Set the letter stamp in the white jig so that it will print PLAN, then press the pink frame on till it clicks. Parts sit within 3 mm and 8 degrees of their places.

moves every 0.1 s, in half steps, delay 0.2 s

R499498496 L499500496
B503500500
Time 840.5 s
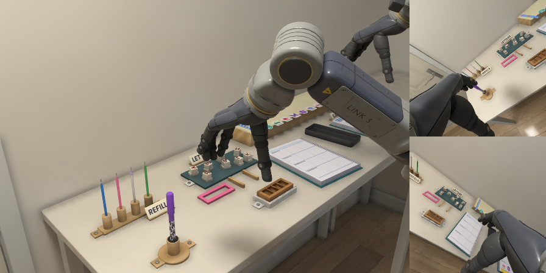C525 R593564473500600500435500576096t515488623i521606624m504606625r487607622l472604602e677554456 L514582400500600500565500424096t515512623i521394624m504394625r487393622l472396602e590575380

B511502501
B522504502
B532505502
L491504504 B540506502
B546508503
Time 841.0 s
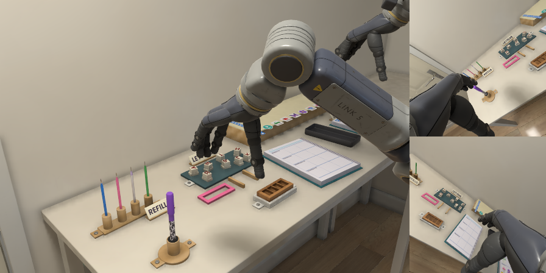C525 R589563476500600500435500576096t515488623i521606624m504606625r487607622l472604602e672554459 L509581402500600500565500424096t515512623i521394624m504394625r487393622l472396602e586575383

B550509504
R501498496 B551508504
B549508503
B546508503
B541507503
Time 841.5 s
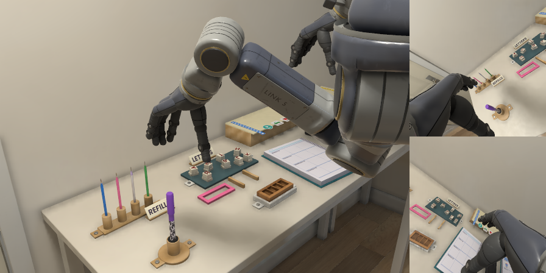C525 R565564494500600500434500575096t515488623i521606624m504606625r487607622l472604602e651554477 L487582420500600500566500425096t515512623i521394624m504394625r487393622l472396602e566575399

B533505502
B524504501
B514502501
hold
hold
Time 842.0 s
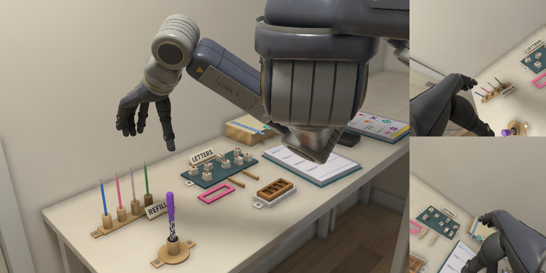C525 R549564506500600499433501575096t515488623i521606624m504606625r487607622l472604602e634554490 L471582431500600500567500425096t515512623i521394624m504394625r487393622l472396602e549575412

hold
hold
hold
hold
hold
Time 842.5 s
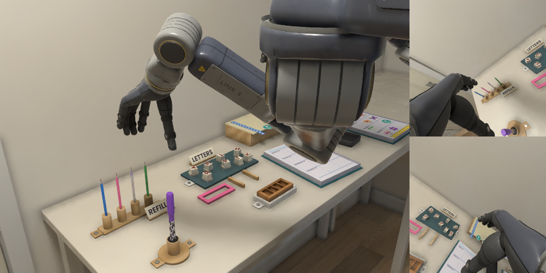C525 R550563505500600500433500575096t515488623i521606624m504606625r487607622l472604602e634554491 L472582430500600500567500425096t515512623i521394624m504394625r487393622l472396602e548575413

hold
hold
hold
hold
Ri498500500m500487500r500495501
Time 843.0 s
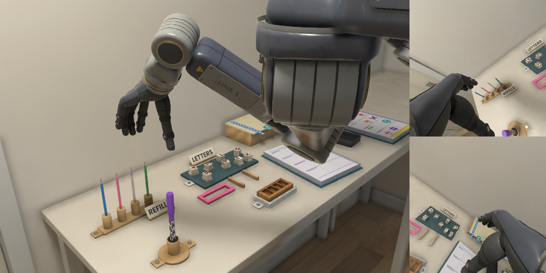C525 R550564506500600500433500575096t515488623i521606624m504606625r487607622l472604602e633554491 L472582430500600500567500426096t515512623i521394624m504394625r487393622l472396602e548575413

Ri496500500m500461491r500472499l501485506
Ri495500500m501443468r501440477l505454502
Rm502453453r502441452l507437478
Ri498500500m502477459r505466447l506452454
Rm501494479r503492467l504481457
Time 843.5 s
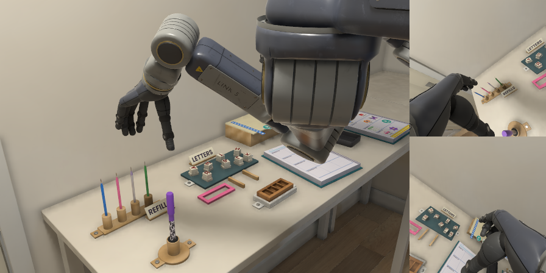C525 R549564506500600500433500575078t515488623i517605624m505556606r485559611l473572609e633554491 L472582431500600500567500425096t515512623i521394624m504394625r487393622l472396602e548575413

Rm501499493r500499492
Rr500500498l501500495
R497502496t500506501i499494501m500500499r499500498l501500498 L497500494
R491512497500496500500t500512501i499489501 L492500491500498500500
R482528499500488500500t500513501i500488501l500501498 L485500484500494500500
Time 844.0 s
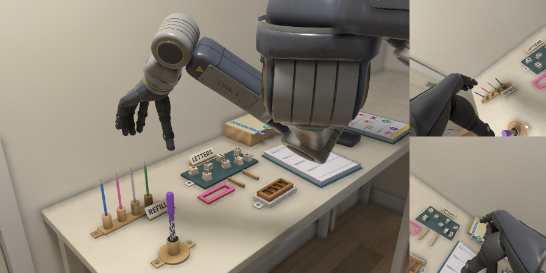C525 R549564506500600500433500575072t515488623i516605624m507543574r490540569l479538562e633554491 L472582431500600500567500425096t515512623i521394624m504394625r487393622l472396602e548575413

R466554502500476500500t500513500i500487500 L476498478500490500500
R454574504500466500500t500512500i500487500 L468498469500486500500
R448582503502458500500t500513500i500487500e491540485 L461500462500484500500
R448582503502452502500t500513500i500487500 L455500455502482500500
R450580503500448502500t500512500i500488500 L454498449502480500500
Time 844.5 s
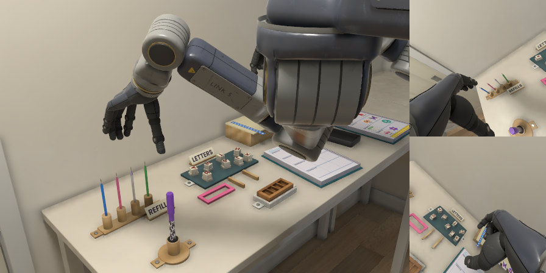C525 R541578507501600499419501559042t515507624i515584625m506544574r490540566l479539560e631561489 L466582425500600499573500432096t515512623i521394624m504394625r487393622l472396602e544574414

R450578503500446502500t500509500i500495500 L456498447500480500500e461490511
R450578505500446502500t500501500i500496500 L457500445498480500500e463490511
R452580505500446502500t500502500 L459500444500480500500
R452580505502446502500i500496500 L463500444500480500500
R452580505502446502500t501516497i502484497m500500498r500501498l500500498 L468500447500482502500
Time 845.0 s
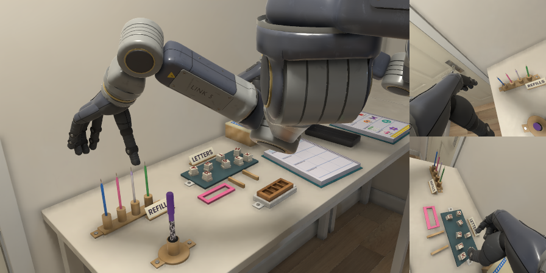C525 R527600509500600499401501513023t515520624i515572625m506543574r490540566l479539560e625569487 L453582412501600500585499447096t515512623i521394624m504394625r487393622l472396602e534572417

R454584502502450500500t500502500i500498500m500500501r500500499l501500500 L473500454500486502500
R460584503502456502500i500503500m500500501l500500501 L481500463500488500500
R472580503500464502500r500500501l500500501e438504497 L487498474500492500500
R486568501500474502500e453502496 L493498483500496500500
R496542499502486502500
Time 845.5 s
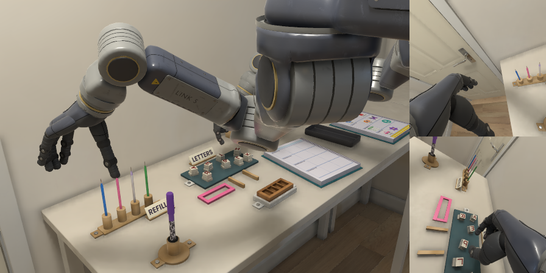C525 R515624510500600500406500467016t515525624i516568625m506543574r490540566l479539560e608573487 L446582400500600500591500459096t515512623i521394624m504394625r487393622l472396602e524572417

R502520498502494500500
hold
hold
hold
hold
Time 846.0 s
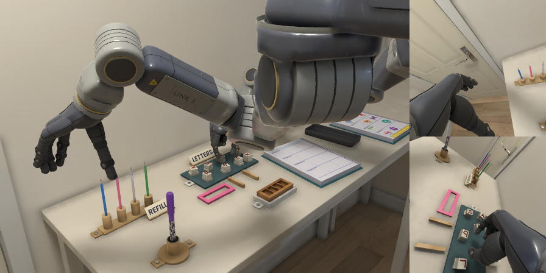C525 R513632511500600500410500457019t515523624i516570625m506543575r490540566l478539560e601573486 L445582399500600500592500460096t515512623i521394624m504394625r487393622l472396602e523571417

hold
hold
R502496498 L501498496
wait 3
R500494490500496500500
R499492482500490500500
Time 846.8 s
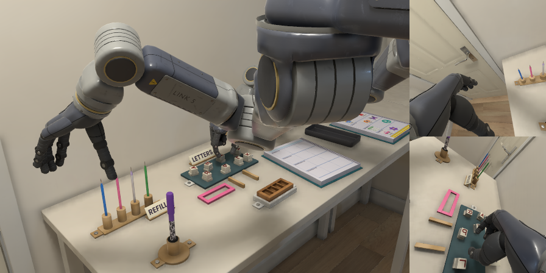C525 R513632511500600500409500457019t515523624i516570625m506543575r490540566l478539560e602573486 L445582399500600500592500460096t515512623i521394624m504394625r487393622l472396602e522571417

R499494470500478500500 L501500496
R497498460500468500500
R498502468500476500500
R499506484500488500500
hold
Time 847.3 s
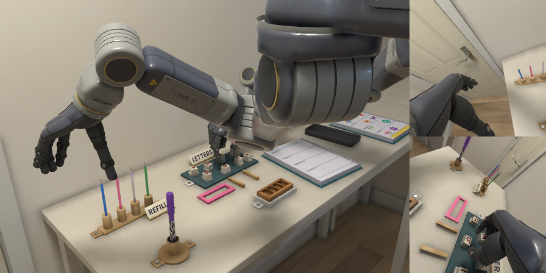C525 R513631504500600500419500442019t515523624i516570625m506543575r490540566l478539560e600573486 L445582398500600500592500460096t515512623i521394624m504394625r487393622l472396602e522571417

R501500496
hold
hold
R502510498
R502520498500502500500
R502524498
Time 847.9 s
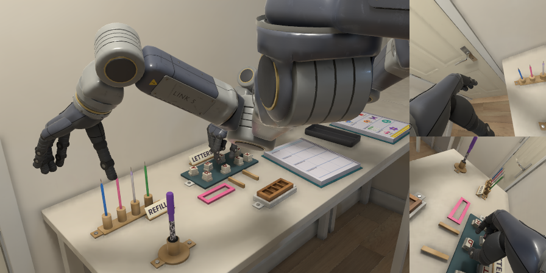C525 R513632503500600500420500440019t515523624i516570625m506543575r490540566l478539560e599573486 L445582398500600500592500460096t515512623i521394624m504394625r487393622l472396602e522571417

R502524500t500505500i499498500
R502518500t500506500i499497500
R502512498
Rt500505500i500496500
Rt500504500i500496500
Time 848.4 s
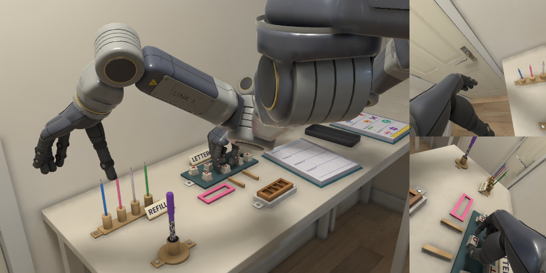C525 R513639503500600500420500440015t515527624i515569625m506543574r490540566l478539560e597575484 L445582398500600500592500460096t515512623i521394624m504394625r487393622l472396602e522571417

R502500498t500504500i500496500
Rt500504500i500496500
Rt500504500i500501500
R500496498t500503499i500497499m500500499
R502488498t500506498i501493498m500500497r500500497l501500498
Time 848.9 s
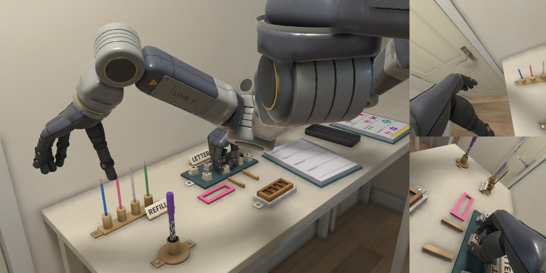C525 R513640503500600500420500440007t515532625i515565625m506543574r490540566l478539560e597576484 L445582398500600500592500460096t515512623i521394624m504394625r487393622l472396602e522571417

R503474495500502500500
R512454490498514500500t500506498i501493498m500500497r500500497l501500497e538496507
R527442483496530501500m500500497r500500497e565504502
R544456474494546501500t501507498i501494499m500500497l500500498e589524484
R555478466492558501500m500500497r500500497l500500498e598542460
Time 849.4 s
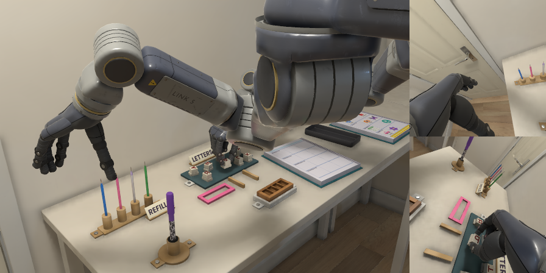C525 R514632502500600499415500447006t515533624i515564625m506544571r490540563l479539557e601575485 L445582398500600500592500460096t515512623i521394624m504394625r487393622l472396602e522571417

R558490461491564504500e595550440
R554494462491566506500m500500497r500501497l501501498
R552498462491566506500
R552500462491566506500
R552498464493564505500m500501498r500501499l500501499e537552377 L500500498
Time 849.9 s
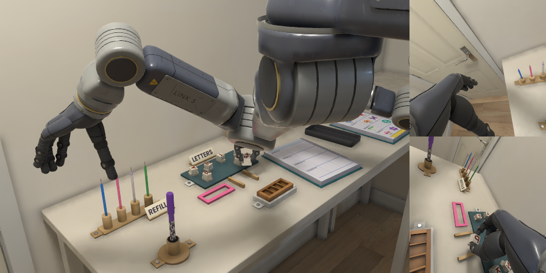C525 R529628493494600493400494501006t515533624i515564625m507544567r490540559l479540554e627586472 L445582398500600500592500460096t515512623i521394624m504394625r487393622l472396602e522571418

R551498466495560505500e537530392
R551500466495556505500e552504417
R555504466497554505500e568480447
R553510468497548505500e579456488
R545520469497538505500e575444521
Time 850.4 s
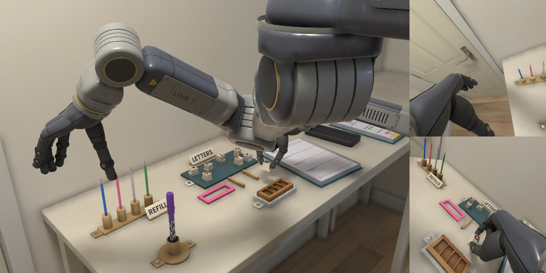C525 R543627483483598494418489557006t515533624i515564625m507545564r490541558l479541553e641597442 L445582398500600500592500460096t515512623i521394624m504394625r487393622l472396602e522571417

R530524476498524502500e550452530
R512520488e520474523
R501512496e505490515
Re501498508
hold
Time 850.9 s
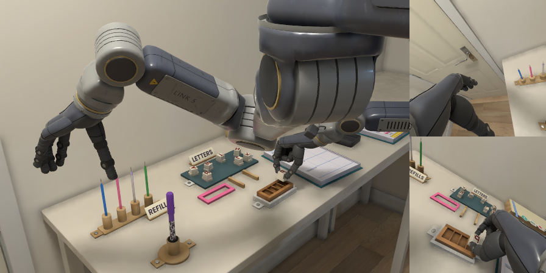C525 R551632478479598498435488575006t515533624i515564625m507545564r490541558l479541553e656586443 L445582399500600500592500460096t515512623i521394624m504394625r487393622l472396602e522571417

R502500498
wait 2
R504504497500504502500e504500497
R508508497503508504500e508496497
R506510497e507494503
R504508497e502494512
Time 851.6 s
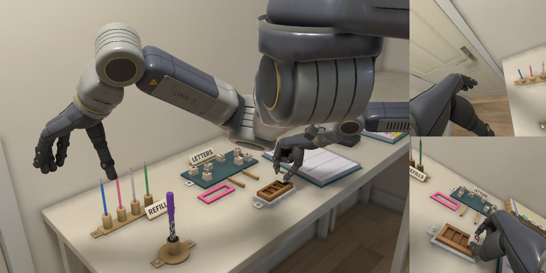C525 R551633478479598498435488575006t515533624i515564625m507545564r490541558l479541553e657585444 L445582399500600500592500460096t515512623i521394624m504394625r487393622l472396602e522571417

Re503492516
R504500497e505490515
R506500497e506486513
R508500497e505486515
R504500497501500494500e494494523
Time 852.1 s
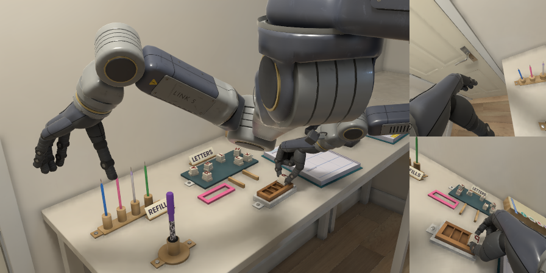C525 R552635478478597499437486577006t515533624i515564625m507545564r490541558l479541553e658583446 L445582399500600500592500460096t515512623i521394624m504394625r487393622l472396602e522571417

R497502496501500486500e480504534
R493504497501500484500t501505499r499501499l500500499e471506540
R493506497501500482500e467506541
R493506497502500479500e461508542
R491506497505500481500
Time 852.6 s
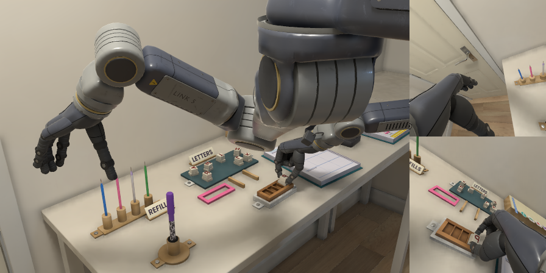C525 R552636478486599500436491577006t515534624i515565625m507545564r490542558l479541553e655582454 L445582398500600500592500460096t515512623i521394624m504394625r487393622l472396602e522571417

R493504497504500489500
R499502496501500496500
hold
R500502498
Rt501504499i501495499
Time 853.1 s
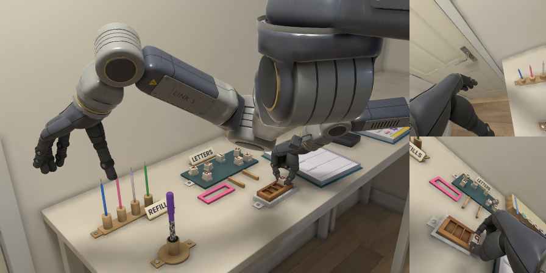C525 R551637478499600502436498576006t516533624i515564625m507545564r489542557l478541552e648584460 L445582398500600500592500460096t515512623i521394624m504394625r487393622l472396602e522571417

Rt500502500i500498500
Rt500499500i500501500
Rt500498500i500502500
R502500498t500496500i500504500
R502490498t500495500i500504500
R496476503t500490500i500505500m500499504r500499504l500500502
R479462528t500493500i500503500m500500506l500500503e478498524
R459458556m500500506l500499504e457500542
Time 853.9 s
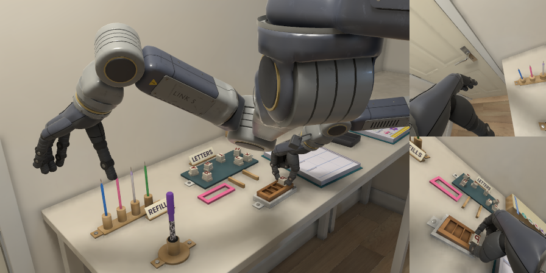C525 R551636478499600502436498576012t515530624i515568626m507545564r489542557l478541552e648584460 L445582399500600500592500460096t515512623i521394624m504394625r487393622l472396602e522571417

R441472580498498500500m500500506r500500502l501498505e440500552
R434490593m500499504r500500502e431492557
R430498596500498500500l501499503e428482560
R430500594500496500500r500500502e427474558
R438504584r500500502e433474547
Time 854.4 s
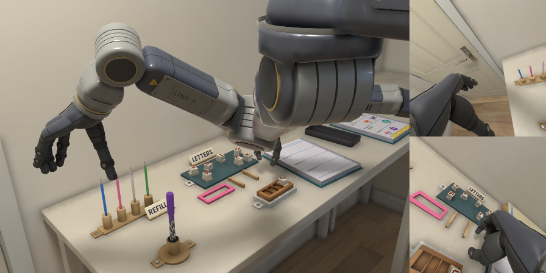C525 R539629495499600501435499576020t515523624i515571626m507544573r490541562l478539558e636583471 L445582399500600500592500460096t515512623i521394624m504394625r487393622l472396602e522571417

R452510570e445480534
R471514542r500500502
R491514516r500499501
R501508504
R502502500500500500500r500499501
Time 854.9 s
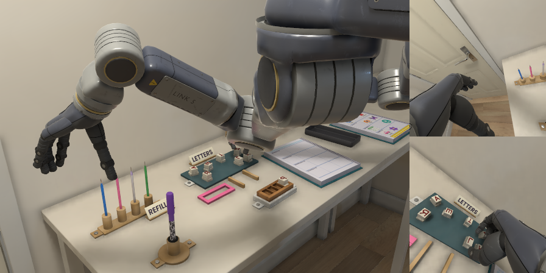C525 R524631515500600500433500575020t515523624i515571626m507543574r490541565l479539559e620578482 L445582399500600500592500460096t515512623i521394624m504394625r487393622l472396602e522571418

R502500498
hold
hold
hold
R502508498
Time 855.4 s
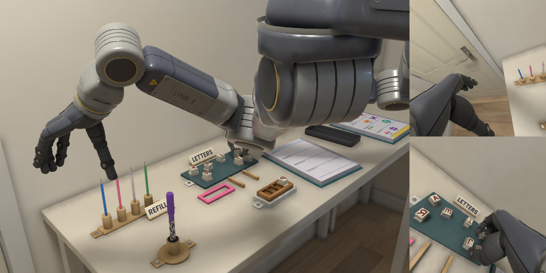C525 R524632516500600500433500575020t515523624i515571626m507543574r490540566l479539559e619578482 L445582398500600500592500460096t515512623i521394624m504394625r487393622l472396602e522571418

R502520500
R500526500
R500524500t500504500i500495500
R500518498t500505500i500494500
R502512498t500505500i500494500
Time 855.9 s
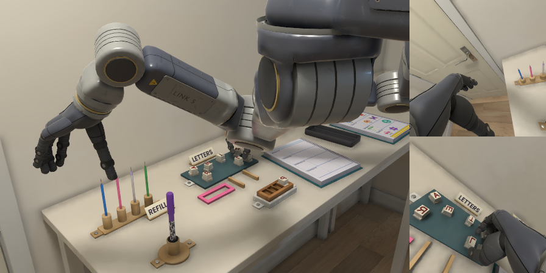C525 R524636516500600500433500575020t515523624i515571626m507543574r490540566l479539559e619579481 L445582398500600500592500460096t515512623i521394624m504394625r487393622l472396602e522571418

R502506498t500504500i500494500
Rt500504500i500494500
Rt500504500i500494500
R500498498t499502500
Rt500504499i501495498r500500499
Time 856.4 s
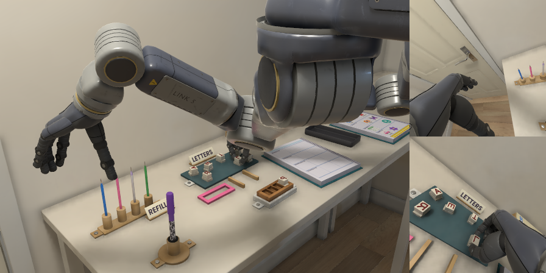C525 R524640516500600500433500575009t515529624i515563626m507543574r490540566l479539559e619581480 L445582398500600500592500460096t515512623i521394624m504394625r487393622l472396602e522571418

Rt501507498i502492497m500500497r500500497l500500498
R502486498l501500497
R501472496502496500500t501509498i501492498m500500497r500500497
R506456489502478500500m500500497r500500497l501501497e516470520
R511450480500456498500m500500497r500500497
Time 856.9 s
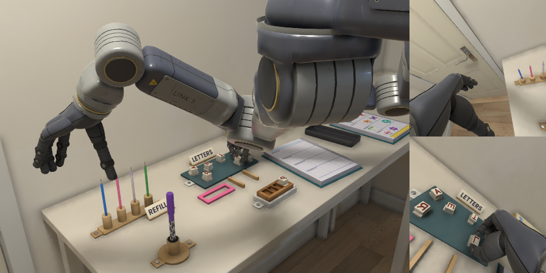C525 R524639516500600500433500575008t515529624i516560625m507543571r490540564l479539558e619580480 L445582399500600500592500460096t515512623i521394624m504394625r487393622l472396602e522571418

R517460470501438496500m500500497r500500497l500500498
R521476462503426493500m500500497r500501497l500500498
R523486457503422495500
R521492458503420495500m500501498l500501499
R519496460504418497500
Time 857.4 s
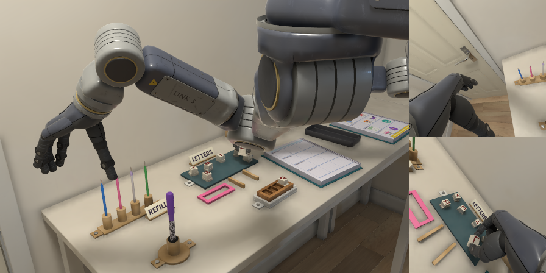C525 R527629510503600502408502538007t515530624i516561626m507544567r490540560l479540554e627569486 L445582398500600500592500460096t515512623i521394624m504394625r487393622l472396602e522571417

R520498462504418497500m500501498r500501499l500501499
R520500464504418497500
R520498464504416499500e477498508
R520498462506416499500e474494511
R518500464506418501500e468492512
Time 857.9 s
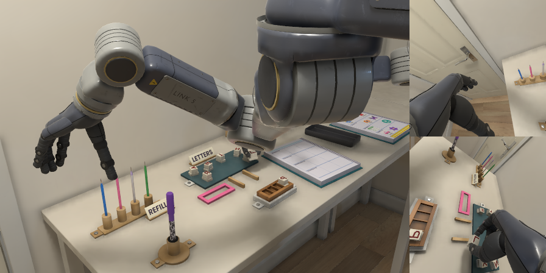C525 R533628500502600509407505463008t515530624i516561626m507545564r490541558l478541552e628564488 L445582399500600500592500460096t515512623i521394624m504394625r487393622l472396602e522571417

R518500464504418501500e466490512
R520498466504418501500e464490513
R522500465505418503500e466488512
R522500464505418503500e466486512
R522500464505420503500e465488510
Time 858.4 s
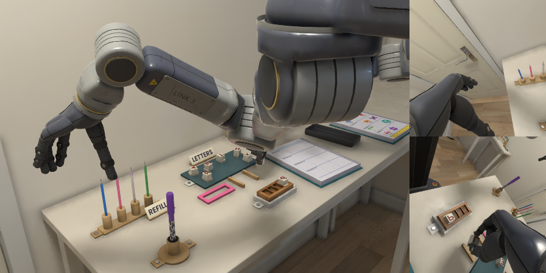C525 R538628491492599511461508408008t515530624i516561626m507545564r490541558l478541552e621562491 L445582399500600500592500460096t515512623i521394624m504394625r487393622l472396602e522571417

R523500461503420504500e467488508
R525502459503422506500e471488507
R525506459501426506500e475488507
R522512464501438504500e476498502
R517518470500454502500e480504500
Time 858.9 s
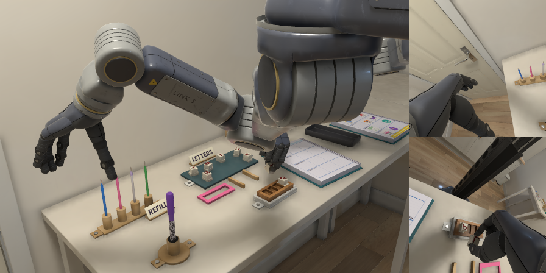C525 R543628481481598505535511407008t515530624i516561626m507545564r490541558l478541552e613559494 L445582399500600500592500460096t515512623i521394624m504394625r487393622l472396602e522571417

R509520482500476500500
R503516493
R500508498
hold
hold
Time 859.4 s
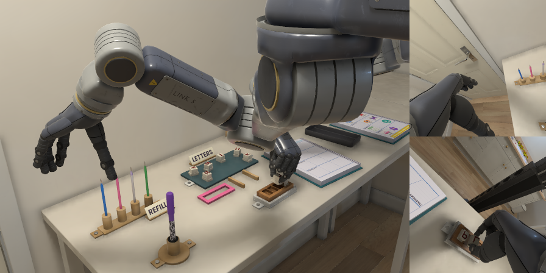C525 R547633474479598497566512426008t515530624i516561626m507545564r490541558l478541552e610559494 L445582398500600500592500460096t515512623i521394624m504394625r487393622l472396602e522571417

R504502499500504500500
R506506499498506500500
R504508499
R502506500500502500500
R502504498
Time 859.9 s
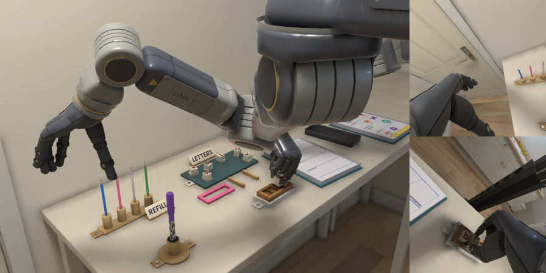C525 R547634475479598497564512424008t515530624i516561626m507545564r490541558l478541552e611560494 L445582398500600500592500460096t515512623i521394624m504394625r487393622l472396602e522571417

R504502497
R508500497
R508498497
R504500497501500494500
R498502498501500486500
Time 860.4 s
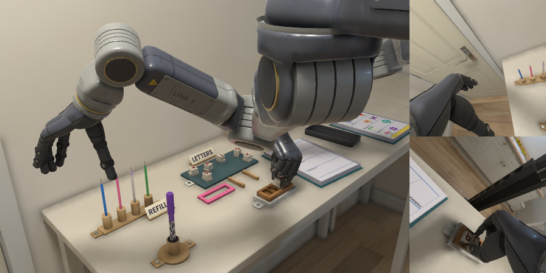C525 R548635475479598497563512423008t515530624i516561626m507545564r490541558l478541552e611561493 L445582399500600500592500460096t515512623i521394624m504394625r487393622l472396602e522571417

R493504497501500484500
R493504497501500482500
R491506497503500481500
R491506497505500481500
R495504497t502509498r500501499
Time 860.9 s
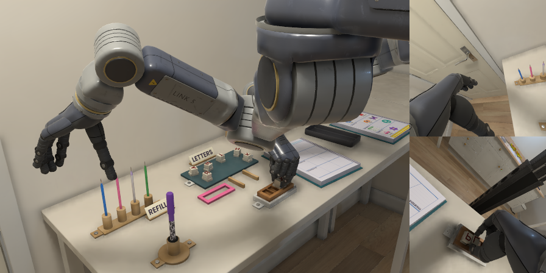C525 R548636475491600498564504423008t515530625i516560626m507545564r490541558l478541552e604560493 L445582398500600500592500460096t515512623i521394624m504394625r487393622l472396602e522571417

hold
R500500498500500500500
hold
hold
R502502498t501506498i501494498
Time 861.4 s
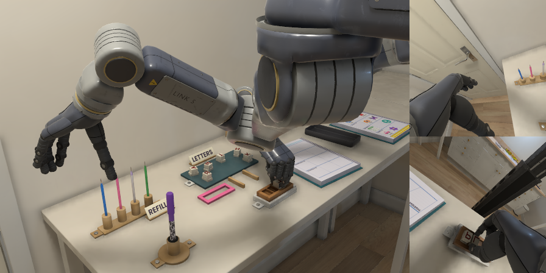C525 R547637474500600500564500423008t516530625i516560626m507545564r490542557l478541552e597560493 L445582398500600500592500460096t515512623i521394624m504394625r487393622l472396602e522571417

Rt500502500i500498500
Rt500499500i500501500
R500500500t500498500i500503500
R500490500t500497500i499504500
R498476500500502500500t500496500i499505500e501484506
R479464508500518502500t500494500i499509500m500501503r500499504l500499503e493480507
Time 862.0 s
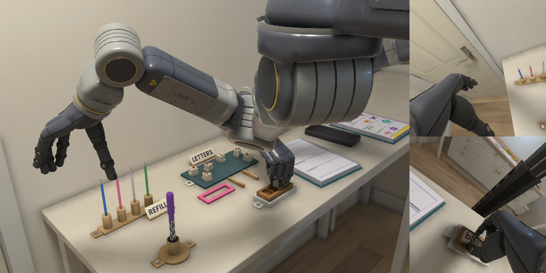C525 R547637474500600500564500423010t515528625i516561626m507545564r490542557l478541552e597561493 L445582398500600500592500460096t515512623i521394624m504394625r487393622l472396602e522571417

R455460518498536502500t500496500i500507500m500499507
R440472525498548502500r500499503
R432488531499556504500m499499505r500498504l500500502
R432496531499562506500m499500504
R436498528499566506500m500500502r500499503l500500502e493508495
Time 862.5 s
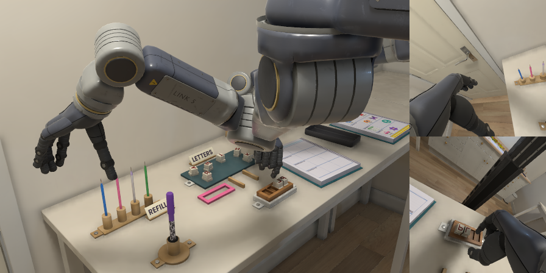C525 R538629478498600499545500410020t515523625i515571626m507544570r490541561l478540555e595558493 L445582398500600500592500460096t515512623i521394624m504394625r487393622l472396602e522571417

R440498525499566506500m500500502r500500502e500506498
R441500525501566506500t500501500l500500502e506510497
R440500525503568506500r500501502l501499503e509512496
R440498525503568506500e509510496
R438498526503566508500l501500501e508508497
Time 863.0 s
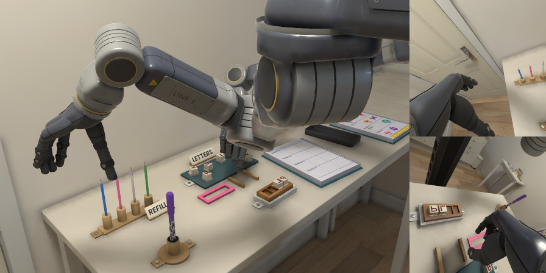C525 R520629487494600500484500401021t515522625i515571626m506544574r490539565l478540557e594560492 L445582398500600500592500460096t515512623i521394624m504394625r487393622l472396602e522571417

R436500526505566505500l501500500e501506496
R434500526505564505500e489502498
R432500527505560505500e479498498
R436506526505552503500e466496494
R443512523505540503500e460498491
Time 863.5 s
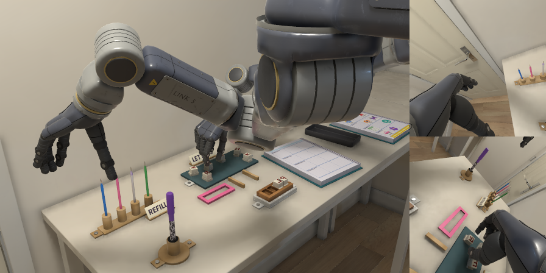C525 R502629495492599508429500430020t515523625i515571626m506544574r490540566l479539560e594562491 L445582398500600500592500460096t515512623i521394624m504394625r487393622l472396602e522571417

R466514512505524503500
R486514503502510502500
hold
hold
hold
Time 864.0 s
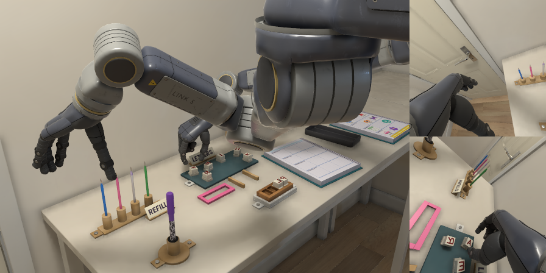C525 R489632501494599512410500456020t515523625i515571626m506544574r490540566l479539560e587562490 L445582398500600500592500460096t515512623i521394624m504394625r487393622l472396602e522571417

R502500498
R502502498
R500510498500502500500
R500518500
R500524500
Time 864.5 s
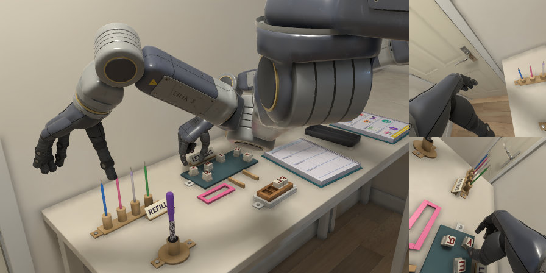C525 R489633501494599512410500456020t515523625i515571626m506544574r490540566l479539560e587562490 L445582398500600500592500460096t515512623i521394624m504394625r487393622l472396602e522571418

R500524500t500505500i500494500
R500520500t500506500i500493500
R500512500t500506500i500493500
Rt499505500i500493500
Rt499505500i500493500
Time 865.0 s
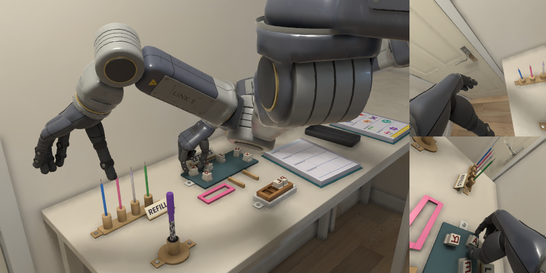C525 R489639501494599512410500457014t515527625i515567626m506544574r490540566l479539560e585565487 L445582398500600500592500460096t515512623i521394624m504394625r487393622l472396602e522571418

Rt500505500i501493500
R502500500t501504498i501495498r500500499
Rt501508497i501491497m500500497r500500497l500500498
R502498498i501492497
R502486498t501510498i501491498m500500497r500500497l500500497
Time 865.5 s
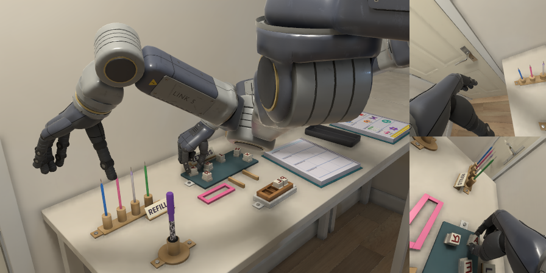C525 R489640501494599512410500457008t515530625i516561627m506544574r490540566l479539560e585566487 L445582398500600500592500460096t515512623i521394624m504394625r487393622l472396602e522571418

R506472497500502500500m500500497r500500497
R520450488498514500500e537470526
R538438477496526501500m500500497r500500497l500500498e565460535
R559456467494536503500e581464532
R572480459494544503500m500500497r500500497l500501498e583480520
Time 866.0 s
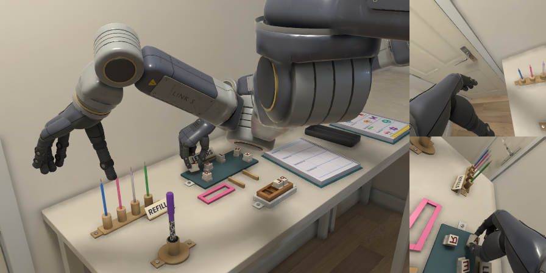C525 R490634500494599512408500461007t515531625i515561626m506544569r491540562l479539556e589562490 L445582398500600500592500460096t515512623i521394624m504394625r487393622l472396602e522571417

R571494457492548503500
R565498458491550504500m500500497r499501498l500501498
R565500458491552504500
R569500457491558506500
R573498456493560507500r500502499l500501499
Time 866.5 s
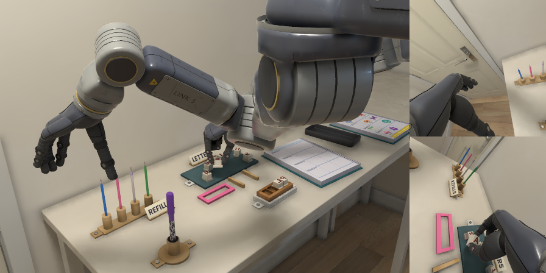C525 R508628491496600508400496501007t515531625i515561626m506544566r490540558l479540553e612558494 L445582398500600500592500460096t515512623i521394624m504394625r487393622l472396602e522571417

R578498457495560507500
R580500457497558507500
R581502453497556507500
R575508456497548507500e552540419
R563518464499534504500
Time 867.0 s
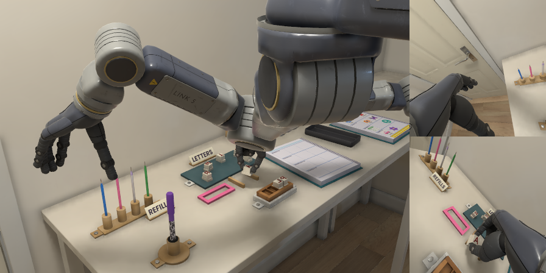C525 R529628479492600505416490554007t515531625i515561626m506544565r490542557l478542552e634581474 L445582398500600500592500460096t515512623i521394624m504394625r487393622l472396602e522571417

R544526474500522500500
R520524486
R505516495
hold
R502502498
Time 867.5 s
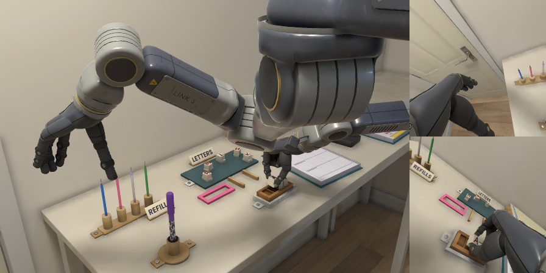C525 R543632471489599507436487576007t515531625i515561626m506544565r490543557l478542552e644587460 L445582398500600500592500460096t515512623i521394624m504394625r487393622l472396602e522571417

hold
hold
hold
R500502500498502502500
R500506502
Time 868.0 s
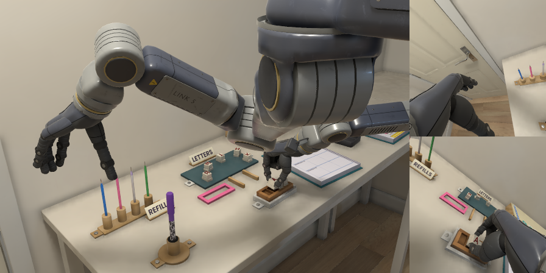C525 R543633471489599507435488575007t515531625i515561626m506544565r490543557l478542552e644587460 L445582398500600500592500460096t515512623i521394624m504394625r487393622l472396602e522571417

R502508500
R502506498
R504504497
R506502499
R508500499
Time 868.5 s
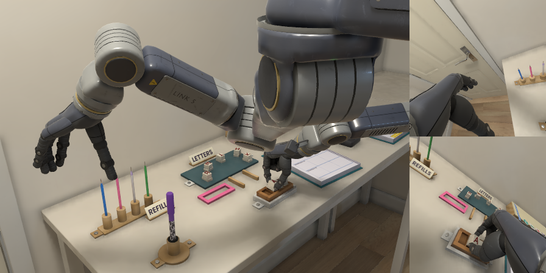C525 R543635471488599506436488576007t515531625i515561626m506544565r490543557l478542552e644587459 L445582398500600500592500460096t515512623i521394624m504394625r487393622l472396602e522571417

hold
R502500498501500494500
R498502498502500487500
R493504497501500484500
R493506497501500482500
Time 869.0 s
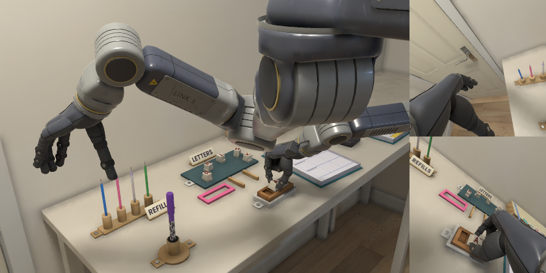C525 R544635471492599507436489576007t515531625i515561626m506544565r490543557l478542552e644587460 L445582398500600500592500460096t515512623i521394624m504394625r487393622l472396602e522571417

R491506497502500479500
R491508497505500481500
R495506497502500489500
R499502496
hold
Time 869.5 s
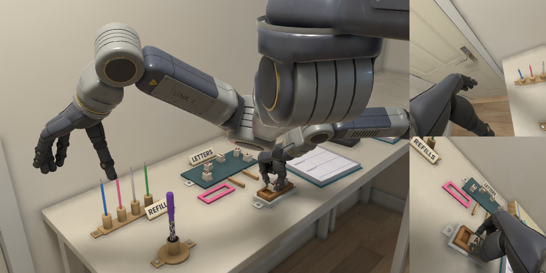C525 R542637471509599509435499576007t515531625i515561626m506544565r490543557l478542552e634593460 L445582398500600500592500460096t515512623i521394624m504394625r487393622l472396602e522571417

R500502498500500500500
hold
Rt500507499i501493498
R502504498t500502499i500498499
Rt500499500i500501500
Rt500498500i500502500
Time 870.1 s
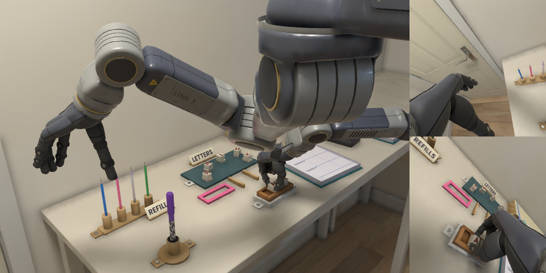C525 R542637471509599509435499576007t515530625i515561626m506544565r490543557l478542552e633593459 L445582398500600500592500460096t515512623i521394624m504394625r487393622l472396602e522571417

R502500498t500497500i499504500
R502490498t500496500i499505500
R499476504500502500500t500490499i499512499m500499504r500500503l500499501
R490462532500514502500t500495499i500508499m500499505r500500504l501497503
R481458562498530502500t500498500i500504500m500500504r500499503l500499503
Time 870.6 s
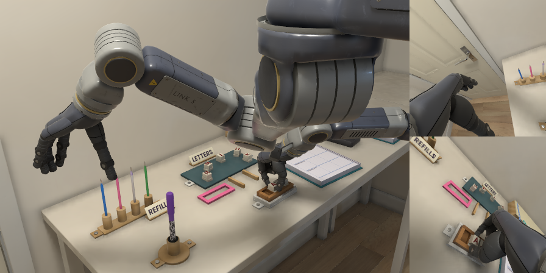C525 R542636471509599509435500576013t515527625i515564626m507544565r490543557l478542552e633593459 L445582398500600500592500460096t515512623i521394624m504394625r487393622l472396602e522571417

R477474584497542505500m500500506r500497504l500499502e435522491
R474492592497550505500i500499500r500498505l500500502e431508514
R473498596499556506500e429494535
R472498594501558508500r500500502l501500502e429480547
R474496592501560508500r500500501e430472551
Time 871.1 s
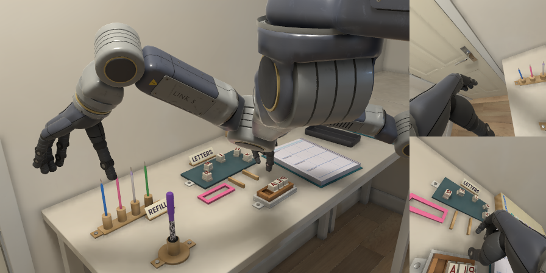C525 R537629489509600503461501592020t515522625i515572626m507543572r490540563l478539555e620597458 L445582398500600500592500460096t515512623i521394624m504394625r487393622l472396602e522571417

R474496592501560508500r500500501l500500502e427466548
R472496594501556508500l500500502e425460544
R472498592501552506500e426454540
R475504584503544506500e431456533
R481512573503532504500l500500501
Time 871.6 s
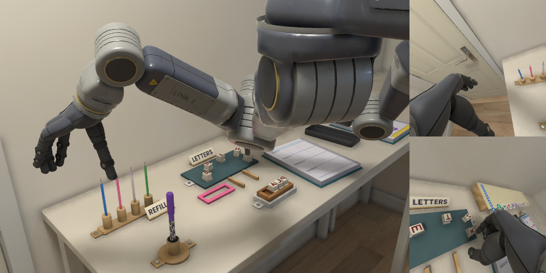C525 R529629515503600499516501599020t515523625i515571625m507543573r490540566l478539558e600589471 L445582398500600500592500460096t515512623i521394624m504394625r487393622l472396602e522571417

R490514545502518502500
R497512517502508502500
R502508502
hold
hold
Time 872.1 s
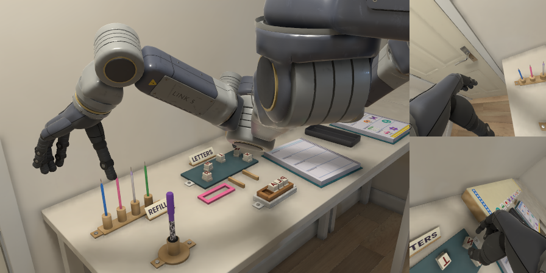C525 R524632531500600499541501591020t515523625i515571625m507543573r490540566l478539560e586581476 L445582399500600500592500460096t515512623i521394624m504394625r487393622l472396602e522571417

hold
R502510500
R502520502
R502524500
R502524500t500505500i500496500
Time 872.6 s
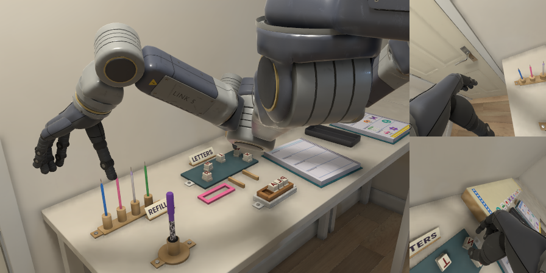C525 R524633531500600500541500591020t515523625i515571625m507543573r490540566l478539560e587582476 L445582398500600500592500460096t515512623i521394624m504394625r487393622l472396602e522571417

R502518498t500506500i500495500
R502512498t500506500i500495500
Rt500506500i500495500
Rt500505500i500495500
R502498498t500505500i500495500
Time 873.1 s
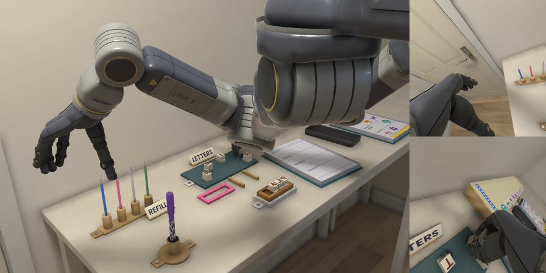C525 R524639531500600500541500591013t515528625i515567625m507543573r490540566l478539560e586583475 L445582398500600500592500460096t515512623i521394624m504394625r487393622l472396602e522571418

Rt500506500i501494500
R502500498t501504499i501495499
R502498498t501508497i502492497m500500497r500500497l501500497
R502488498i501492497
R501472496500498500500t500511497i501490497m500500497r500500497
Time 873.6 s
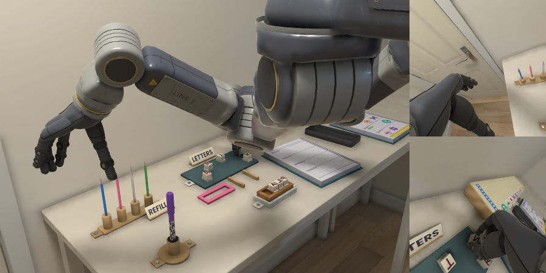C525 R524639531500600500541500591006t515532625i515564626m507543574r490540566l478539560e586583475 L445582398500600500592500460096t515512623i521394624m504394625r487393622l472396602e522571418

R506450477502490502500m500500497r500500497l501500498
R512440453504478501500i501491498m500500497r500500497l500500498
R519458427505466503500e568534482
R524480410505456505500t501510498m500500497r500500497l500500498e581544465
R525494404507450507500e584550446
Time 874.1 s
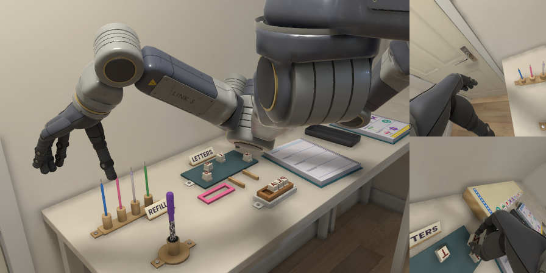C525 R525630526499600501533499594006t515533625i515563626m507543569r490540561l479539556e592585474 L445582399500600500592500460096t515512623i521394624m504394625r487393622l472396602e522571418

R523500404505448507500e583550432
R522502407503446508500m500501498r500501499l500501499e579544419
R522502409503446508500e570544392
R518498421503454508500e557532398
R515494434503462508500t502509497r499501499l500501499e554508439
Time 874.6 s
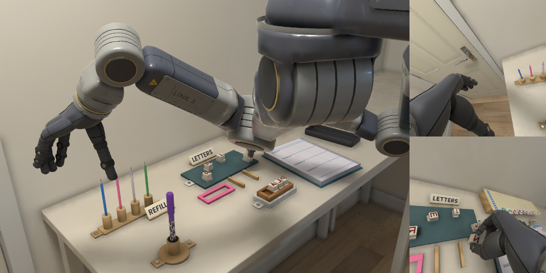C525 R531628501491599505487494599006t515533625i515563626m507544566r490540559l479540553e615598458 L445582398500600500592500460096t515512623i521394624m504394625r487393622l472396602e522571417

R515498438501464508500e569486487
R519502425499460506500e587466523
R525508412499458506500e593450540
R524518418499466504500e576444551
R519526438496478503500e549448556
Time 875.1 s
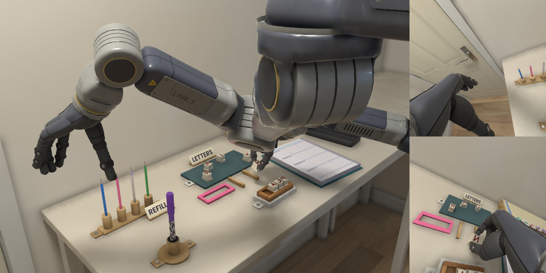C525 R535627481482598502449489586006t515533625i515563626m507544565r490541558l478541552e634599445 L445582398500600500592500460096t515512623i521394624m504394625r487393622l472396602e522571417

R510524466498488500500e522464543
R504518489e505482526
Re500494512
R500502500
hold
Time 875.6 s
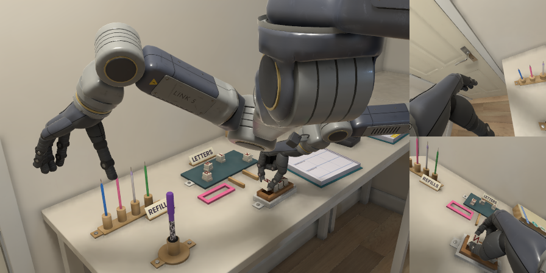C525 R539632468479598498434488574006t516533625i515563626m507544565r490541558l478541552e646588456 L445582398500600500592500460096t515512623i521394624m504394625r487393622l472396602e522571417

hold
R506504497500500502500
R507508495
R508508497502500502500
R504506497
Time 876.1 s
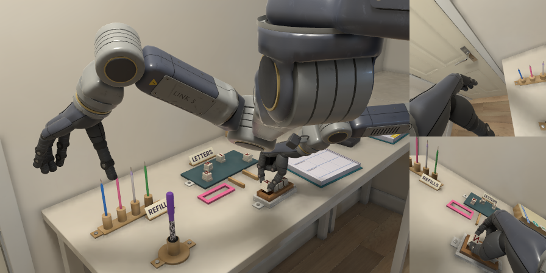C525 R539633468479598498434488575006t516533625i515563626m507544565r490541558l478541552e646587457 L445582398500600500592500460096t515512623i521394624m504394625r487393622l472396602e522571417

R502504498
R504502497
R508500499
R508500499
R504500499501500494500
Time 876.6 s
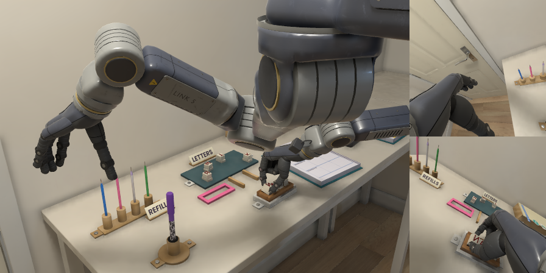C525 R540635467478598498435487574006t516533625i515563626m507544565r490541558l478541552e647587456 L445582398500600500592500460096t515512623i521394624m504394625r487393622l472396602e522571417

R498500498501500486500t500509498i502489498r500501500
R493504497501500484500
R491506497501500482500
R491506497502500479500
R493506495505500481500
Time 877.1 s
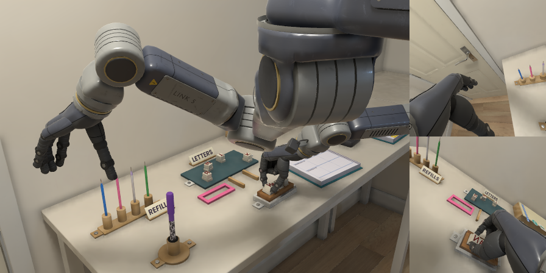C525 R540636467486599499434491574006t516533625i516563626m507544565r490542557l478541552e644589457 L445582398500600500592500460096t515512623i521394624m504394625r487393622l472396602e522571417

R495504497502500489500
hold
hold
Ri501491497
Rt500504499i500498499
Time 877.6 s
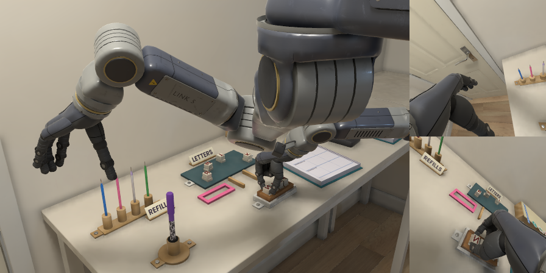C525 R539637467499600500433499574006t515532625i516563626m507544565r490542558l478541552e636593457 L445582398500600500592500460096t515512623i521394624m504394625r487393622l472396602e522571417

Rt500488502i499515502m500500502r500500501
Rt500473502i499531501r500500502l501500502
Rt498460499i499534499m499499507r500499506l500500503
Rt500467496i500529495m499500506r500500505l500499503
Rt501479496i501515496m500500506r500499503l500499503
Rm500500504r500500502
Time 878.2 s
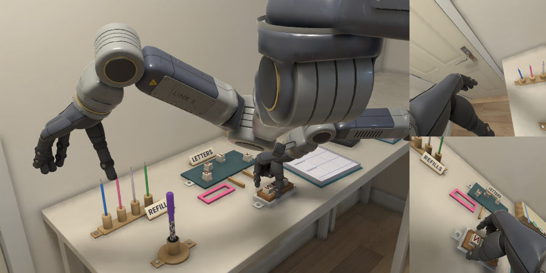C525 R539637467499600500433499574044t514508627i514590628m507544567r490542560l479541554e636593457 L445582398500600500592500460096t515512623i521394624m504394625r487393622l472396602e522571417

Rr500500502l500500502
Rr500500502l500500502
hold
Rr500499501
hold
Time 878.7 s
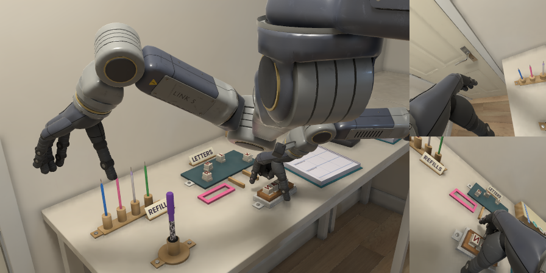C525 R539637467499600500433499574071t515488623i515602625m506544574r490541565l478540558e636593457 L445582398500600500592500460096t515512623i521394624m504394625r487393622l472396602e522571417

Rl501499501
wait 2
R502488498t500513502i500491501
R496474499t500517500i500488501
R462466503502500500500t500515498
R428466505t500510493
R418482505500502498500t500510487i500494490e401536479
R418502505t500508488i500491485e410514506
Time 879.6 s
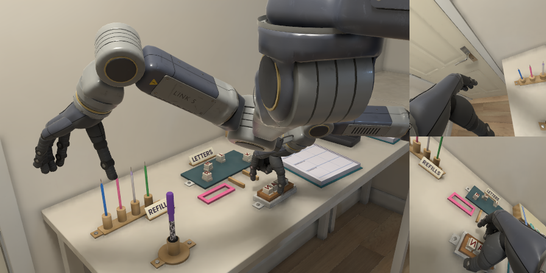C525 R535632468499600501433498574049t516503624i515590627m506544574r490540566l479539559e631595456 L445582398500600500592500460096t515512623i521394624m504394625r487393622l472396602e522571417

R421514504500502500500t500505491e422490539
R436534506i500498492e440484539
R452550507500502502500t499500499i500499497
R476542502500502502500
R494522499
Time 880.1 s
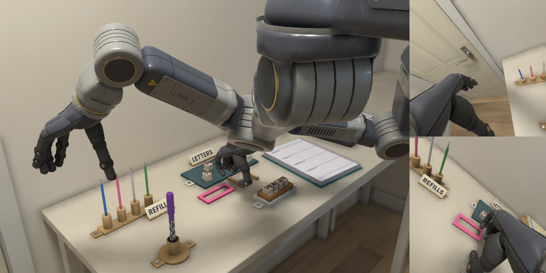C525 R514634470501600500434500575033t516514609i515581611m506544574r490540566l479539559e609598459 L445582398500600500592500460096t515512623i521394624m504394625r487393622l472396602e522571417

R500508498
R502502500
hold
hold
R502510500
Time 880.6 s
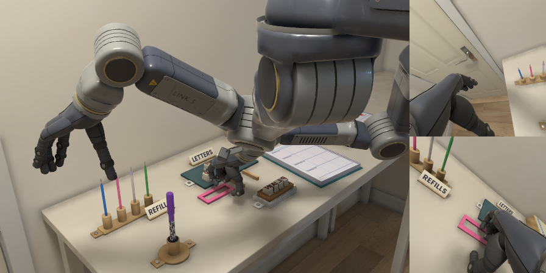C525 R511641470500600500435500576033t515514609i516580610m506544574r490540566l479539559e606598459 L445582398500600500592500460096t515512623i521394624m504394625r487393622l472396602e522571417

R502522502
R502526500
R502524500
R502516500
R500508500
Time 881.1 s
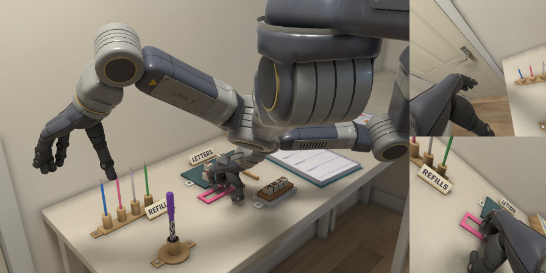C525 R511645470500600500435500576033t515514609i516580610m506544574r490540566l479539559e607599458 L445582398500600500592500460096t515512623i521394624m504394625r487393622l472396602e522571417

R502504498
R505500495
R508498490
R510498488e506500499
R510500488
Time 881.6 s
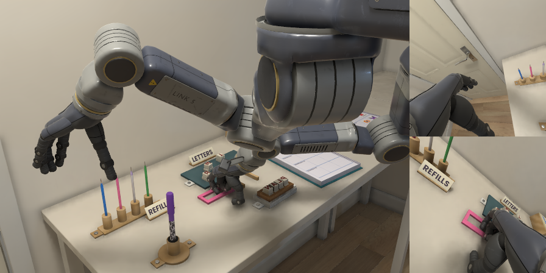C525 R511647470500600500435500576033t515514609i516580610m506544574r490540566l479539559e608600456 L445582398500600500592500460096t515512623i521394624m504394625r487393622l472396602e522571417

R508500490
R506500491
R505496495
R504490497
R500484500
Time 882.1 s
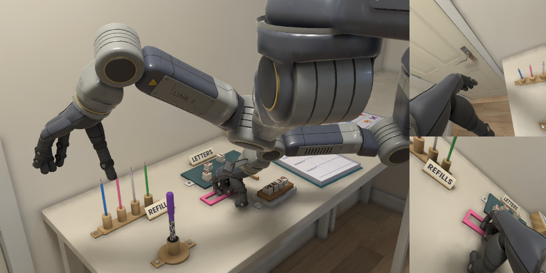C525 R513647468500600500435500576033t515514609i516580610m506544574r490540566l479539559e609600455 L445582398500600500592500460096t515512623i521394624m504394625r487393622l472396602e522571417

R494478509
R485474517
R478484524
R476494527
R483500519
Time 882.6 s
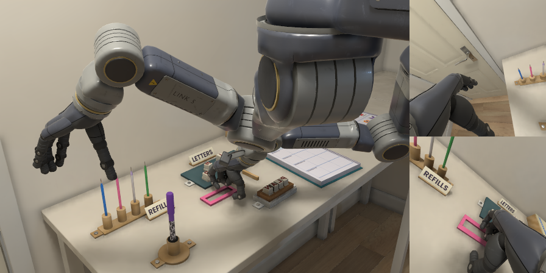C525 R511643470500600500435500576033t515514609i516580610m506544574r490540566l479539559e608599457 L445582398500600500592500460096t515512623i521394624m504394625r487393622l472396602e522571417

R492502510
hold
hold
R502498500
hold
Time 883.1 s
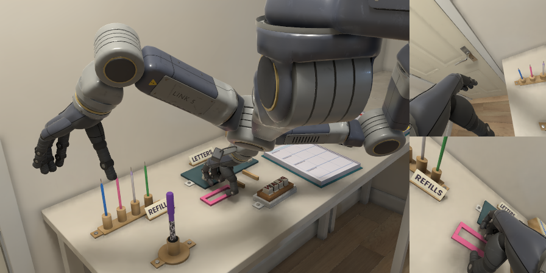C525 R507643474500600500435500576033t515514609i516580610m506544574r490540566l479539559e604597461 L445582398500600500592500460096t515512623i521394624m504394625r487393622l472396602e522571417

hold
hold
R504500499
hold
R502500498
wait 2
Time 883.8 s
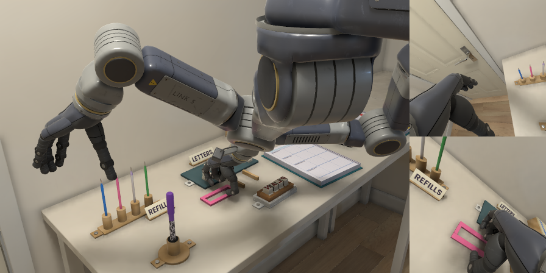C525 R508643474500600500435500576033t515514609i516580610m506544574r490540566l479539559e604597461 L445582398500600500592500460096t515512623i521394624m504394625r487393622l472396602e522571417

hold
R500508502
R498518502500502500500
R498520500
R500516500e497498505
R500512498
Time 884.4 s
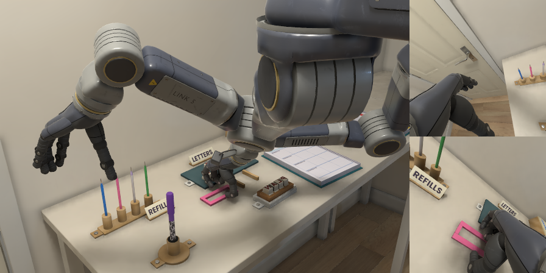C525 R507646475500600500435500576033t515514609i516580610m506544574r490540566l479539559e604597460 L445582398500600500592500460096t515512623i521394624m504394625r487393622l472396602e522571417

R502508500t501503497i501496498
R502504498t502504497i501495498
R502504498t502505498
Rt501505499i501495499
Rt500505500i500495500
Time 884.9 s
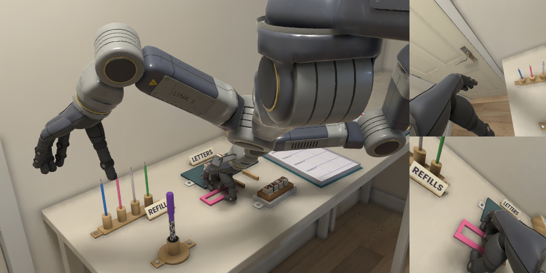C525 R507648475500600500435500576028t516517607i516576608m506544574r490540566l479539559e603597461 L445582398500600500592500460096t515512623i521394624m504394625r487393622l472396602e522571417

R502498500t499500500i500499500
Rt500502499i500497499m500500498r500500498l500500499
Rt501505499i501495498m500500497r500500497l500500497
Rt501505499m500500497l501500497
R502492498t500506499i501494499m500500497r500500497
R502482498m500500497r500500497l501501498
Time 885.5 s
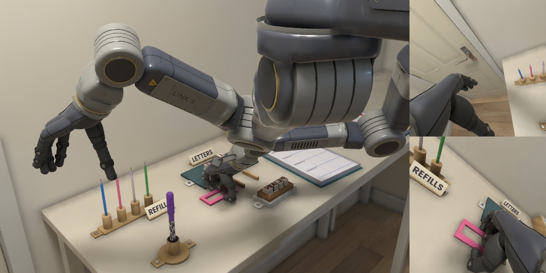C525 R507648475500600500435500576025t516519606i516574607m506544573r490540564l479539558e603597461 L445582398500600500592500460096t515512623i521394624m504394625r487393622l472396602e522571417

R504462499m500500497l500500498
R510444498500500502500m500500497r500500497l500500498
R536440498503500504500m500500497l500500498e534502496
R566446496503498506500m500500497r500501497l500501498e563512476
R580466496505498505500e579512465
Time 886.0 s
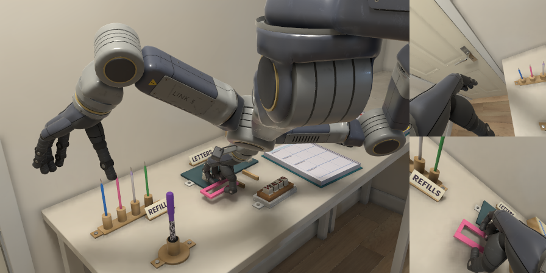C525 R508641475499600500435499576024t516519607i517574608m506544568r490540560l479540554e604597461 L445582398500600500592500460096t515512623i521394624m504394625r487393622l472396602e522571417

R580486496505498505500m500500497r500501498l500501498e585494489
R584496495503498506500e594466526
R593502495503498504500e605450532
R592508493503498504500m500501499r500501499l500501499e601448516
R580512492
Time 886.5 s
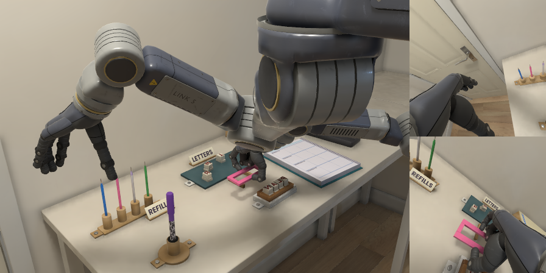C525 R528632474493600504435492575024t516520607i517574608m506544564r490541557l478541552e627596459 L445582398500600500592500460096t515512623i521394624m504394625r487393622l472396602e522571417

R555514492500500500500
R526512495500500500500t501506498r499502499
R506508497
R500504500
hold
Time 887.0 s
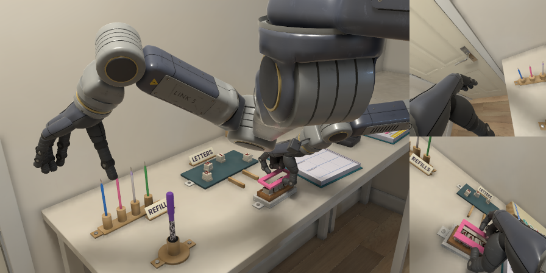C525 R545635473491599506434489575025t516520607i517574608m506545563r490542556l478542551e646585460 L445582398500600500592500460096t515512623i521394624m504394625r487393622l472396602e522571418

R502500498
hold
R502500498500498502500
R504504497499496504500
R506506497497496505500
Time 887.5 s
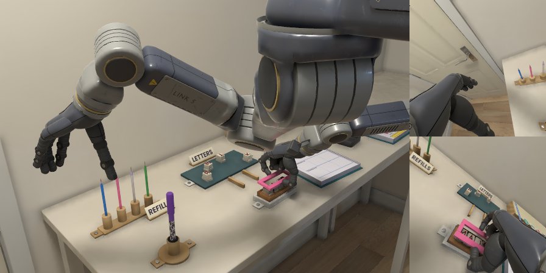C525 R545636473491599506434490575025t517520606i517574608m506545563r490543556l478542551e646585460 L445582399500600500592500460096t515512623i521394624m504394625r487393622l472396602e522571417

R504506497
R500506498
R496504499
R496502499498500498500
R498502498495500495500
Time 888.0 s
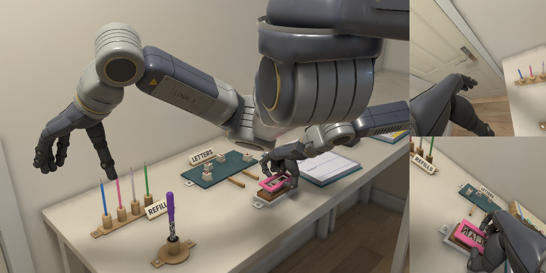C525 R546638473488599504433489573025t517520606i517574608m506545563r490543556l478542551e648584460 L445582399500600500592500460096t515512623i521394624m504394625r487393622l472396602e522571417

R498504498494500491500
R500508498494500487500
R500508498494500491500
R502508498497500496500
R504508497
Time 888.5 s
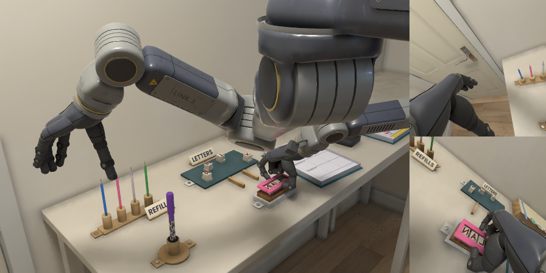C525 R545639473495600499432497573025t517520606i517574608m506545563r490543556l478542551e644585463 L445582399500600500592500460096t515512623i521394624m504394625r487393622l472396602e522571417

R502506498
R502504498
hold
hold
Rt500504500i500496499
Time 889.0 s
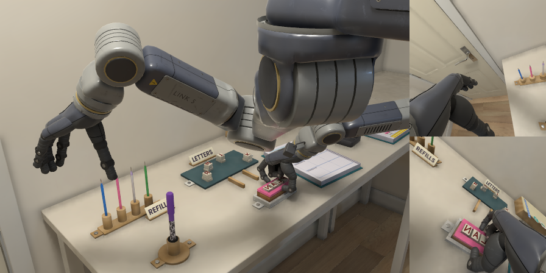C525 R545641473497600498432499574025t517520606i517574608m506545563r490543556l478542551e644585463 L445582398500600500592500460096t515512623i521394624m504394625r487393622l472396602e522571417

R500502500t500501500i500498500
Rt500499500i500501500
R502498498t499498500i500502500
R500492498503502495500t499497502i500503500
R498488500505504493500t500501500i500498500
R498486498i500499500m500499511r500497510l501497509
R500486498t500505498i500495498m500499510l501497508
R500492498t500503500i500497500m500500509l501498508
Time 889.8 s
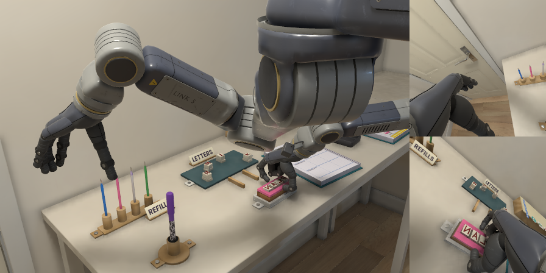C525 R545640473499600500433500575028t516517608i516576608m506545563r490543556l478542551e642586463 L445582399500600500592500460096t515512623i521394624m504394625r487393622l472396602e522571417

Rt501504500i501495500
Rt501502500i501496501m500500502l500500501
Ri501495500
Rt500503500i500496500
Rt500503500
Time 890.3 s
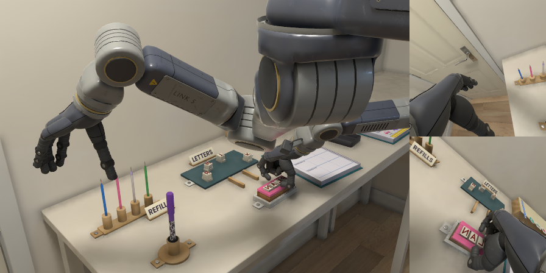C525 R545638473500600500433500575019t517523606i517570608m506544574r490540566l479539560e641586463 L445582398500600500592500460096t515512623i521394624m504394625r487393622l472396602e522571417

Rt500503500
Rt500501499i500497499
Rt501507498i502491497m500500497r500500498l501501498
Rt500501500i500498500m500500499r501500500l501500500
R500502498i499503501m500500501r500500501
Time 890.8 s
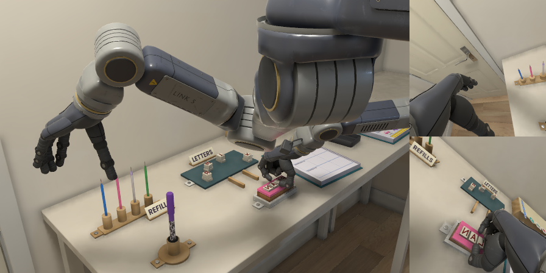C525 R545639473500600500433500575013t517527606i517566608m506543574r490540566l478539560e641586463 L445582398500600500592500460096t515512623i521394624m504394625r487393622l472396602e522571417

R500506498m500500502l500500501
R502510498
R502512498i500501500
R502514498
R502518498
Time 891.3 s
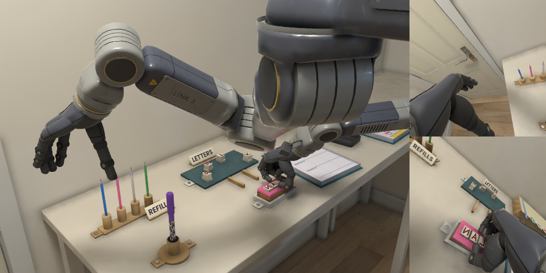C525 R545640473500600500433500575012t517528606i517566607m506543574r490540566l479539560e641587463 L445582398500600500592500460096t515512623i521394624m504394625r487393622l472396602e522571417

R502524498
R502528498t501502501i500499501m500500499
R502530500t501506500i501494500m500500497r500500497l500500498
R502532500t502510498i502490497
Rt502513497i502488496m500500497l501500497
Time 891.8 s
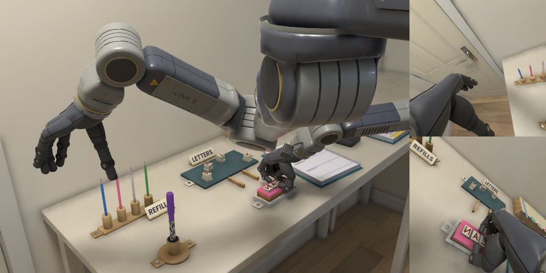C525 R545641473499600501434499575012t517528604i518567606m506543574r490540566l479539560e642587462 L445582398500600500592500460096t515512623i521394624m504394625r487393622l472396602e522571417

Rt502510499i501492499m500500497r500500497
Rt502508500i500494500m500500497l501501497
Rt502506501i500495501m500500497r500500497
Rt502503501i500498501m500500497r500500497l500500498
R503524504t502500502i500499502m500500497l500500498
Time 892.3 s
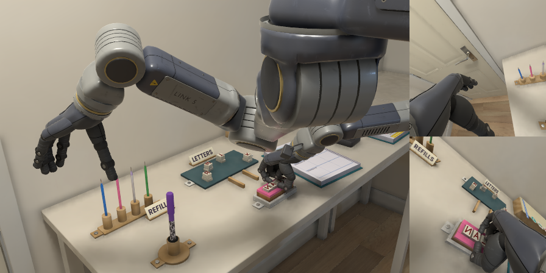C525 R544641473498600501433498575007t516531603i518563604m506543569r490540562l479540556e642587462 L445582398500600500592500460096t515512623i521394624m504394625r487393622l472396602e522571417

R503516504t502499502i500500502m500500497r500501497l500500498
R503506504t501498502m500501498r500501499l500501499
R502496502m500501500
R502474502t500501500i500501500m500500501r500500501l500500501
R502446502t499501499i500501499r500499501
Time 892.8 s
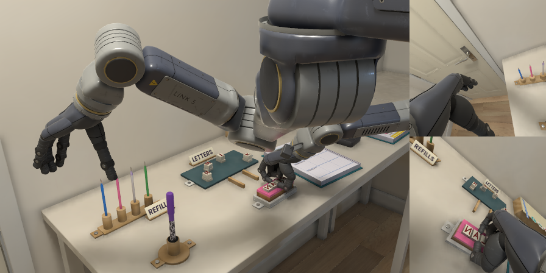C525 R545641473499600500433499574007t517532604i518563605m506544565r490541558l478540553e642587463 L445582398500600500592500460096t515512623i521394624m504394625r487393622l472396602e522571417

R509416504t499499499i500502499
R518404509t499488502i498511501m500499504r500500502l500500502
R531424523t498482508i497520513m500500506r500500504l500500503
R539454534t499482515i498517519m500500506r500500504
R531478527t500484516i499514515m500500504r500500504
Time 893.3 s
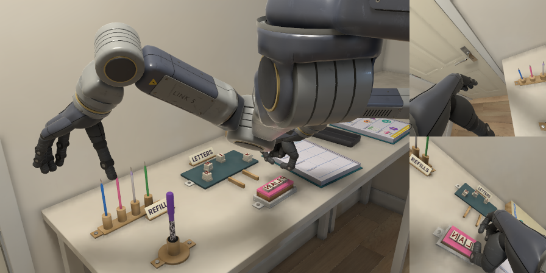C525 R547624475499600500433499575012t516528605i518567605m506544567r490540560l478540554e642584465 L445582398500600500592500460096t515512623i521394624m504394625r487393622l472396602e522571418

R519492513t500490511i500506506m500500503l500500502
R509500504r500500502
Rt500498501
Ri500501500r500500501l501500501
Rl501499502
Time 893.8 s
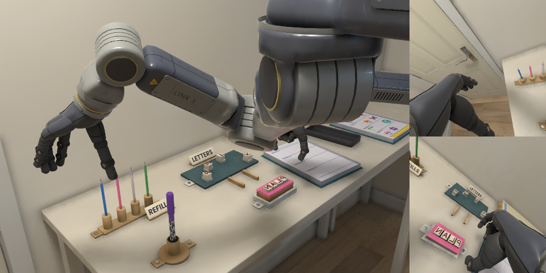C525 R553618481500600500433500575045t515506623i515588624m506543574r490540565l478540558e649578466 L445582399500600500592500460096t515512623i521394624m504394625r487393622l472396602e522571418

Rt500499500l501499501
hold
R499500496
hold
hold
hold
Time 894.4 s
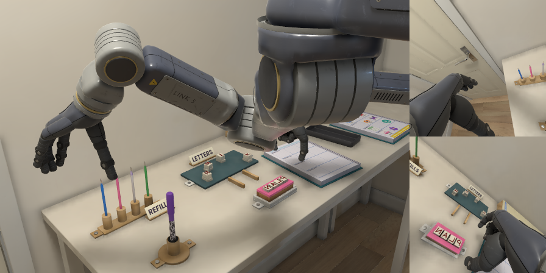C525 R553618481500600500433500575047t515504623i515589624m506543574r490540566l479539559e649579466 L445582399500600500592500460096t515512623i521394624m504394625r487393622l472396602e522571417

hold
hold
hold
hold
hold
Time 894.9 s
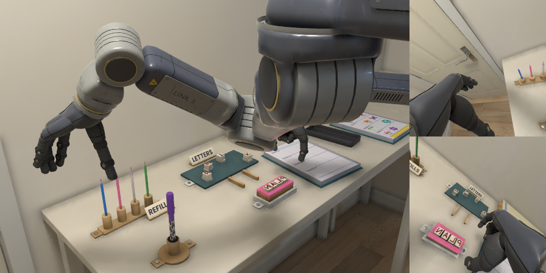C525 R553618481500600500433500575047t515504623i515589624m506543574r490540566l479539559e649579466 L445582399500600500592500460096t515512623i521394624m504394625r487393622l472396602e522571417

hold
hold
hold
hold
hold
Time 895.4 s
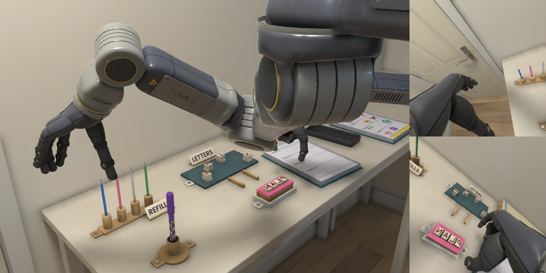C525 R553618481500600500433500575047t515504623i515589624m506543574r490540566l479539559e649579466 L445582399500600500592500460096t515512623i521394624m504394625r487393622l472396602e522571417

done
